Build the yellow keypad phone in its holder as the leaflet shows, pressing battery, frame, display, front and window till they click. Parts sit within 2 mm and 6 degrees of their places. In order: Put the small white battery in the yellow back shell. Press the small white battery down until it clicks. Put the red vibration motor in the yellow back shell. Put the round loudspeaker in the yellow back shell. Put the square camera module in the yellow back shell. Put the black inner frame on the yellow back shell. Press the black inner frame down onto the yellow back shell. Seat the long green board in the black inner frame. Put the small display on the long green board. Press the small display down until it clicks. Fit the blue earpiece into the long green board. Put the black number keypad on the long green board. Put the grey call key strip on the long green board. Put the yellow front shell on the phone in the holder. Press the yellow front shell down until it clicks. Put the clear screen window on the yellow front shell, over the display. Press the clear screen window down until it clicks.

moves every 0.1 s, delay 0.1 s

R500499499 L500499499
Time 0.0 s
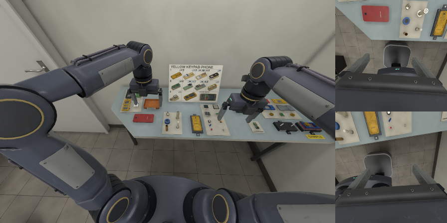C549 R576599320500600500600500490110e586537242 L482598343500600500600500490110e440536277

B503503499
B510510496
R498500500 B519519492
L497501501 B529528489
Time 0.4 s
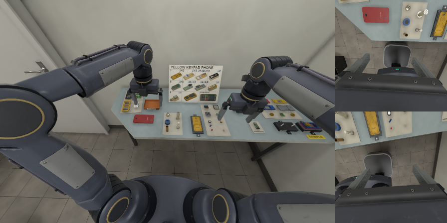C549 R576599321500600500600500490110e586537243 L482597344500600500600500490110e440536277

B537536486
B542541484
B544543483
B545544482
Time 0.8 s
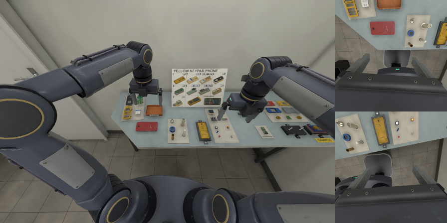C549 R576599320500600500600500490110e588537241 L481598343500600500600500490110e442536274

B543542483
B540538485
B534533487
B525525490
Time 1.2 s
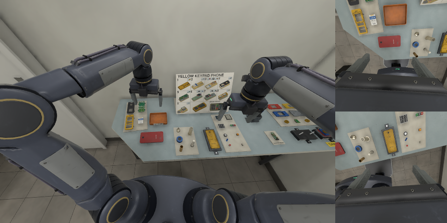C549 R576599320500600500600500490110e588537241 L482598343500600500600500490110e442536274

B515516494
hold
hold
hold
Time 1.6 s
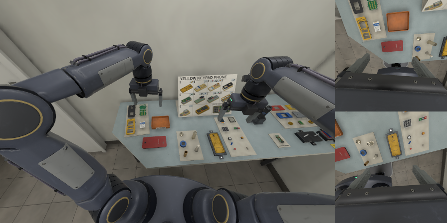C549 R576599320500600500600500490110e586537242 L482598343500600500600500490110e441536276

hold
hold
hold
hold
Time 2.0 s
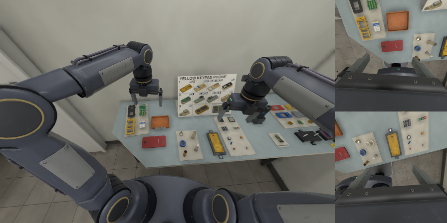C549 R576599320500600500600500490110e586537242 L482598343500600500600500490110e440536277

R501500499500500500460 L499501499500500500460
R507506498500499500460 L496510502500499500460
R516514497500499500460 L491523507500498500460
R527524495500498500500 L485538512500496500500
R536532494500497500460 L480550515500494500500
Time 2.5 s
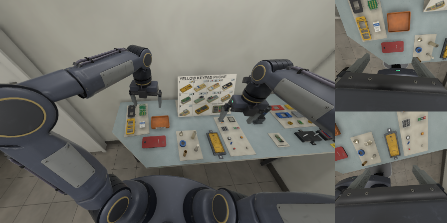C549 R579602320500600500600500491103e586537242 L480602345500600500600500492110e440536278

R543538493500496500460 L476559518501492500460
R546541493500495500460 L475562519501491500464
R548543492501495499461 L475563519500490500500
R548543492501495499500 L476562519500491500500
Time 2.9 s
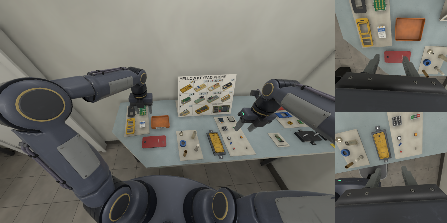C549 R597618318499600499600501497046e586537243 L471626352500600500600500503053e441539286

R546541492500495499500 L479556517501492500500
R543539493500495500500 L482550514501494500500
R537535494500496500500 L487539510501496500500
R531531495500497499500 L491531506501497500500
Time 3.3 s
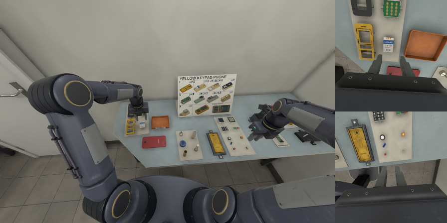C549 R616636314499600500600501504021e591539251 L462651360500600499599500514046e443546300

R523525496501498499500 L495522503
R515518497 L497514500
R509512497500499500500 L499507499
R505509498 L500504499
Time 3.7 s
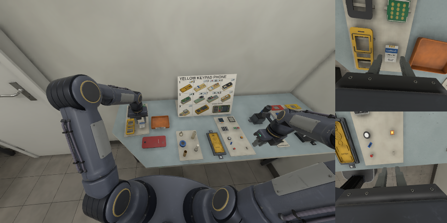C549 R627647313500600500600500508021e596542257 L459661362500600500599500517046e444550305

R502505499
R501502499
R500500499
hold
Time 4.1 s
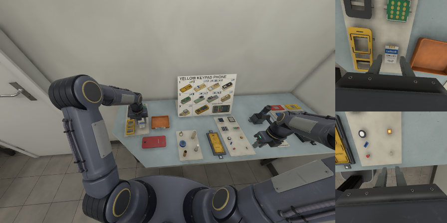C549 R628650312500600500600501508021e597543259 L459663362500600500599500517046e444551306

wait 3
R499499499 L499499499
hold
hold
R499499499 L499499499
hold
L499500499
L500504500
L500509500500501500500
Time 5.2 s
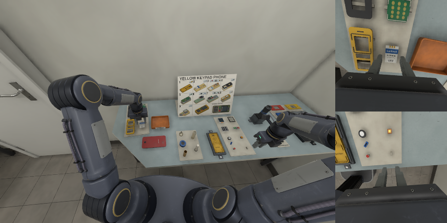C549 R628650312500600500600500508021e597543259 L459662362500600500599500517046e444551306

L500510500
L499509500
L499506500
L499504499
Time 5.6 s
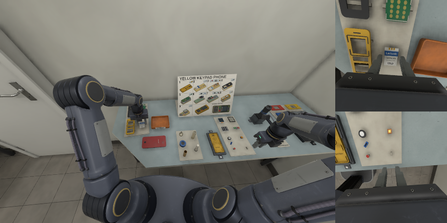C549 R628650312500600500600500508021e597543259 L459666362500600500599500516046e444552308

hold
hold
L500500499500500500487
hold
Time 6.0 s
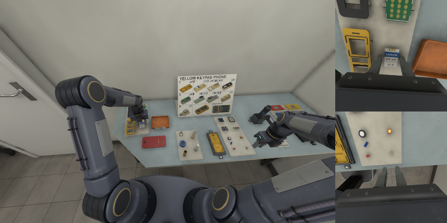C549 R628650312500600500600500508021e597543259 L459668362500600500599500516046e444553309

hold
L499499500
hold
hold
L500499499500500499497
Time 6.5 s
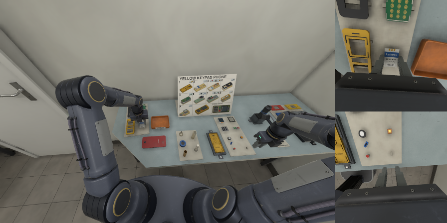C549 R628650312500600500600500508021e597543259 L459668362500600500599500516035e444553309

L500499499500500499497
L499499499500500500497
hold
L500494499
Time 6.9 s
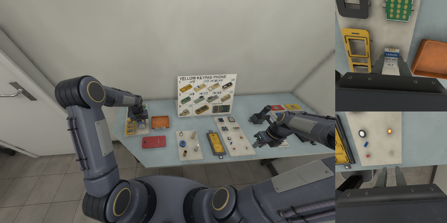C549 R628650312500600500600500508021e597543259 L459668362500600500599500516035e444553309

L500487499
L503475498
L508467497
L523461492
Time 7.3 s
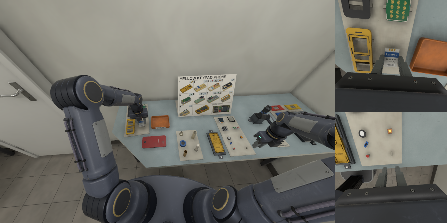C549 R628650312500600500600500508021e597543259 L460662362500600500599500516035e444551306

L538462486500501500500
L552469481
L559481478500501500500
L563491477500501500500
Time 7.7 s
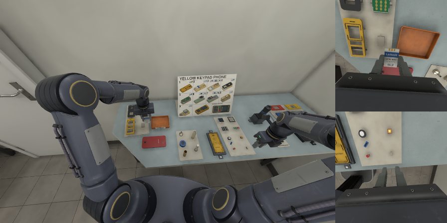C549 R628650312500600500600500508021e597543259 L474647357500600500599500515035e448544298

L563496476500501500500
L562497477500502499500
L565497476
L562497478500501500500
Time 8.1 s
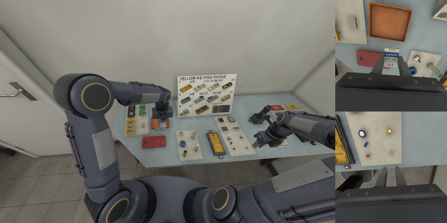C549 R628650312500600500600500508021e597543259 L501645347500600500599500513035e459543296

L564497477500502500500
L564498476
L563498477500501499500
L562497477500502499500
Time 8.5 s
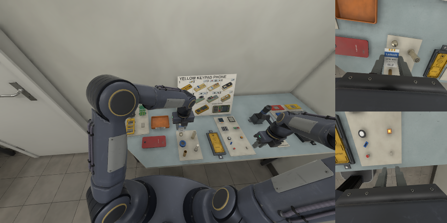C549 R628650312500600500600500508021e597543259 L525644339499600500599501511035e475545296

L564497477
L563499477500501500500
L563502477500501500500
L560509478500502499500
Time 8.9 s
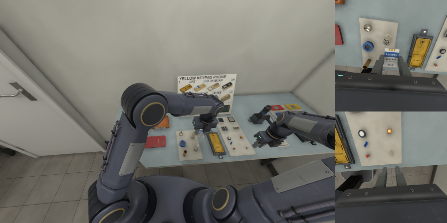C549 R628650313500600500600500508021e597543259 L555643328500600500600500509035e493551294

L553516480
L542525484
L529531489
L514529495
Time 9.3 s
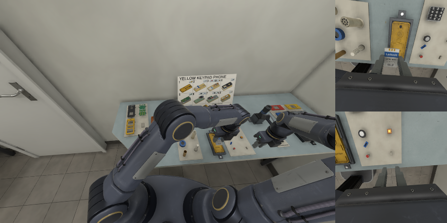C549 R628650313500600500600500508021e596543259 L578650320500600499600500508035e510563292

L506524497
L501517499
L499511500
L499506500
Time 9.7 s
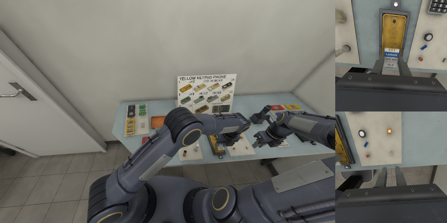C549 R628650313500600500600500508021e596543259 L582660318500600500600500508035e515570292

L499503499
hold
hold
hold
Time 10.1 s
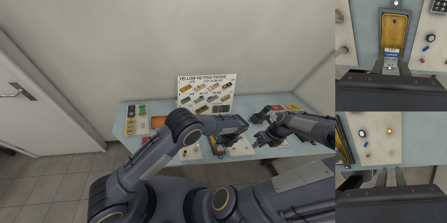C549 R628650313500600500600500508021e596543259 L582663318500600500600500508035e516571293

hold
L499502500
L499505501501500499500
L499505501
L499504500
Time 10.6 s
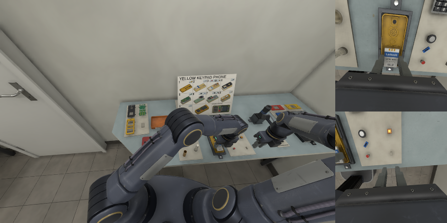C549 R628650313500600500600500508021e596543259 L582664319501600500600499508035e516571293

L499503499
L499503499
hold
L499501499
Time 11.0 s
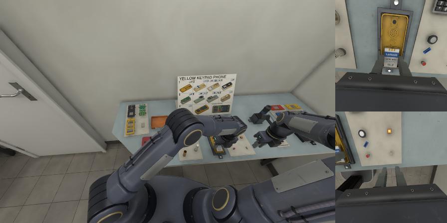C549 R628650313500600500600500508021e596543259 L582666319501600500600499508035e516571293

hold
L499500499
hold
hold
hold
L499500499500500500506
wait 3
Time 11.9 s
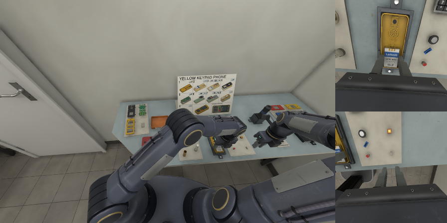C549 R628650313500600500600500508021e596543259 L582666319501600500600499508035e517572293

hold
hold
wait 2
L499496500500500501500
L499494500500500501473
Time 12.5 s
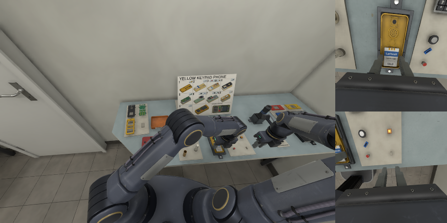C549 R628650313500600500600500508021e596543259 L582666319501600500600499508041e517572293

L499495500
hold
hold
hold
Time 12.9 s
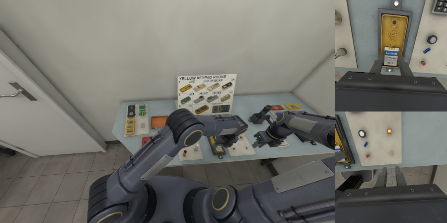C549 R628650313500600500600500508021e596543259 L582665319500600500600500508033e517572293

hold
hold
L499501499
L499504499
L499505499
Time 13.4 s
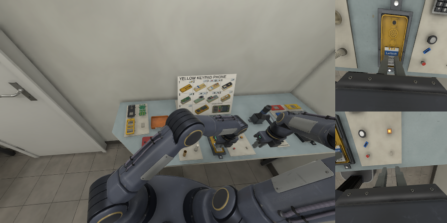C549 R628650313500600500600500508021e596543259 L582665319500600500600500508014e517572293

L499505500
L499506500
L499508500
L499510500
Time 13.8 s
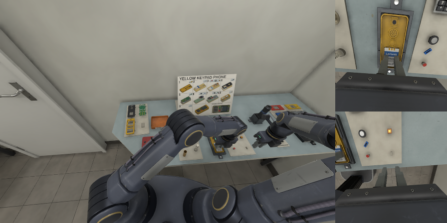C549 R628650313500600500600500508021e597543260 L583666319500600500600500508014e517572293

L498511500
L498513500
L498515500
hold
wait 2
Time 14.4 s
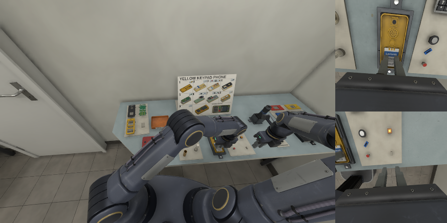C549 R628650313500600500600500508021e597543260 L583667319500600500600500508014e518573294

L498503500
L498491500
L497475501
L494460501500500499540
L485451505500500500540
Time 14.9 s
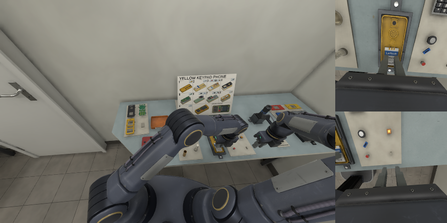C549 R628650313499600500600501508021e596543259 L582662319500600500600500508014e516571293

R497499499 L474448512500500500540
R488502501 L458457521500500500540e462470508
R476506504 L445471526500499500540e456472512
R464510507 L439488529500499500527
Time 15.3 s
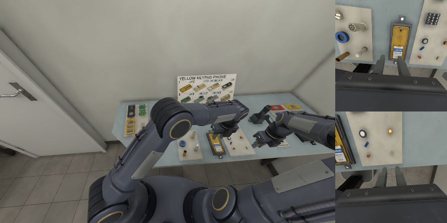C549 R626650313500600500600501508021e596543259 L572643325500600500600500508039e504558293

R457513508 L437499531500499500500
R461517507 L436506532
R472518505500501500500 L437507531500499501500
R485517502 L436508531
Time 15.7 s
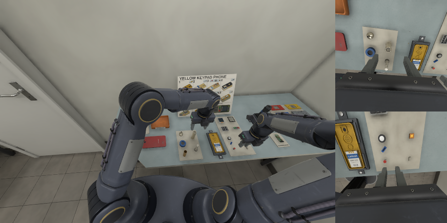C549 R613655316500600500600500508021e595543262 L550640336501600500600499509066e486550298

R494513499 L436508531500498500500
R499508499 L437508531
R499505499 L436508531
L438508530500499501500
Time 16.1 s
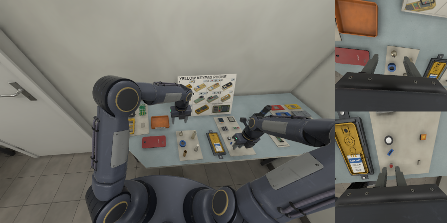C549 R607662317500600499600500507021e596544266 L523644350500600500599500511066e471548302

L436507532
L439507530500499500500
L438508531
L437508531501498500500
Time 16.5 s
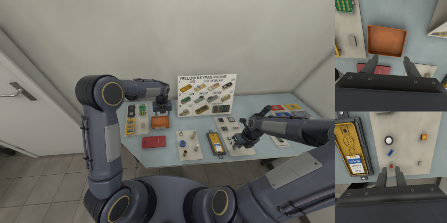C549 R607663317500600500600500507021e596545267 L494648365500600499599500512066e459550306

L437508531
L436508531
L439508530500499500500
L440508529
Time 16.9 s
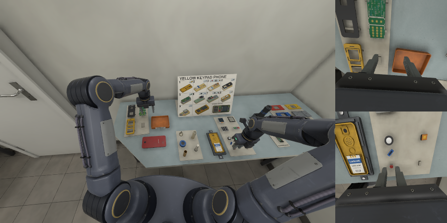C549 R607663317500600500600500507021e596545267 L467652378500600500599500514066e448555312

L441508529
L449509525
L456510521500499501500
L468512515
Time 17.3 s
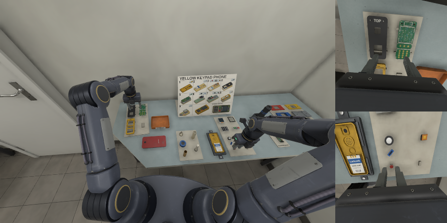C549 R607663317500600500600500507021e596545266 L443655391500600500599500515066e440565319

L478513510
L490512505501500500500
L497509501
L500506499
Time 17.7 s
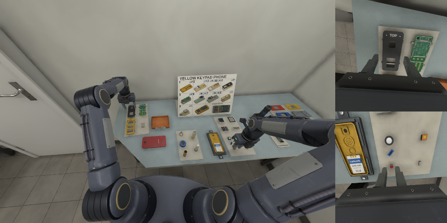C549 R607663317500600500600500508021e596545266 L433661396500600500599500516066e436572323

L500503499
hold
L500500499
hold
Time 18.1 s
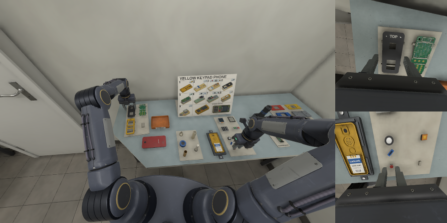C549 R607663317500600500600500507021e596545266 L433663396500600500599500516066e436573324

hold
hold
hold
R501500499
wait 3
R500501500
R500504501501499499500
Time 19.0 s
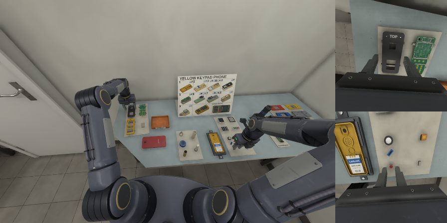C549 R608663317500600500600500507021e596545266 L433663396500600500599500516066e436573324

R500508501
R500511500500500500500
R500510499
R500506499
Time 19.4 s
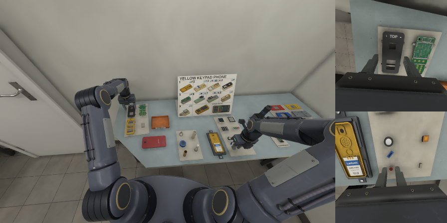C549 R608665317500600500600499508021e597546269 L433663396500600500599500516066e436573324

R500502499
hold
hold
R499500499500500500488
hold
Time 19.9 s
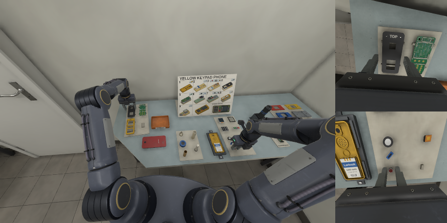C549 R608668317500600500600500508021e598547270 L433663396500600500599500516066e436573324

hold
hold
hold
hold
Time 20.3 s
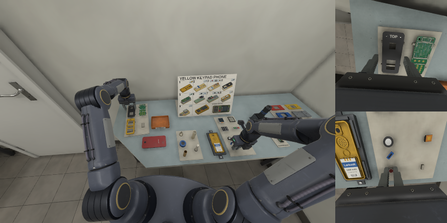C549 R608668317500600500600500508011e598547270 L433663396500600500599500516066e436573324

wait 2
R500493499
R499487500
R493480503 L500499499
R484476507
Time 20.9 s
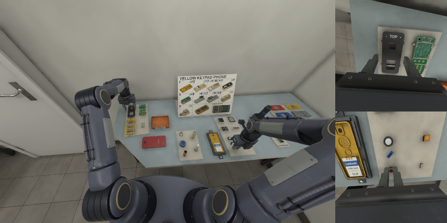C549 R608666317500600500600500508011e597546269 L433663396500600500599500516066e436573324

R470481513
R458489518
R455497518
R459503516
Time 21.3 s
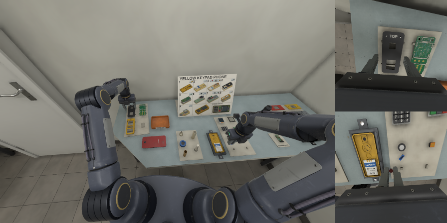C549 R599658321500600500600500508011e593543268 L433663396500600500599500516066e436573324

R471508512
R480511508
R491510504
R497509500
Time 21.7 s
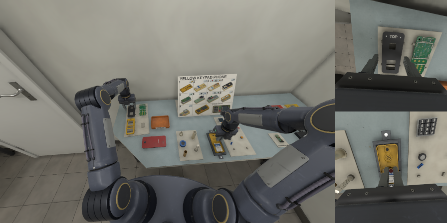C549 R583661328500600500600500508011e590545275 L433663396500600500599500516066e436573323

R500506499
R500504499
hold
hold
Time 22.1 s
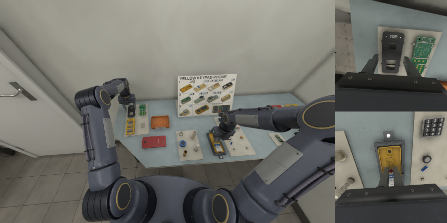C549 R582664328500600500600500508011e590546278 L433663396500600500599500516066e436573324

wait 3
R500501500501500500500
R500503500
R500504499
R500504499
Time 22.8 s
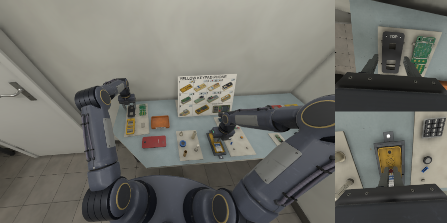C549 R582665329500600501600500508011e590546278 L433663396500600500599500516066e436573324

R500504499
R500503500
hold
R500501499
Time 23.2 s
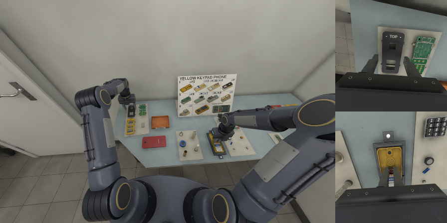C549 R582667329500600500600500508011e590547280 L433663396500600500599500516066e436573324

hold
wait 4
R500500500500500500506
hold
hold
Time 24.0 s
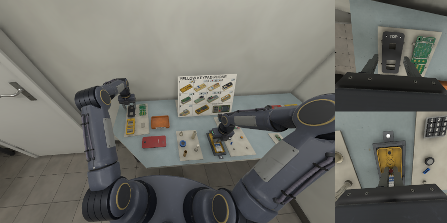C549 R582667329500600500600500508011e590547280 L433663396500600500599500516066e436573324

hold
hold
hold
R500493499
R502487499
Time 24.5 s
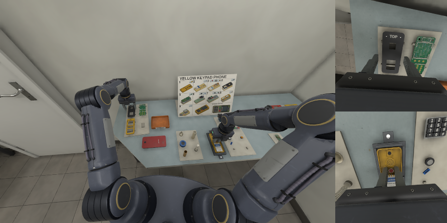C549 R582667329500600500600500508017e590547280 L433663396500600500599500516066e436573324

R513482502
R528482505500500500514
R541484508
R548488509
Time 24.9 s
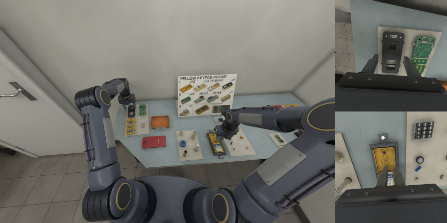C549 R588661330500600501600500508017e592546275 L433663396500600500599500516066e436573324

R542497508
R532505506
R517509503
R506510501
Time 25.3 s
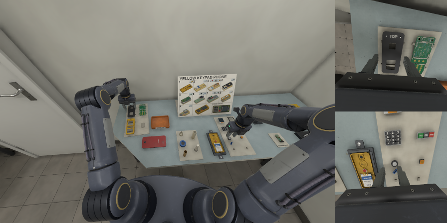C549 R604659333500600500600500508031e596548275 L433663396500600500599500516066e436573324

R500508499
R500505499
R500502499
hold
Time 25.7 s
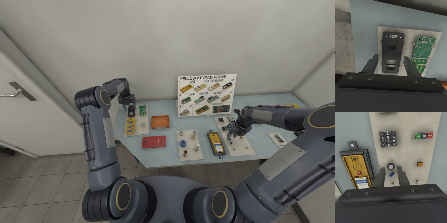C549 R607663334500600500600500508031e597550278 L433663396500600500599500516066e436573324

hold
hold
hold
R499506499
R499512499
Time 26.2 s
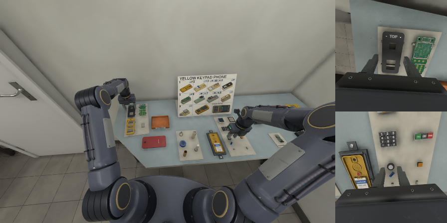C549 R607663334500600500600500508031e597550278 L433663396500600500599500516066e436573324

R499513499e506508508
R500508500
R500504499
hold
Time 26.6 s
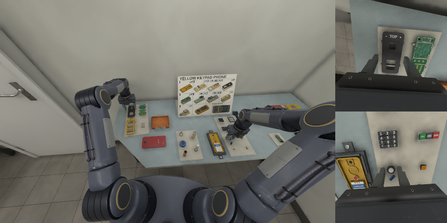C549 R606668334500600500600500508031e599552280 L433663396500600500599500516066e436573323

hold
R500499499500500500487
hold
hold
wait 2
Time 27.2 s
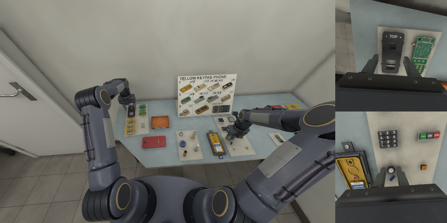C549 R606668334500600500600500508028e599552280 L433663396500600500599500516066e436573324

hold
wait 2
R500493499
R497487499
R486482500
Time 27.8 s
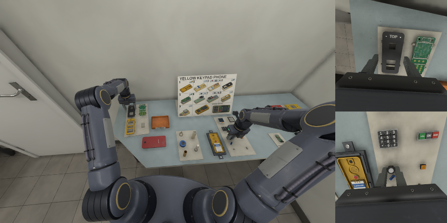C549 R606667334500600500600500508021e599552280 L433663396500600500599500516066e436573323

R472482499
R458485499
R451490499
R456499499
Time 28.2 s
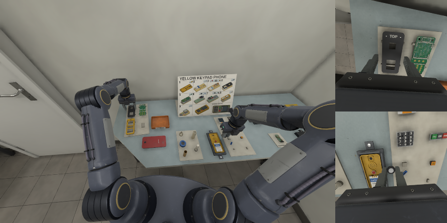C549 R593660334500600500600500508021e594548277 L433663396500600500599500516066e436573324

R468508498
R483512498
R494512499
R499509499
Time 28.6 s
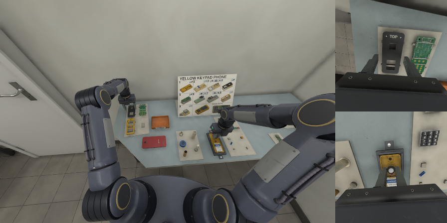C549 R582663334500600500600500508021e590547280 L433663396500600500599500516066e436573324

R500505499
R501502499
hold
hold
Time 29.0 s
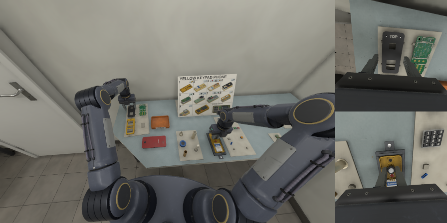C549 R582665334500600500600500508021e590548282 L433663396500600500599500516066e436573324

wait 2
R500500500
R500502500
hold
R500502499
R500502499
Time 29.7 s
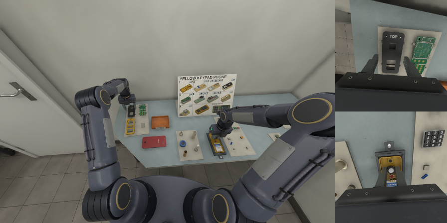C549 R582666334500600500600500508021e590549283 L433663396500600500599500516066e436573323

R500502499
R500501499
hold
hold
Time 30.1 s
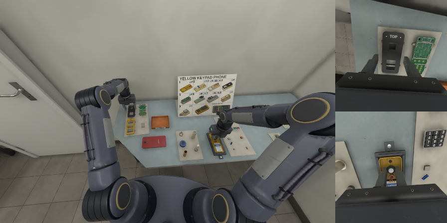C549 R582667334500600500600500508021e590549283 L433663396500600500599500516066e436573324

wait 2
R500499499500501500506
hold
R500500499500500500500
hold
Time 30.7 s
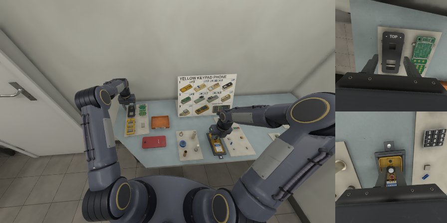C549 R582667334500600500600500507021e590549283 L433663396500600500599500516066e436573324

hold
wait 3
R500493499
R502488499
R513484500
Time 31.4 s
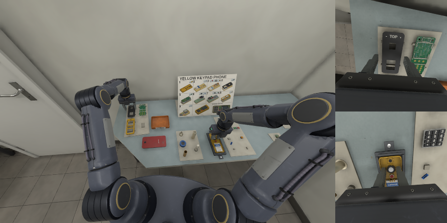C549 R582666334500600500600500507027e590549283 L433663396500600500599500516066e436573323

R527485500500500500496
R543487501
R555489501
R561491501
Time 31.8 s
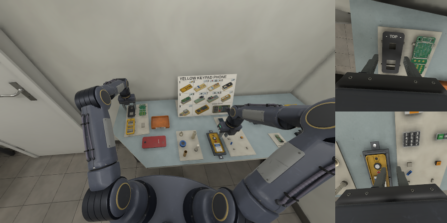C549 R595660334500600500600500508027e593547278 L433663396500600500599500516066e436573324

R559494501
R554496501
R546499500
R534504500
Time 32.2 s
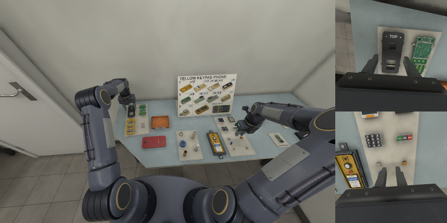C549 R619658335500600500600500507023e600550276 L433663396500600500599500516066e436573324

R522508500
R511509500
R503509499
R499506499
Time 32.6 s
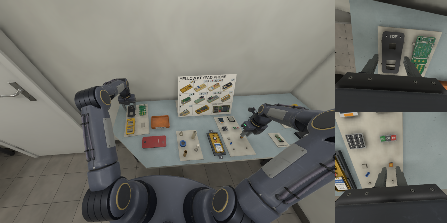C549 R627661335500600500600500507023e604554277 L433663396500600500599500516066e436573324

R499503499
R500501500
hold
hold
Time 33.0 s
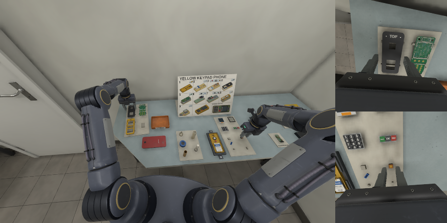C549 R627663335500600500600500507023e604555278 L433663396500600500599500516066e436573324

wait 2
R499506499
R499512499
R499513498
R500508498
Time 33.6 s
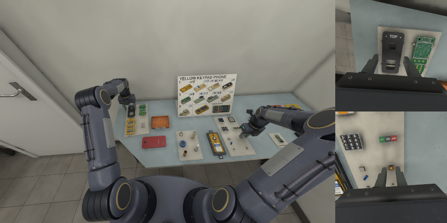C549 R627666335500600500600500508023e605556279 L433663396500600500599500516066e436573324

R500504499
hold
hold
R499499499500500500487
hold
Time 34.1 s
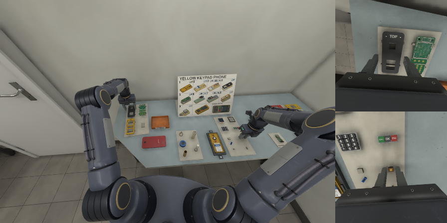C549 R627668335500600500600500507023e605557280 L433663396500600500599500516066e436573324

hold
R500499499
hold
hold
R500493499
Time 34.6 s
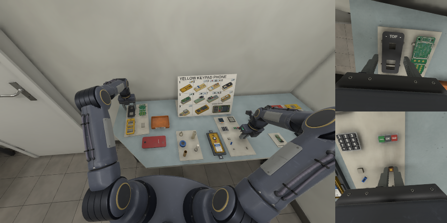C549 R627668335500600500600500507012e605557280 L433663396500600500599500516066e436573324

R498487499
R486485501
R472486502
R456489503
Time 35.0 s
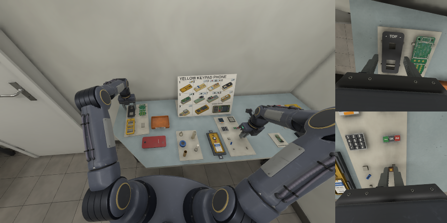C549 R623663335500600500600500507012e604555279 L433663396500600500599500516066e436573324

R445492504
R439495504
R441496504
R446498503
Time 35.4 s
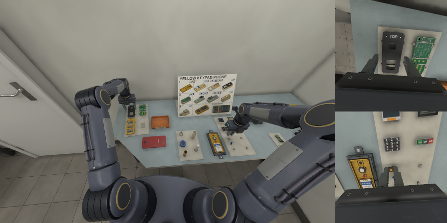C549 R601661337500600500600500507012e596550279 L433663396500600500599500516066e436573324

R455501503
R466505502e493502510
R476508501
R488509500
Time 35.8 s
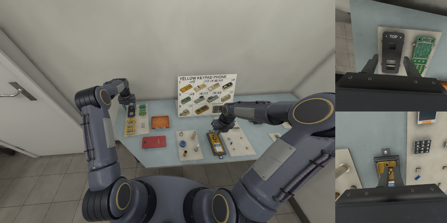C549 R583662339500600500600500507012e590548282 L433663396500600500599500516066e436573324

R496508500
R500506500
R500504499
hold
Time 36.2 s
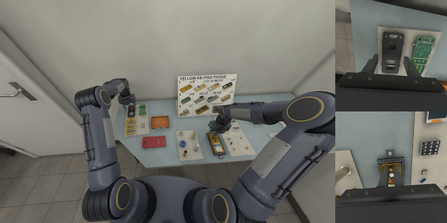C549 R581665339500600500600500507012e590550285 L433663396500600500599500516066e436573323

R500500499
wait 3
R500501499
R500502499499500500500 L500500499
R500503499 L501504499
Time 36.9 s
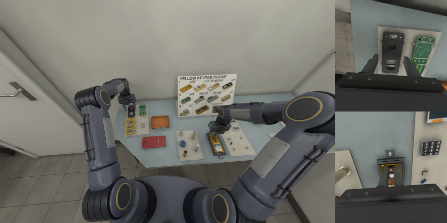C549 R581666339500600500600500507012e590550285 L433663396500600500599500516066e436573323

R500502500 L501509500
R500502500 L501510500
L500508500
R500501499 L500506499
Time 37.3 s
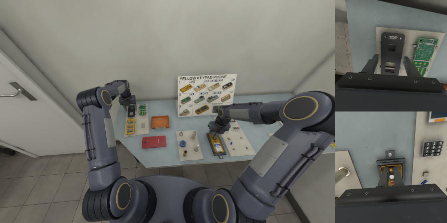C549 R581667339500600499600500507012e590551287 L433666396500600500599500516066e436574324

L500504499
L501502499
hold
hold
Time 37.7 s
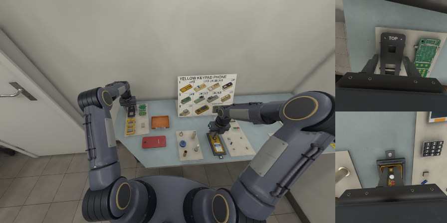C549 R581667339500600499600500507012e590551287 L433668396500600500599500516066e436575325

hold
hold
hold
R500500499500500500506 L500499499500500500487
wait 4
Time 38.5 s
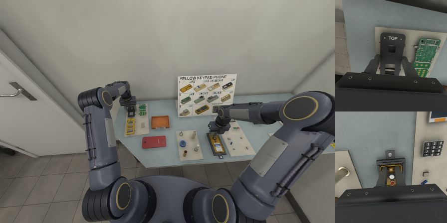C549 R581667339500600499600500507018e590551287 L433668396500600500599500516056e436575325

hold
hold
L500499499500500500497
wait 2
R500493499 L500493499
R502487501 L501486498
R508482510 L509479494
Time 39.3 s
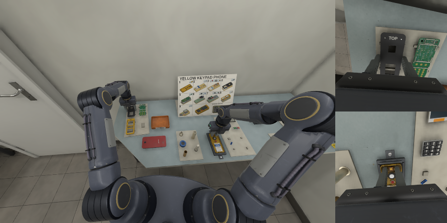C549 R581666339500600499600500507018e590551286 L433667396500600500599500516055e436575325

R516480521500500500531 L520475489
R526480534 L536475482
R532481543501499500500 L550478475
R534483545 L560482470500501500500
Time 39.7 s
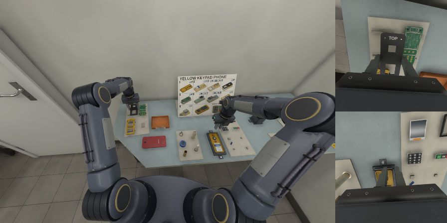C549 R588658348500600499600500507018e591551287 L441658392500600500599500516055e440567320

R530487539 L560487468
R525491533 L562489467500501500500
R519496525 L560490469500501500500
R512499517 L562489468
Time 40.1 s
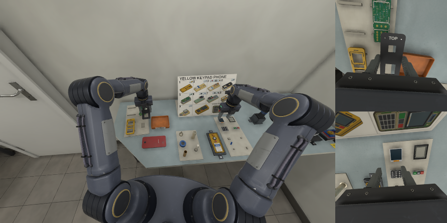C549 R601653366500600499600500508049e594559295 L470652377499600500599500514055e449555312

R507502510 L561490469499501499500e521491490
R504502505 L561490468499502499500e522493491
R502503501 L560490469e525494491
L562490468500501500500e528495491
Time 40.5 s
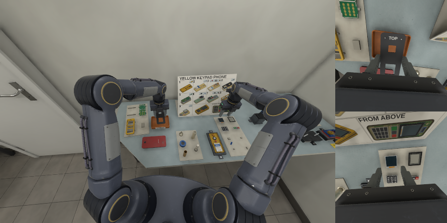C549 R604654371500600499600500508049e594564299 L496648364500600500599500512055e459550307

L561490468500502500500
L560490469
L561490468
L560490468500501499500
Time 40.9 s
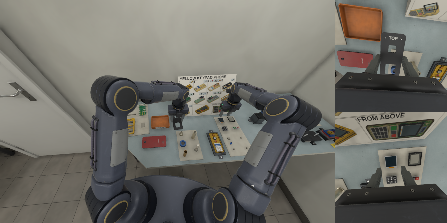C549 R604654371500600500600500508049e594564299 L519644352499600500599501511055e471548302

L561490468
L561492469500501500500
L560496469500502500500
L557506470
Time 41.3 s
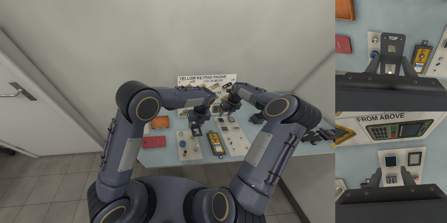C549 R604654371500600500600500508049e594564299 L549640338499600500600501509055e486551298

L552517473
L539529479
L524535486
L512534493500501499500
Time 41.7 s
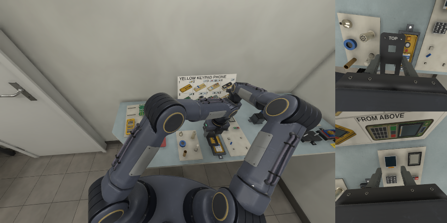C549 R604654371500600500600500508049e594564299 L568649327499600500600501508055e502559295

L504526498
L500519499
L499512499
L499506499
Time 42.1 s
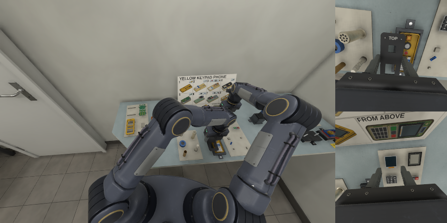C549 R604654371500600500600500508049e594564299 L571660326500600500600500507055e507564297

L499503499
hold
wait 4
R498498500
hold
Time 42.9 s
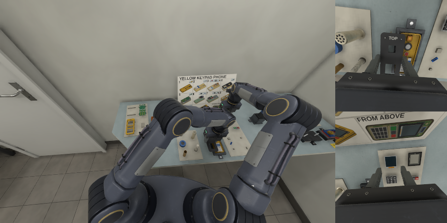C549 R604654371500600500600500508049e594564299 L571661326500600500600500507055e508565297

hold
hold
L509500501
L519502502500500501500
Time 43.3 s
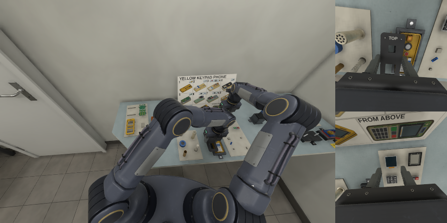C549 R604654371500600500600500508049e594564299 L571661326500600500600500507055e508565297

L524504501
L522505501
L515506501
L507507500
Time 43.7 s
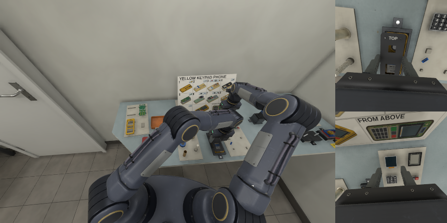C549 R604654371500600500600500508049e594564299 L580663327499600500600501507055e515573297

L502505499
L500503499
L499502500
L499502500
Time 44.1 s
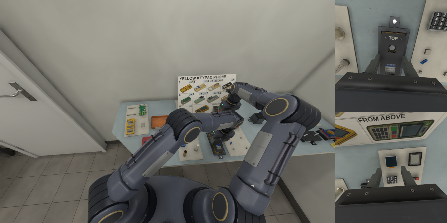C549 R604654371500600500600500508049e594564299 L582666327499600500600501507055e517576297

hold
L499500499
hold
hold
hold
L499499499500500500506
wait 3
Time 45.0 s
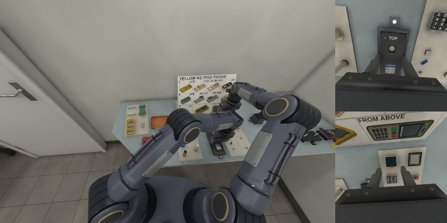C549 R604654371500600500600500508049e594564299 L582666327499600500600501507055e517576297

hold
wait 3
L499495498
L499492498500500499475
L499493498
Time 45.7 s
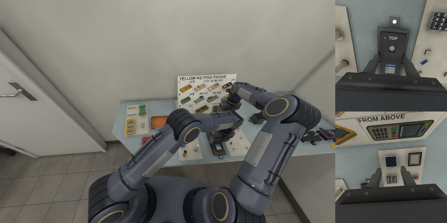C549 R604654371500600500600500508049e594564299 L582666327499600500600501507061e517576297

hold
hold
hold
hold
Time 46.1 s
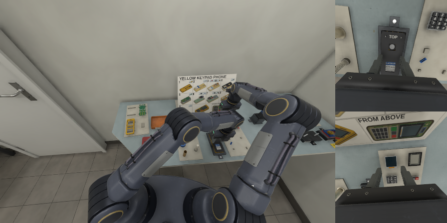C549 R604654371500600500600500508049e594564299 L582664327500600500600500507036e516575297

hold
L499501499
L499504499
L499505499
L499505499
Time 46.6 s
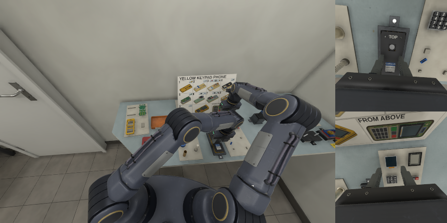C549 R604654371500600500600500508049e594564299 L582665327500600500600500507036e516575297

L499506499
L499508499
L498510499
L498512499500500500500
L498514499
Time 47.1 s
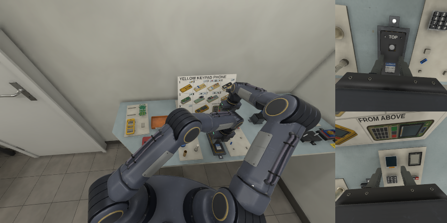C549 R604654371500600500600500508049e594564300 L582666327500600500600500507036e517576297

L498516499
hold
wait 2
R510499499
R520499498 L498514499
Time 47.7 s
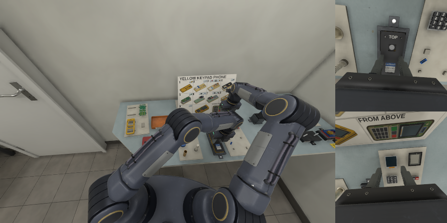C549 R604654371500600500600500508049e594565300 L583666328501600500600499507036e517576298

R526499497 L498504499
R525499498 L497492499
R519499498 L496477500
R511498498 L495462501500500499523
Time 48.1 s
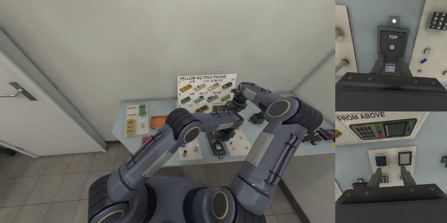C549 R612654370500600500600500508049e597567299 L582665327500600500600500507036e516575297

R506498498 L486453506
R504499499 L475450512
R501499499 L460459521500499500500
L449473527
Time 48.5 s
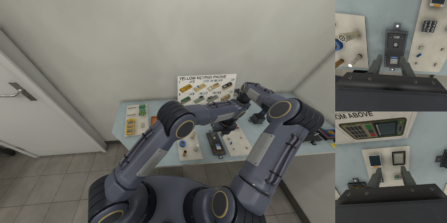C549 R617654370500600500600500508049e598567299 L576647330501600500600499507053e509565296

L442490531500499501500
L441501532
L440507532500498500500
L441508532
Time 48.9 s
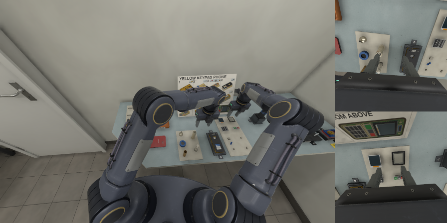C549 R618654370500600500600500508049e599567299 L557641341500600500600500508059e493556300

L440509532e466497516
L439509533500499501500e466500516
L440509532500498501500
L441509532
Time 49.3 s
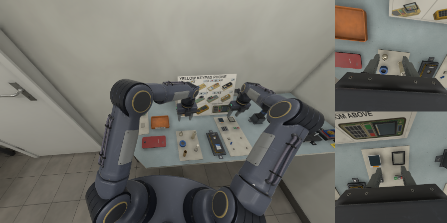C549 R618654370500600500600500508049e599567299 L529645357500600499599500510059e478553306

L441509531501499500500
L440509532500498500500
L441509532
L441509532500499500500
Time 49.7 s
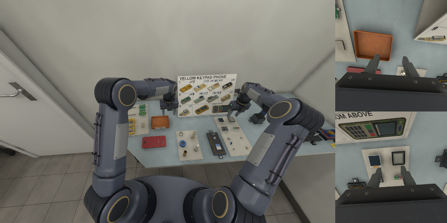C549 R618654370500600500600500508049e599567299 L504649371500600500599500513059e466555312

L442509531501499500500
L441509531
L443510531500499500500
L445510530500498500500
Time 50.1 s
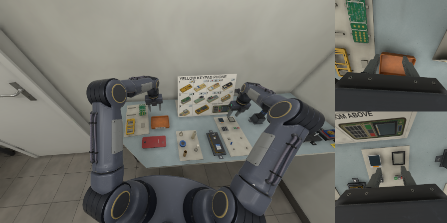C549 R618654370500600500600500508049e599567298 L480653385500600500599500514059e455560318

L453511526
L460511520
R500499499 L472512514
L481513509
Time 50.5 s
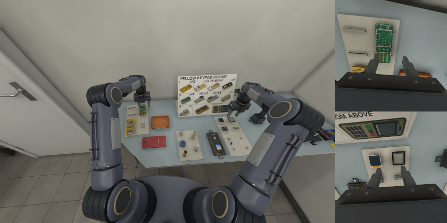C549 R618654370500600500600500508049e599567298 L459658396501600499599500516059e448570324

L492512504
L497509501
L499505499
L500503499
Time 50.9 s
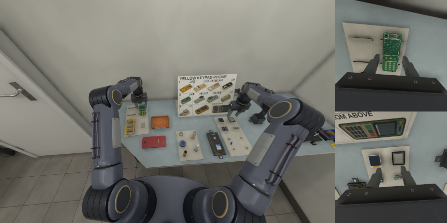C549 R618654370500600500600500508049e599567298 L454663399500600500599500516059e446574326

hold
hold
hold
L500504499
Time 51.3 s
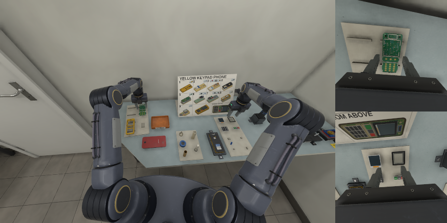C549 R618654370500600500600500508049e599567298 L454664399500600500599500516059e446575327

L500509498
L499510498
L499508499
L500506499
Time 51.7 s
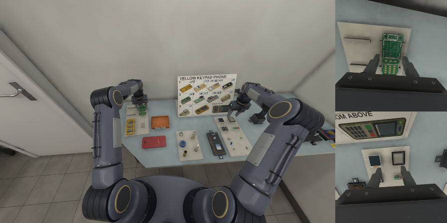C549 R618654370500600500600500508049e599567298 L454667398500600500599500516059e446576327

L500504499
L500502499
hold
hold
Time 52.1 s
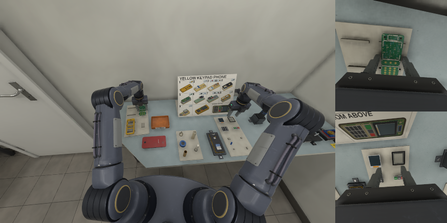C549 R618654370500600500600500508049e599567298 L455669399500600500599500516059e446577328

L500499499500500500487
hold
hold
L499499499
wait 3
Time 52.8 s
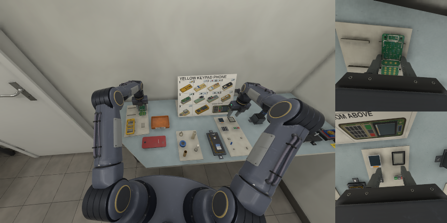C549 R618654370500600500600500508049e599567298 L454669399500600500599500516049e446577328

hold
L500493499
L501486498
L506476496
L513470491
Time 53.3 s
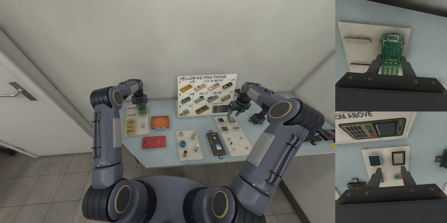C549 R618654370500600500600500508049e599567298 L455665398500600500599500516049e446575327

L528466481
L543470472
L552477467500501500500
L556483465
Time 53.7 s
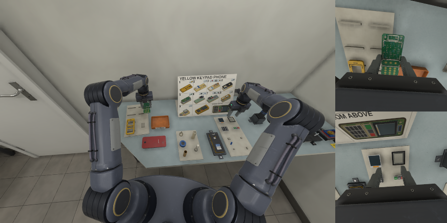C549 R618654370500600500600500508049e599567298 L469653390500600500599500516049e450564320

L558488463500501500500
L560490462500501500500
L558491462500502500500
L557490464
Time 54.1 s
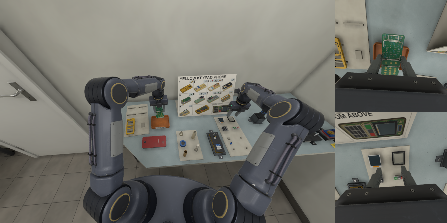C549 R618654370500600500600500508049e599567299 L494648374500600500599500514049e460555312

L557491464
L558491463499501500500
L558491463499502500500e525498491
L560490462500502499500
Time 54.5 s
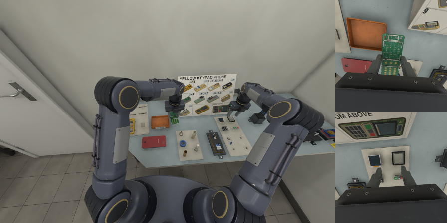C549 R618654370500600500600500508049e599567299 L518644359499600500599501512049e471551306

L557491464500502499500
L557491464
L559492463
L558496462500501500500
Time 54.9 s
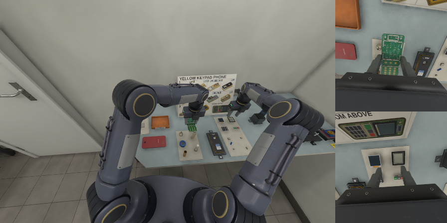C549 R618654370500600500600500508049e599567299 L543641344500600500600500510049e483551301

L555506464
L551516467500501499500
L537528476500501499500
L524535484
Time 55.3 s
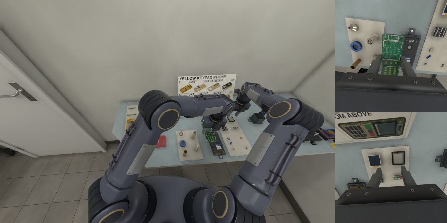C549 R618654370500600500600500508049e599567299 L563643331499600500600501509049e499557296

L512533492
L505526496
L500518498
L499512499
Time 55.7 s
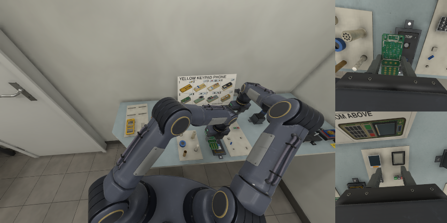C549 R618654370500600500600500508049e599567299 L571657326500600500600500508049e507564296

L499506500
L499504500
hold
hold
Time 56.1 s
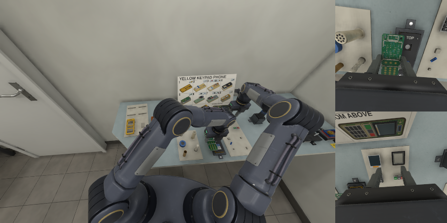C549 R618654370500600500600500508049e599567299 L571661326500600500600500508049e508565297

hold
L509499500500501500500
L519501500
L524503500500501500500
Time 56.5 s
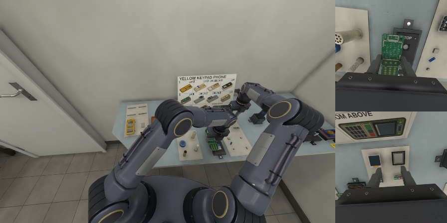C549 R618654370500600500600500508049e599567299 L574661327500600500600500507049e509566297

L522504501499501499500
L515506500
L506507500
L502506499
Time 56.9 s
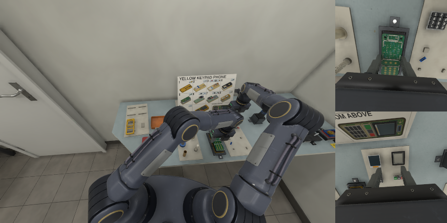C549 R618654370500600500600500508049e599567299 L581664327500600498600500506049e515574297

L500504500
hold
L499501500
L499501499
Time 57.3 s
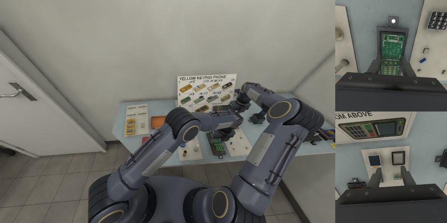C549 R618654370500600500600500508049e599567299 L582665327501600499600500506049e516576298

hold
L499501499
hold
hold
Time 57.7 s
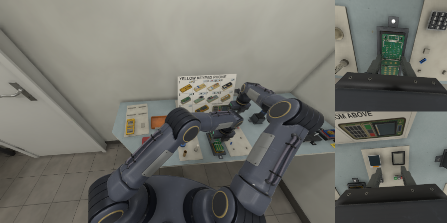C549 R618654370500600500600500508049e599567299 L582665327501600499600500506049e516576298

hold
L498500499500500500506
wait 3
L499499499
hold
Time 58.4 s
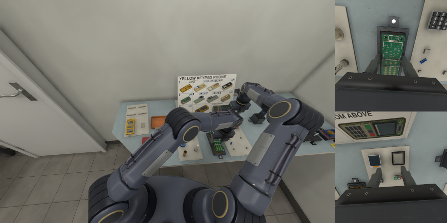C549 R618654370500600500600500508049e599567299 L582666327500600499600500506055e516576298

hold
hold
hold
L499499499500499500491
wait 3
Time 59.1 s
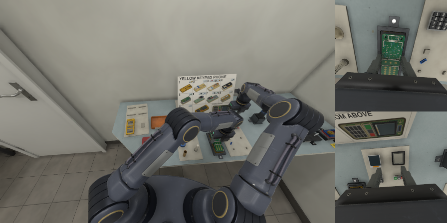C549 R618654370500600500600500508049e599567299 L582665327500600499600500507049e516576298

hold
hold
L498499499
L498498499500499500500
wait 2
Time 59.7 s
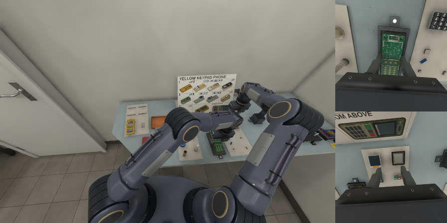C549 R618654370500600500600500508049e599567299 L582665327500600499600500508049e516575298

L499499499499500499500
L499499499498500499500
L499500499497500500500
L499500499497500500500
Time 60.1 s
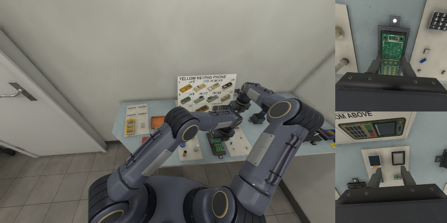C549 R618654370500600500600500508049e599567299 L582665327501600497600499508049e515575298

hold
L499499499
hold
hold
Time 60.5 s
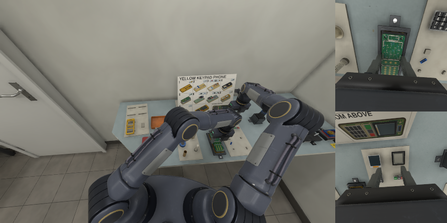C549 R618654370500600500600500508049e599567299 L582665327501600495600500508049e515576299

hold
hold
L500500500500500500506
hold
hold
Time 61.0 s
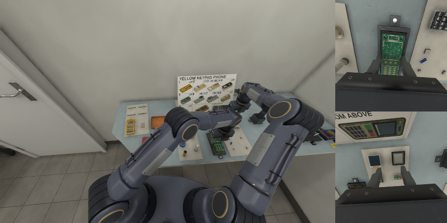C549 R618654370500600500600500508049e599567299 L582665327501600495600500508049e516577299

hold
hold
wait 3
L499494499
L498486500
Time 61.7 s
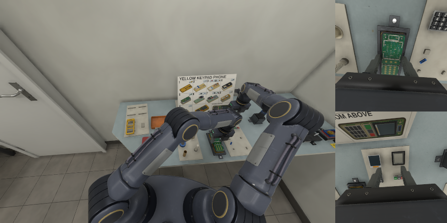C549 R618654370500600500600500508049e599567299 L582665327501600495600500508055e516577299

L497475500
L494465500500500500510
L484456502
R497499499 L471451505
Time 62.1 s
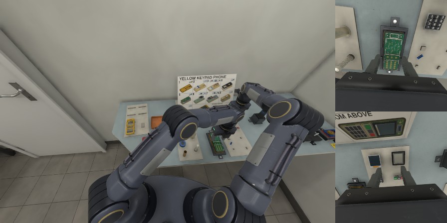C549 R618654370500600500600500508049e599567299 L581656327501600495600500508055e513572298

R490500500 L454461509
R481502500 L442476512500499500500
R472506501 L436491513
R469509501 L434501513501499500500
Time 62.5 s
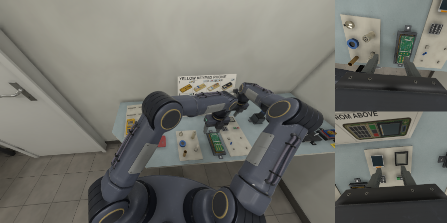C549 R614655370500600500600500508049e597567299 L564641331501600495600500509065e498557298

R475512501 L433507514
R485513500 L433508514501499501500e457486504
R493512499 L433508513
R498509499 L434508513501499500500
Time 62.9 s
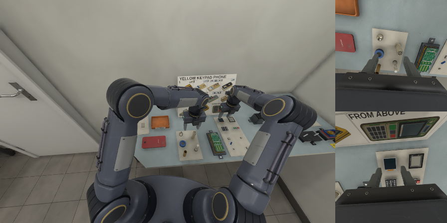C549 R604660371500600500600500508049e594566301 L536643337501600496599499510065e479548299

R500506499 L433508513501498500500
R499503499 L432508514501498501500
L433508514501499501500
L435508513501499501500
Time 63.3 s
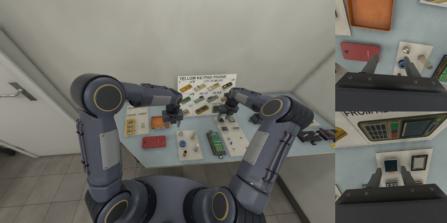C549 R604663371500600500600500508049e595567302 L508646343501600497599499512065e462544298

L434509513
L434509513501499500500
L434508513501499500500
L435508514501499501500
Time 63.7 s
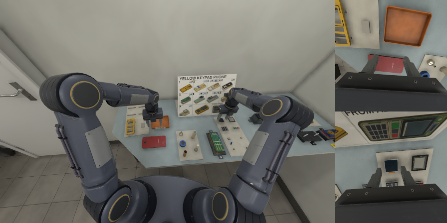C549 R604663371500600500600500508049e595567302 L481650349501600498599500513065e449543297

L435509513501499501500
L441510512
R500500499 L447510511501499500500
L456511509
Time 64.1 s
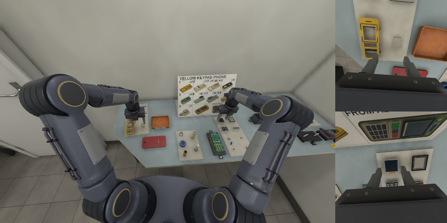C549 R604663371500600500600500508049e595567302 L454654355500600499599500515065e439545297

L468512506
L480513503
L491511501
L497508500
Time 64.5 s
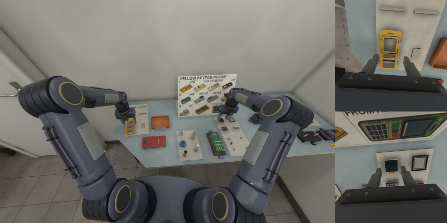C549 R604663371500600500600500508049e595567302 L440659358501600500599500515065e434549300

L500505499
L500503499
hold
L500500499
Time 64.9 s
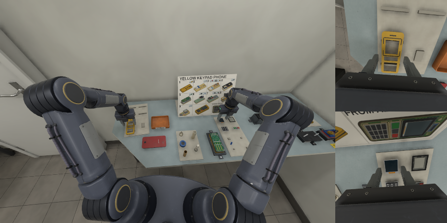C549 R604663371500600500600500508049e595567302 L439662359500600500599500515065e434550301

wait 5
R501499499
hold
hold
hold
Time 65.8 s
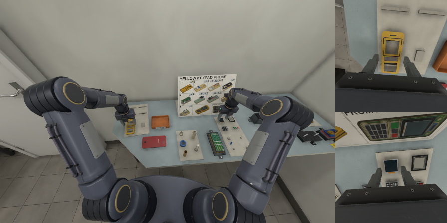C549 R605663371500600500600500508049e595568302 L439662358500600500599500515065e434550301

R500506500500501500500
R500512500
R500513499
R500508499
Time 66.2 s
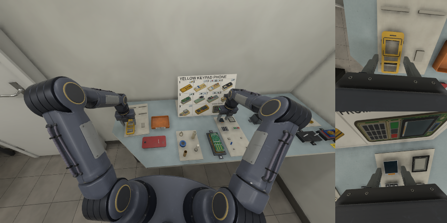C549 R605666371500600500600500507049e595569303 L439662358500600500599500515065e434550301

R500504499
hold
hold
R500499499500500500487
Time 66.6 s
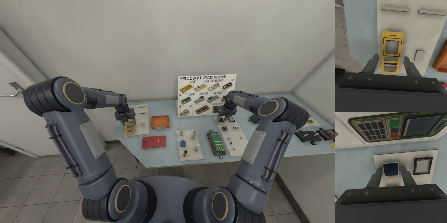C549 R605668371500600500600500507049e595570304 L439662358500600500599500515065e434550301

hold
hold
hold
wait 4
R500493499
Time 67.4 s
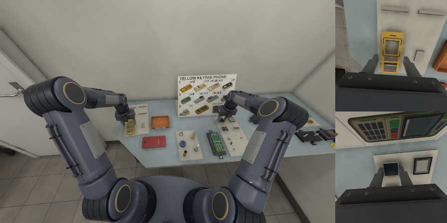C549 R605668371500600499600500507039e595570304 L439662358500600500599500515065e434550301

R499488497
R498486485
R495489471
R488488458
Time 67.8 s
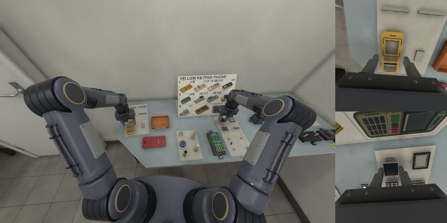C549 R604664367500600500600500508039e595567301 L439663358500600500599500515065e434550301

R478488450
R469488449
R466490453
R467493459
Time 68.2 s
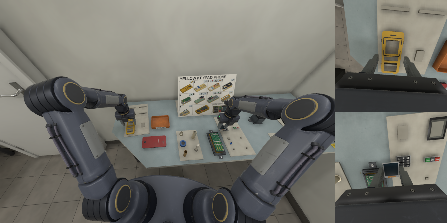C549 R594660348500600500600500507039e593553288 L439662359500600500599500515065e434550302

R470497465
R478502474
R485507482
R492509491
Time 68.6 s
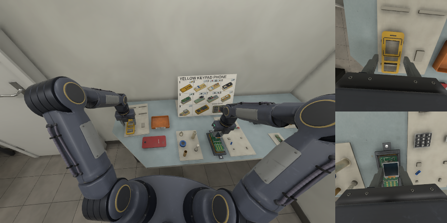C549 R583659334500600500600500507039e590546279 L439662359500600500599500515065e434550302

R498508497e504504504
R500506499
R500503499
R500501499
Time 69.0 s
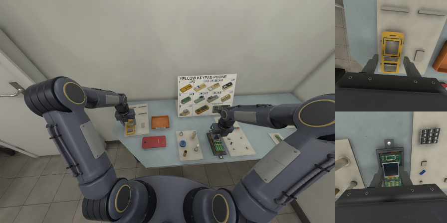C549 R582663333500600499600500507039e590547280 L439662359500600500599500515065e434550302

R500500499
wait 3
R501501500
R502502500500501500500
hold
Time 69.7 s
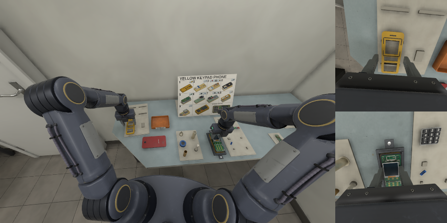C549 R582663333500600500600500508039e590547280 L439662359500600500599500515065e434550302

hold
R500501499
R500502499
R500502499
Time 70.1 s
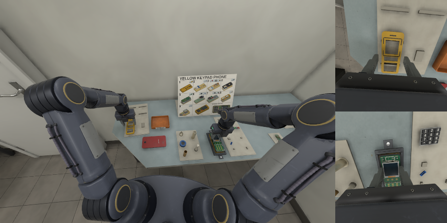C549 R582664333500600499600500507039e590547281 L439662359500600500599500515065e434550302

R500501499
hold
R500500499
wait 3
R500500499500500500510
R500500499500500500506
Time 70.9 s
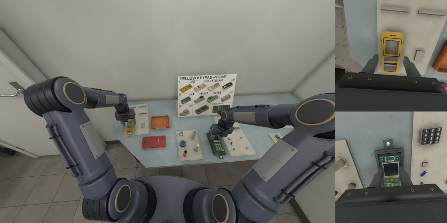C549 R582664333500600499600500507039e590548281 L439662359500600500599500515065e434550302

hold
hold
hold
hold
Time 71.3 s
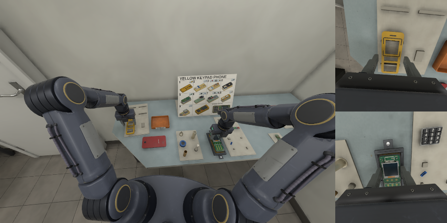C549 R582665333500600499600500507045e590548281 L439662359500600500599500515065e434550302

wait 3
R500495499
R499492499501499500471
R499493499
hold
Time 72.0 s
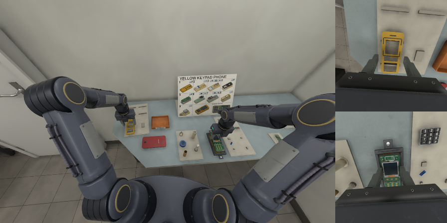C549 R582663333500600500600500507045e590547280 L439662359500600500599500515065e434550302

hold
hold
hold
R500500500
R500502500
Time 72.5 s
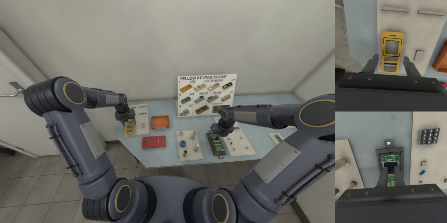C549 R582662333500600500600500508016e590547280 L439662359500600500599500515065e434550302

R500504499
R500505499
R500505499
R500506499
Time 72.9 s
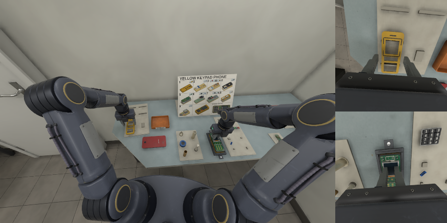C549 R582664333500600500600500507016e590547281 L439662359500600500599500515065e434550302

R500508499
R500510499
R500512499
R500513499
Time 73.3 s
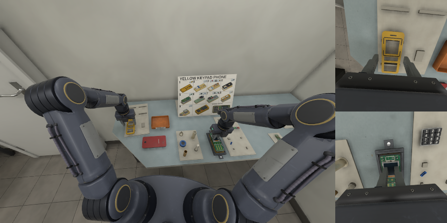C549 R582664334500600500600500507016e591548282 L439663359500600500599500515065e434550302

R500515499
hold
hold
hold
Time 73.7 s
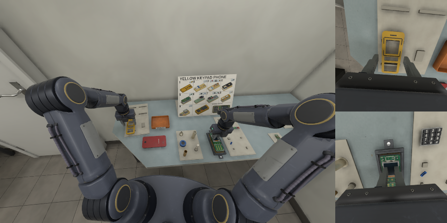C549 R582664334500600500600500507016e591548282 L439663359500600500599500515065e435550303

R500503499
R502493499500503501500
R508486497500515500500
R516484494501529500513
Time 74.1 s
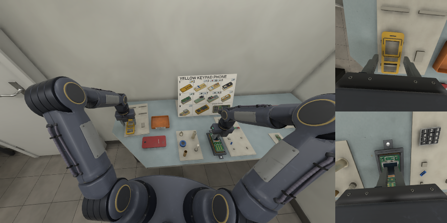C549 R583662333500600500600500503016e590547280 L439662359500600500599500515065e434550302

R518489493501539500500
R518494494500546500500
R517497495500547500500
R517498495500548500500
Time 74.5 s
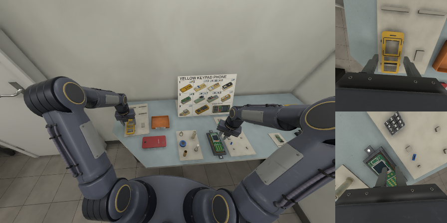C549 R589659331500600500589500455020e589544276 L439662359500600500599500515065e434550302

R516498495500548500500
R515499495500548500500
R515499495500549500500
R516500494500548500500
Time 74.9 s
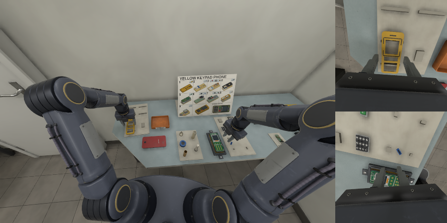C549 R597658329500600500530500405029e587543275 L439662359500600500599500515065e434550302

R517501494500548500500
R517502494500547500500
R517505494500545500500
R517508494500540500500
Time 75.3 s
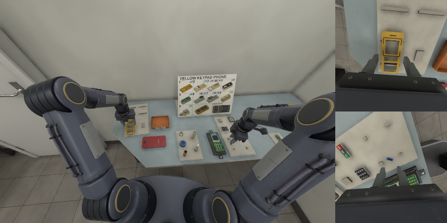C549 R603659327500600500469500405029e585543276 L439662359500600500599500515065e434550302

R511511496500523500500
R504511498500508500500
R500509499
R500505500
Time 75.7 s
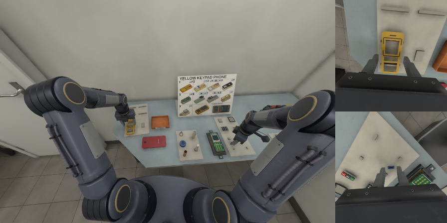C549 R608664326499600500436499423029e585545280 L439662359500600500599500515065e434550302

hold
hold
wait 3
R499506499500499500500
R498512499500498499500
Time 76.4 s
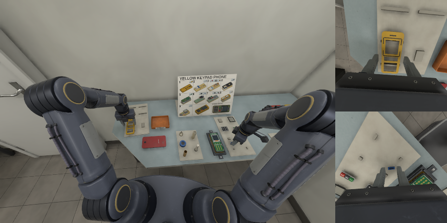C549 R608665326499600500436500423029e585546281 L439662359500600500599500515065e434550302

R499513499
R500509500
R500504499
hold
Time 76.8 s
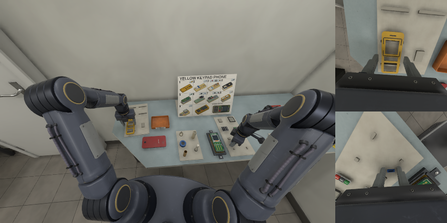C549 R608670326500600500437500422029e586548285 L439662359500600500599500515065e434550302

hold
R500499499500500500487
hold
hold
hold
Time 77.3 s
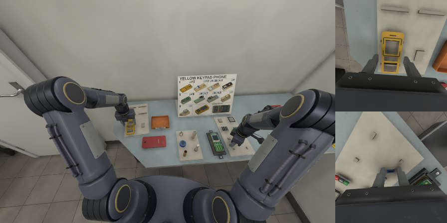C549 R608670326500600500437500422029e586548285 L439662359500600500599500515065e434550302

hold
hold
R500500499500500500497
R500500499500500500497
R500500500500500500497
R500500500500500500497
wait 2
R500500499501500500497
R500500499501500500497
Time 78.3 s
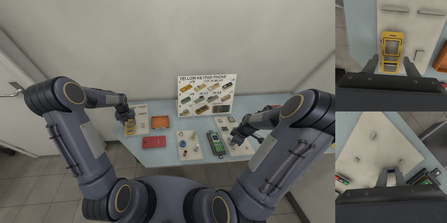C549 R608670326500600500437500422019e586548285 L439662359500600500599500515065e434550302

R499500499500500500497
R499500499500500500497
R500499499500500500497
R500494499
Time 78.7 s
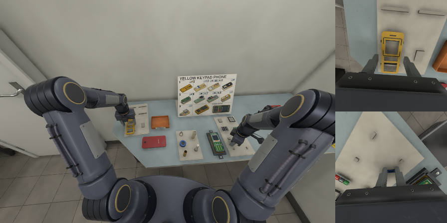C549 R608670326500600500437500422019e586548285 L439662359500600500599500515065e434550302

R499487500500499500497
R494481503500490500497
R489480506500479500497
R485482509500468500497
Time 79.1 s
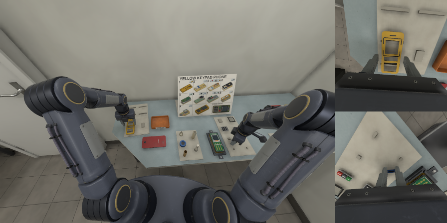C549 R607665326500600500442500419019e585546282 L439662359500600500599500515065e434550302

R483487509500460500497
R483491509500456500497e507500495
R484493508500455500497
R485494508500455500497
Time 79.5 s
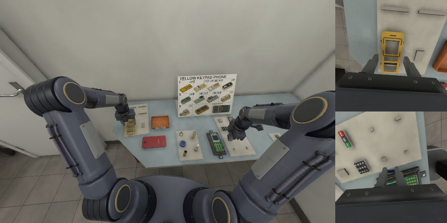C549 R600660331500600500492500400019e586544278 L439662359500600500599500515065e434550302

R485495508500456500497
R485495508500455500497
R485496508500455500500
R484496509500456500497
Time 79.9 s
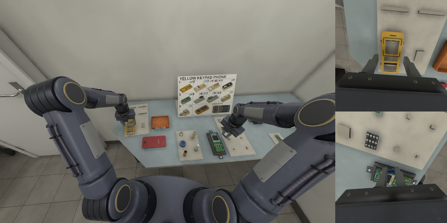C549 R595658334500600500547500412019e588545278 L439663359500600500599500515065e434550302

R483497509500455500497
R483498509500456500500
R482501509500457500497
R484506509500464500500
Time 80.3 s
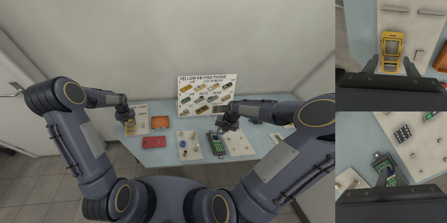C549 R587656338500600500594500467019e589546279 L439663359500600500599500515065e434550302

R487511508500473500500
R492512504500486500500
R497510500500495501500
R500506499
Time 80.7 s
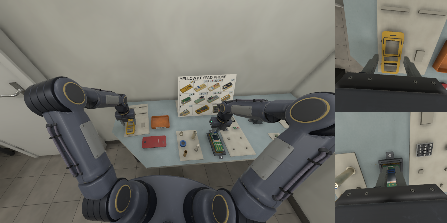C549 R581660342500600500600500506019e590549284 L439663359500600500599500515065e434550302

R500504499
hold
hold
hold
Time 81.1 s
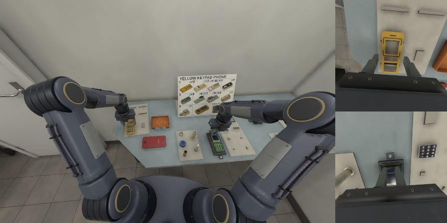C549 R581663342499600500600501507019e590550285 L439663359500600500599500515065e434550302

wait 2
R500501499
R501502499501500499500
R501503499
R500502499
R500502499
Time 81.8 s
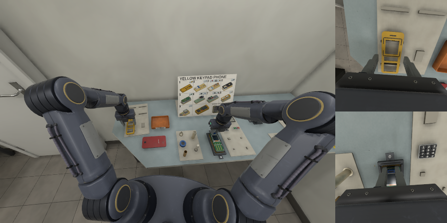C549 R582664342500600501600500507019e590550286 L439663359500600500599500515065e434550302

R500501499
R500501499
hold
hold
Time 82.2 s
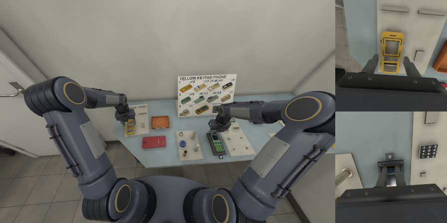C549 R582664342500600501600500507019e590550286 L439663359500600500599500515065e434550302

hold
R500499499500500500497
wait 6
R500500499500500500510
R500500499500500500506
hold
hold
hold
hold
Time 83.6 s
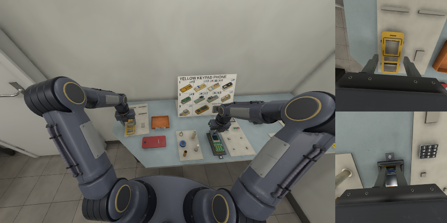C549 R582665342500600501600500507025e590550286 L439663359500600500599500515065e434550302

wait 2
R500494499
R502487500
R513483505
R527484511500500500522
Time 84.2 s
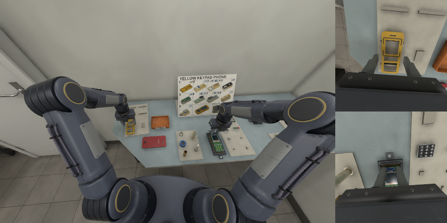C549 R582662342500600501600500507025e590549285 L439663359500600500599500515065e434550302

R540488517
R546493520500499500500
R540500517
R531506513
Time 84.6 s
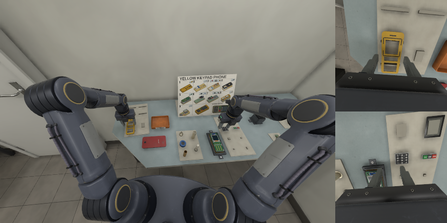C549 R599657349500600500600500508047e594552285 L439663359500600500599500515065e434550302

R516510507
R506511502
R500509500500500500500
R499505499
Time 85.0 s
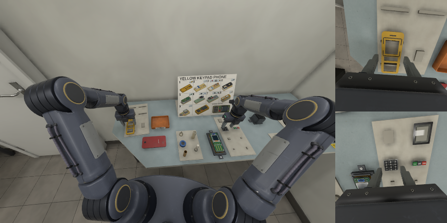C549 R605661352500600500600500508047e597556288 L439663359500600500599500515065e434550302

R500502499
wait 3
R499499499
hold
hold
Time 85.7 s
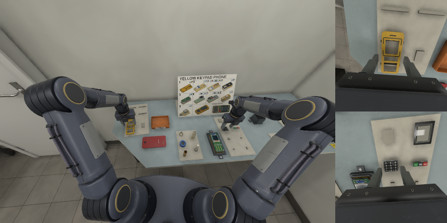C549 R605662352500600500600500508047e597557289 L439663359500600500599500515065e434550302

hold
R500506500
R500512500
R500512500
R500508500
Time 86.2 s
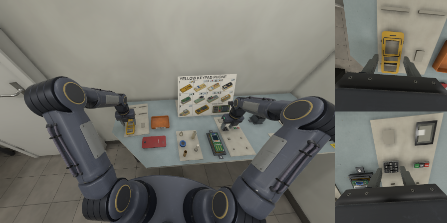C549 R605665352500600500600500508047e598558290 L439663359500600500599500515065e434550302

R499504499
hold
R500499499
R500499500500500500487
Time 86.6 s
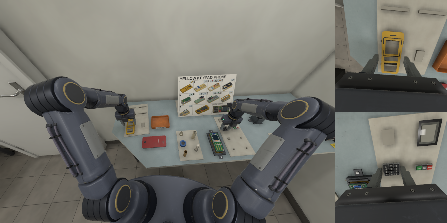C549 R605668352500600500600500508047e598559291 L439663359500600500599500515065e434550302

hold
hold
R500499499
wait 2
R500493499
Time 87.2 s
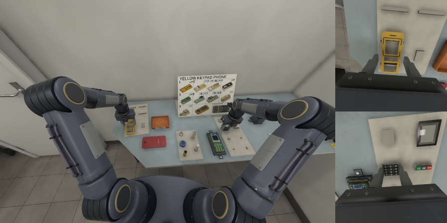C549 R605667352500600500600500508038e598559292 L439663359500600500599500515065e434550302

R499487497
R493483489
R486484478
R479484465
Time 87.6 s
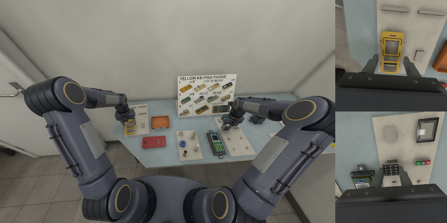C549 R603662349500600500600500508038e597557289 L439663358500600500599500515065e434550301

R473486456
R471488452
R471491453
R474495456
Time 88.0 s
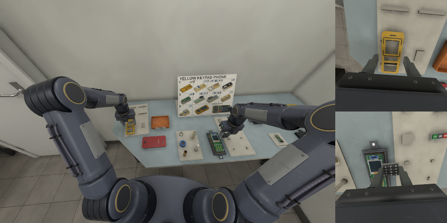C549 R592657332500600500600500508038e593546276 L439663359500600500599500515065e434550302

R478500463
R485507474
R490512484
R496512493
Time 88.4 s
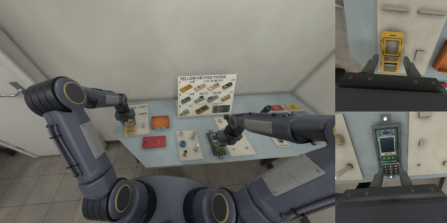C549 R584658318500600500600500508038e590541266 L439662359500600500599500515065e434550302

R499509497
R500505499
R500503499
hold
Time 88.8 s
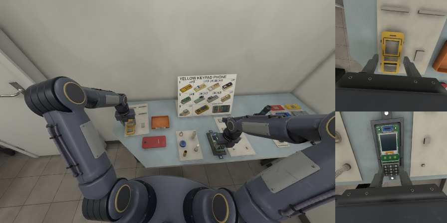C549 R583662317500600500600500508038e590542268 L439663359500600500599500515065e434550302

hold
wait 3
R500501499501500500500
R499503499502500500500
R499503499
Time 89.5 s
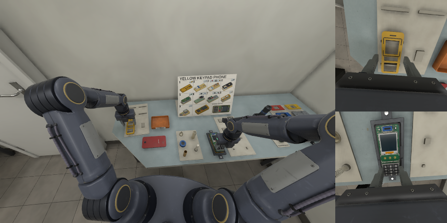C549 R583663317500600501600500508038e590542269 L439663359500600500599500515065e434550302

R500502500
R500502500
hold
R500500499
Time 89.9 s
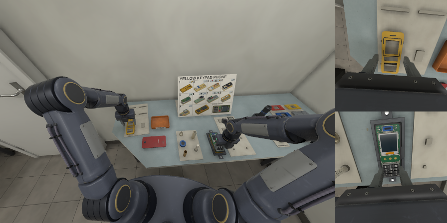C549 R583664317500600502600500508038e590543270 L439663359500600500599500515065e434550302

hold
R500500499
hold
hold
R500500499500500500510
R500500499500501500505
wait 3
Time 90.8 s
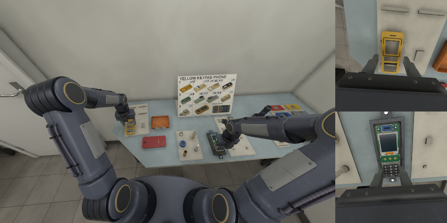C549 R583664317500600501600500507038e590543270 L439663359500600500599500515065e434550302

hold
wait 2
R500493499
R502488501
R512485510
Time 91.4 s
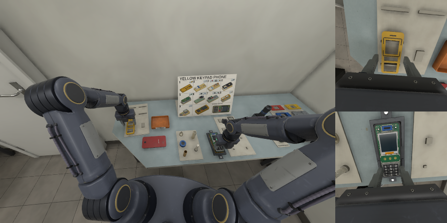C549 R583664317500600501600500507043e590543269 L439663359500600500599500515065e434550302

R524487520500500500504
R539489533
R549493542
R553495545499500500500
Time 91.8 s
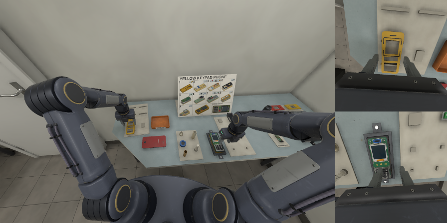C549 R590658323500600501600500507043e592544270 L439663359500600500599500515065e434550302

R553496545e520526530
R549498541
R543501536500500499500
R534504530
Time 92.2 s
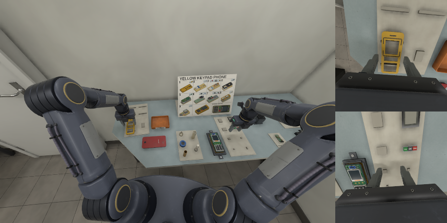C549 R615657344499600500600501507047e600553281 L439663359500600500599500515065e434550302

R525508522
R514510512
R505510504
R500507500
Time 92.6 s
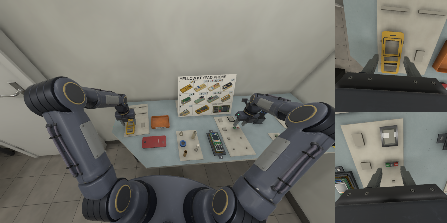C549 R626660354500600500600500507047e604562289 L439662359500600500599500515065e434550301

R499504499
hold
R500500499
hold
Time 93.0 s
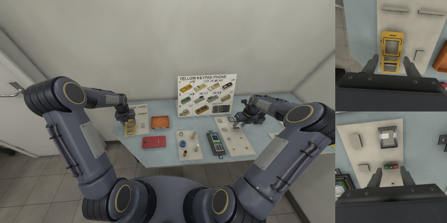C549 R626662354500600500600500507047e604563290 L439662359500600500599500515065e434550302

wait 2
R499506499
R499512499
R500513499
R500507499
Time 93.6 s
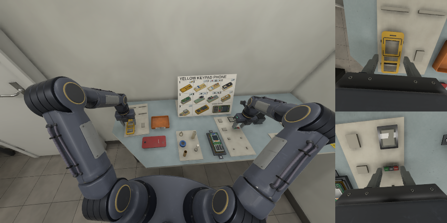C549 R626666354500600500600500507047e605565291 L439662359500600500599500515065e434550302

R500503499
hold
R500499499500500500487
hold
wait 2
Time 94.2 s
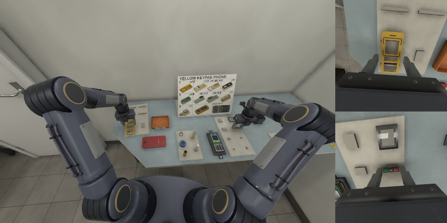C549 R626667354500600500600500507047e605566292 L439662359500600500599500515065e434550302

hold
hold
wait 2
R500494500
R498488498
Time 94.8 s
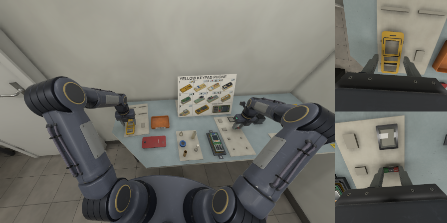C549 R626667354500600500600500507038e605565292 L439662359500600500599500515065e434550302

R487484491
R474485482
R460486473
R451489466
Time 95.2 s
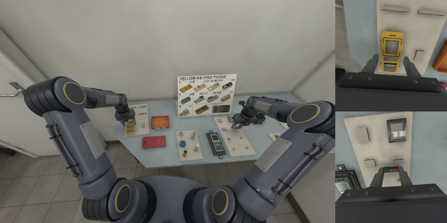C549 R619661349500600500600500507038e602560288 L439662359500600500599500515065e434550302

R446491462
R445493461
R449495464
R456498470
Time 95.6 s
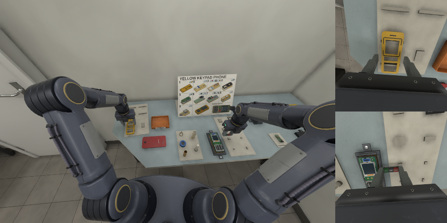C549 R596658334501600500600499507038e595548277 L439662359500600500599500515065e434550302

R465502476
R475505482
R486508490
R495509496
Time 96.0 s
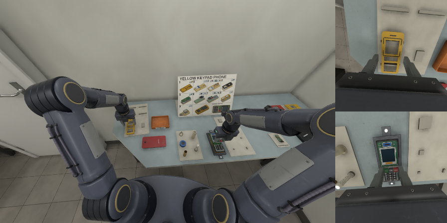C549 R584659326501600500600499507038e590543272 L439663359500600500599500515065e434550302

R499508499
R501505499
hold
hold
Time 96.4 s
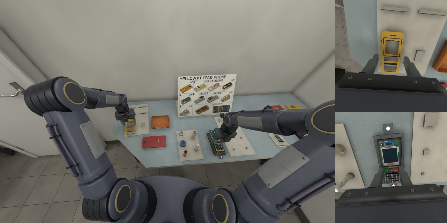C549 R582662325500600500600500507038e590544274 L439663359500600500599500515065e434550302

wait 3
R500501500
R500502500
R500503499
R500502499 L500500499
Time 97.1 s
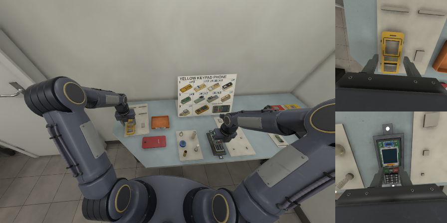C549 R583663325500600500600500507038e590545275 L439663359500600500599500515065e434550302

R500502499 L500506499
L500512500500499500500
R500501499 L499512500
L500508500
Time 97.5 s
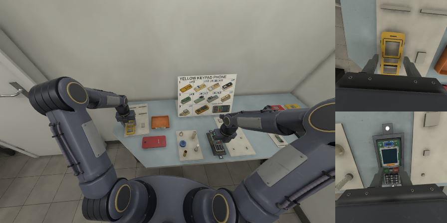C549 R583664325500600500600500507038e590545275 L439666359500600500599500516065e434551303

L500503499
hold
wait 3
R500500499500500500510 L500500499500500500487
R500500499500500500505
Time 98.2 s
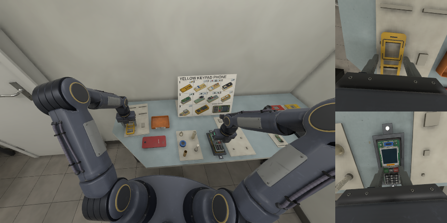C549 R583664325500600500600500507038e590545275 L439667359500600500599500516065e434552305

hold
hold
hold
hold
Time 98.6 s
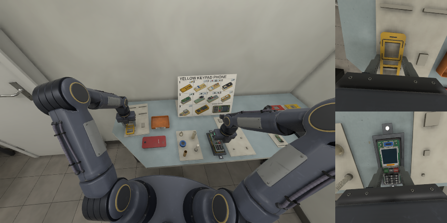C549 R583664325500600500600500507043e590545275 L439668359500600500599500516056e434552305

L500499500
hold
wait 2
R499494500 L500493499
R501488501 L501486498
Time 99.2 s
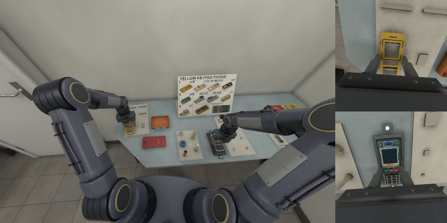C549 R583664325500600500600500507043e590545275 L439667359500600500599500516056e434552305

R509484510 L508477497
R519484520500499500510 L517472495
R529485533 L534470492
R537487543 L550473488500501500500
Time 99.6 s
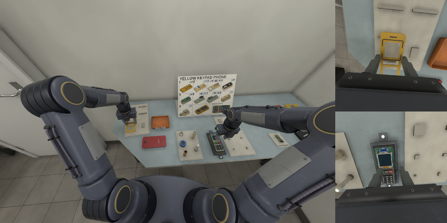C549 R588658331500600500600500508044e591544274 L444658358500600500599500516056e436548300

R541489547 L561479485
R541491545 L563485484500501500500
R537492542 L566489483500502500500
R531494536 L565491483
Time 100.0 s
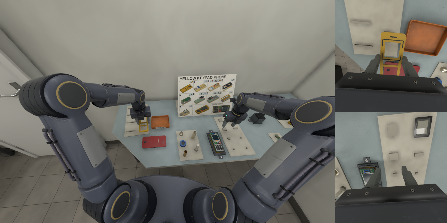C549 R605653350500600499600500508053e595552283 L470649352500600500599500515056e443543295

R525497529 L565491483
R519500522 L566491483500501499500
R512502514 L565491483500502499500
R507502508 L566490483500502500500
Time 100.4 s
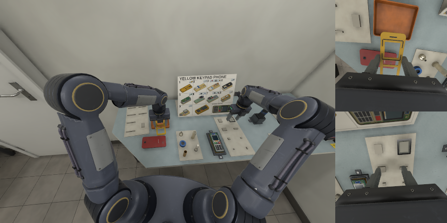C549 R615653362500600499600500508053e598560292 L497646345500600500599500513056e455542295

R503503504 L566491483
R501502501 L566491483500502499500
R500501500 L565491484
L566491483
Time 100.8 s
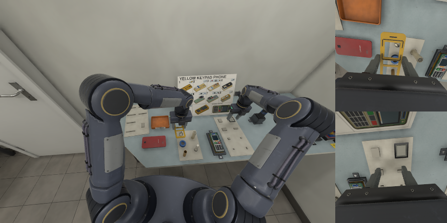C549 R616654364500600500600500508053e598562294 L525642338500600500600500510056e470544295

L566493483500501500500
L565496483500502500500
L563504484
L555514486500501499500
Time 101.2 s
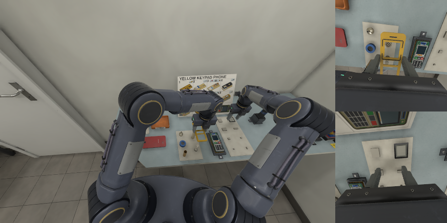C549 R616654364500600500600500508053e598563294 L553640331499600500600501508056e488550295

L543526489
L529533493
L514532496e516519507
L504525498
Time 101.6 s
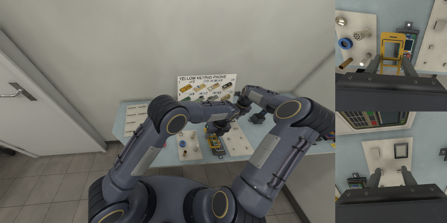C549 R616654364500600500600500508053e598563294 L569650327499600499600501508056e504561296

L499517500
L499511499
L499505499
L499503499
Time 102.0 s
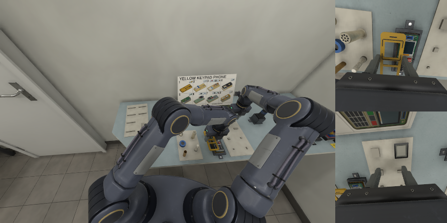C549 R616654364500600500600500508053e598563294 L571659327500600500600500508056e507564298

hold
hold
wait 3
R498498499
hold
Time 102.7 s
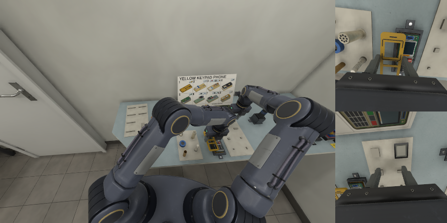C549 R616654364500600500600500508053e598563294 L571659327500600500600500508056e507565298

hold
hold
L509501500
L519502501500501500500
L524504500
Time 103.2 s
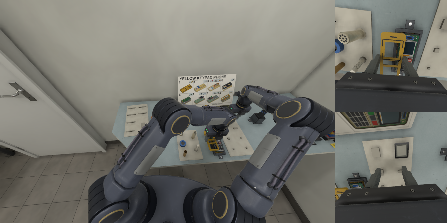C549 R616654364500600500600500508053e598562294 L571659327500600500600500508056e508566298

L521505500
L514507500
L507507500
L502506500
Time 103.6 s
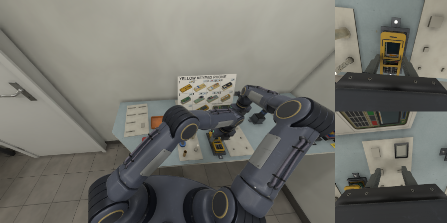C549 R616654364500600500600500508053e598562294 L581662327499600499600501507056e515574298

L500503500
L499502500
L498502499
hold
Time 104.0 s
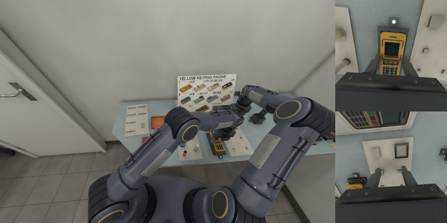C549 R616654364500600500600500508053e598562294 L582664327500600500600500507056e516575298

hold
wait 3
L499499499500500500510
L499499499500500500505
hold
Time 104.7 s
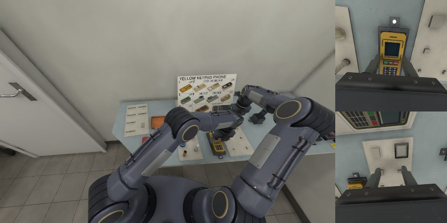C549 R616654364500600500600500508053e598562294 L582664327500600499600500507056e515575298

hold
hold
hold
hold
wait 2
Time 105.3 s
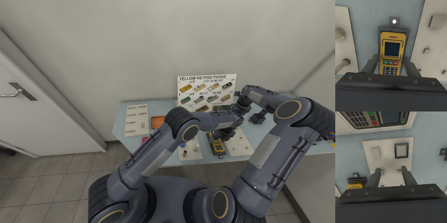C549 R616654364500600500600500508053e598562294 L582664327500600499600500507063e516575298

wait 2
L499494499
L500490499500500500482
L500491499
hold
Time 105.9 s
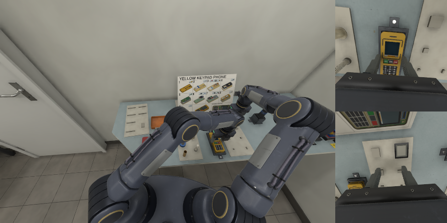C549 R616654364500600500600500508053e598562294 L582663327500600499600500507047e515574298

hold
hold
L499501499
L499503499
L499505499
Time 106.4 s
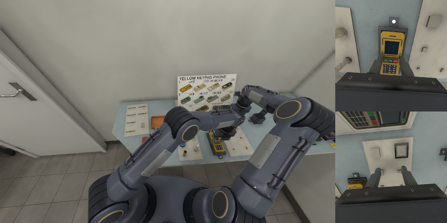C549 R616654364500600500600500508053e598562294 L582662327500600499600500507043e515574298

L498506499
L498506499
L498508499
L498510499500500500500
L498512499
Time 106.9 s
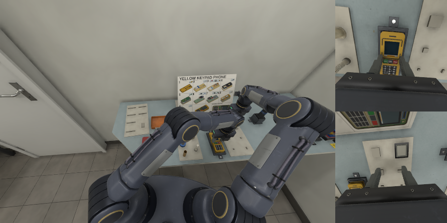C549 R616654364500600500600500508053e598562295 L582663327500600500600500507043e516575298

L498513499
L498515499
hold
hold
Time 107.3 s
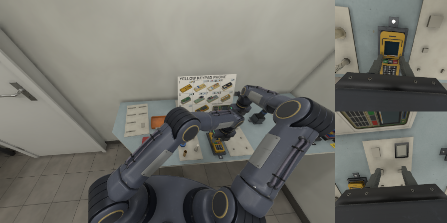C549 R616654364500600500600500508053e598563295 L582664328500600500600500507043e516575298

hold
L498503499
R501500501 L497491499
R507502508 L495476500
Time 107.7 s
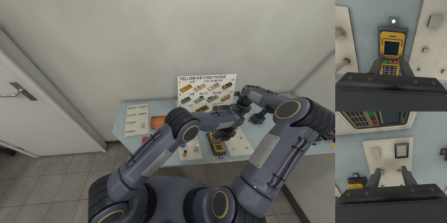C549 R616654364500600500600500508053e598563295 L582664328500600500600500507043e516575298

R513504516 L490464500500500499527
R517511521 L475459503
R518516521 L459461507
R511516513 L445470510
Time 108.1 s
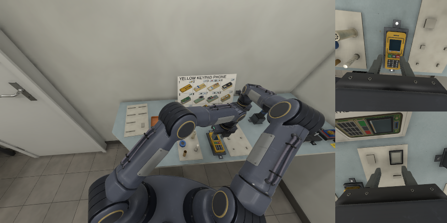C549 R620656369500600500600500508053e599569300 L579653328500600500600500507044e509566297

R504513504 L436482511
R500509499 L432491512
R499505499 L433496512
L432499512
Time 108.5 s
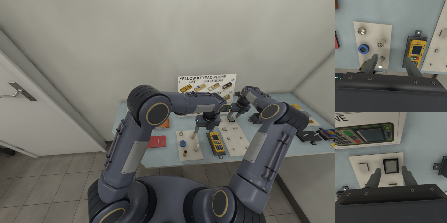C549 R624663373500600500600500508053e601576304 L552643333501600500600499507070e490552297

R499500499 L433500512
L433501512
L438502511e461492499
L445505509e467495499
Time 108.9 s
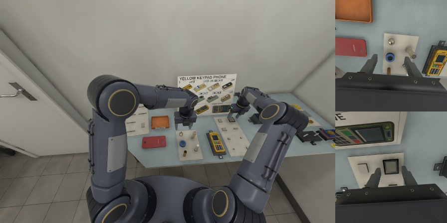C549 R624664373500600500600500508053e601576304 L524643338501600500600499507070e471544296

L453508508501500501500e474498500
L465509505e484500501
L475510504
L485510502
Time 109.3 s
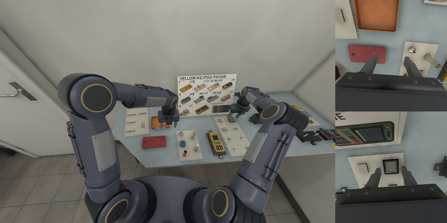C549 R624664373500600500600500508053e601576304 L505646342500600500600500507070e459543296

L492509501
L497505500
L499503500
hold
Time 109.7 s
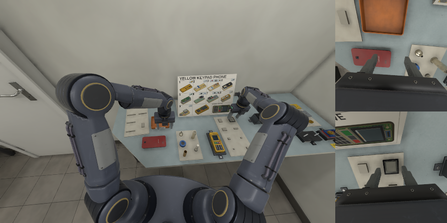C549 R624664373500600500600500508053e601576304 L501649343500600500600500507070e458543297

hold
hold
R499506499500501500500
R499512499
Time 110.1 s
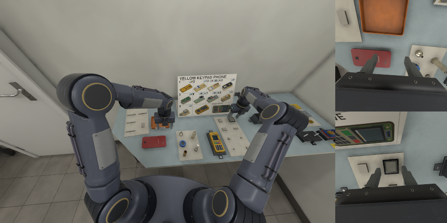C549 R624664373500600500600500508053e601576304 L501650343500600500600500507070e458543297

R500512499
R500507499
R499503499
hold
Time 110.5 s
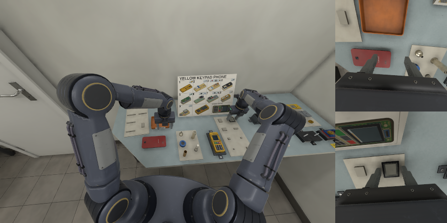C549 R624668373500600500600500507053e602578305 L501650343500600500600500507070e458543297

hold
R499499500500500500487
hold
hold
hold
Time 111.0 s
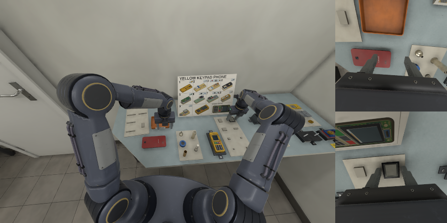C549 R624669373500600499600500507053e602579305 L501650343500600500600500507070e458543297

hold
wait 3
R500493499
R498487497
R490484490
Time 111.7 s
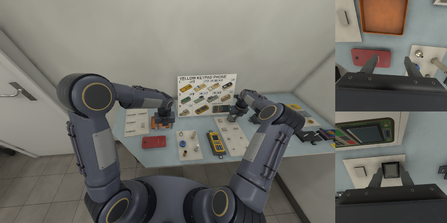C549 R624668373500600499600500507043e601578305 L501650343500600500600500507070e458543297

R479484481
R469486471e495466477
R460487462e492462472
R454489458e488463471
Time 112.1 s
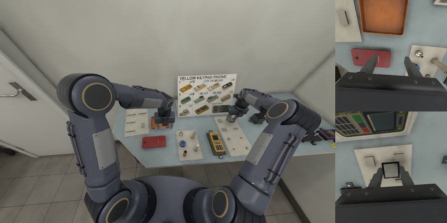C549 R617662366500600500600500507043e600567298 L501650343500600500600500507070e458543297

R453490456 L499500499
R453491456
R456493458
R461496463
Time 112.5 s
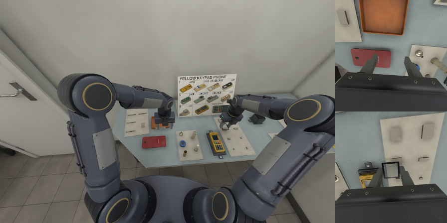C549 R598658349500600500600500507043e594552285 L501650343500600500600500507070e459543297

R467499468
R476502477
R483506484
R490508491
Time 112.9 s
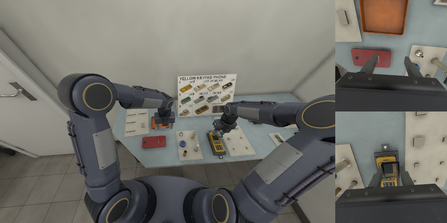C549 R585658336500600500600500507043e590546278 L501650343500600500600500507070e459543297

R496508496
R499506499
R500504499
hold
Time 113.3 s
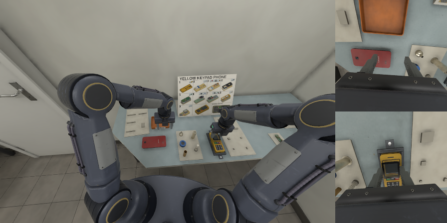C549 R581661333500600499600500507043e589546279 L501650343500600500600500507070e459543297

hold
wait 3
R500500500
R500502500500501499500
R500503499
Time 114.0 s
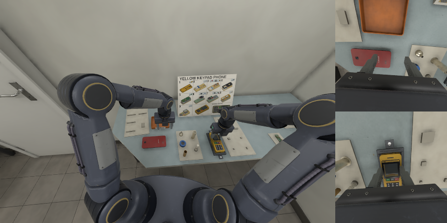C549 R581662334500600500600500507043e589547280 L501650343500600500600500507070e459543297

R499502499
R500501499
R500501499
R500501499
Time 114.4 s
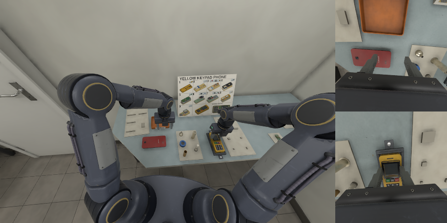C549 R582663334501600499600499506043e589547281 L501650343500600500600500507070e459543297

hold
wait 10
R499499499500500500510
R499499499500500500506
hold
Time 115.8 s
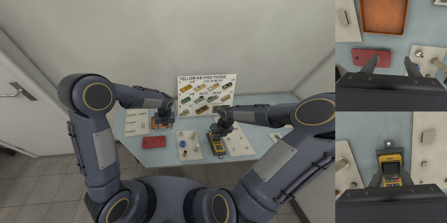C549 R582663333501600499600499506043e589547281 L501650343500600500600500507070e459543297

R500500499
hold
hold
hold
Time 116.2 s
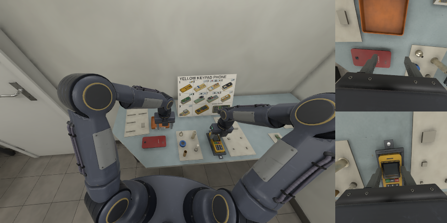C549 R582663333501600499600499506049e589547281 L501650343500600500600500507070e459543297

hold
hold
R499496499
R499493499500500501471
R500494499
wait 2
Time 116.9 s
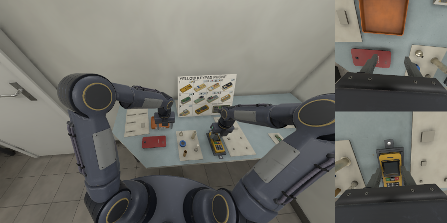C549 R582662333500600499600500506049e590547280 L501650343500600500600500507070e459543297

hold
R499499499
hold
hold
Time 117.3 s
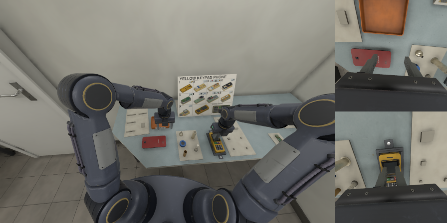C549 R582662333500600499600500506020e590547280 L501650343500600500600500507070e459543297

hold
R499501499
R499504499
R500505499
R500505499
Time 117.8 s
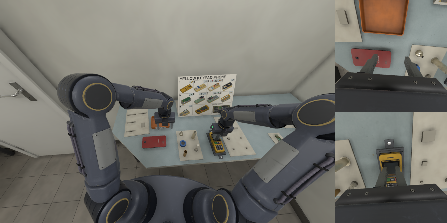C549 R582663333500600499600500507020e590547280 L501650343500600500600500507070e459543297

R500505499
R499507499
R499509499
R500511499
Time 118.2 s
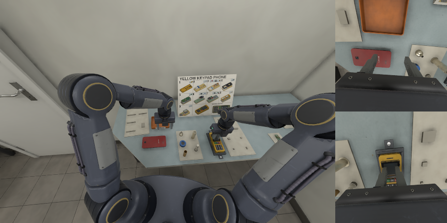C549 R582664334500600500600500507020e590547281 L501650343500600500600500507070e459544298

R500512499
R500514499
hold
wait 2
R500503499
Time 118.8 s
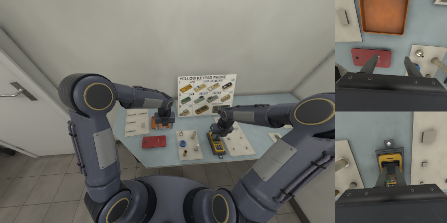C549 R582664334500600500600500507020e590548282 L501650344500600500600500507070e459544298

R501491498
R509480494
R518472490501500500540
R527472485501500500540
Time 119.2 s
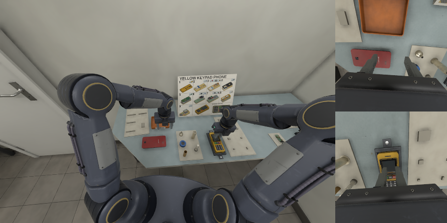C549 R584658332500600499600500507020e590546278 L501650343500600500600500507070e459543297

R531475483500500500540
R530481484500500499540
R524487487500500499540
R517495491500500500537
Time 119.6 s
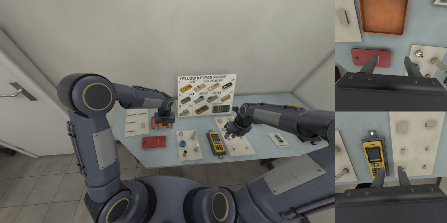C549 R597649326500600500600500507040e591542266 L501650343500600500600500507070e458543297

R511500494
R505502497
R501503499
R500502499
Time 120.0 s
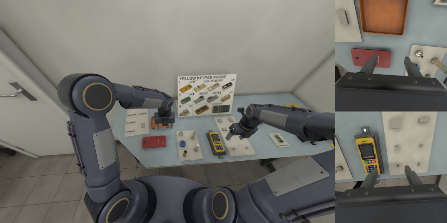C549 R601649324500600500600500506070e592542263 L501650343500600500600500507070e459543297

hold
hold
hold
hold
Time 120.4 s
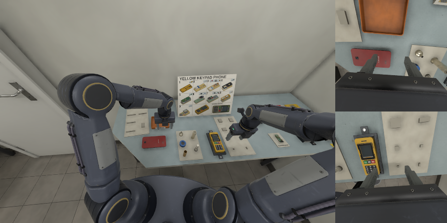C549 R601650324500600500600500506070e592542264 L501650343500600500600500507070e459543297

hold
hold
hold
hold
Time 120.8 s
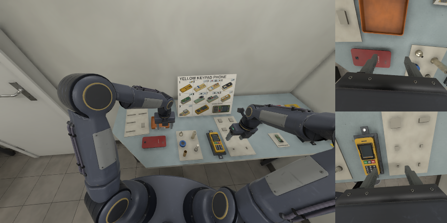C549 R601650324500600500600500506070e592542264 L501650343500600500600500507070e459543297

done
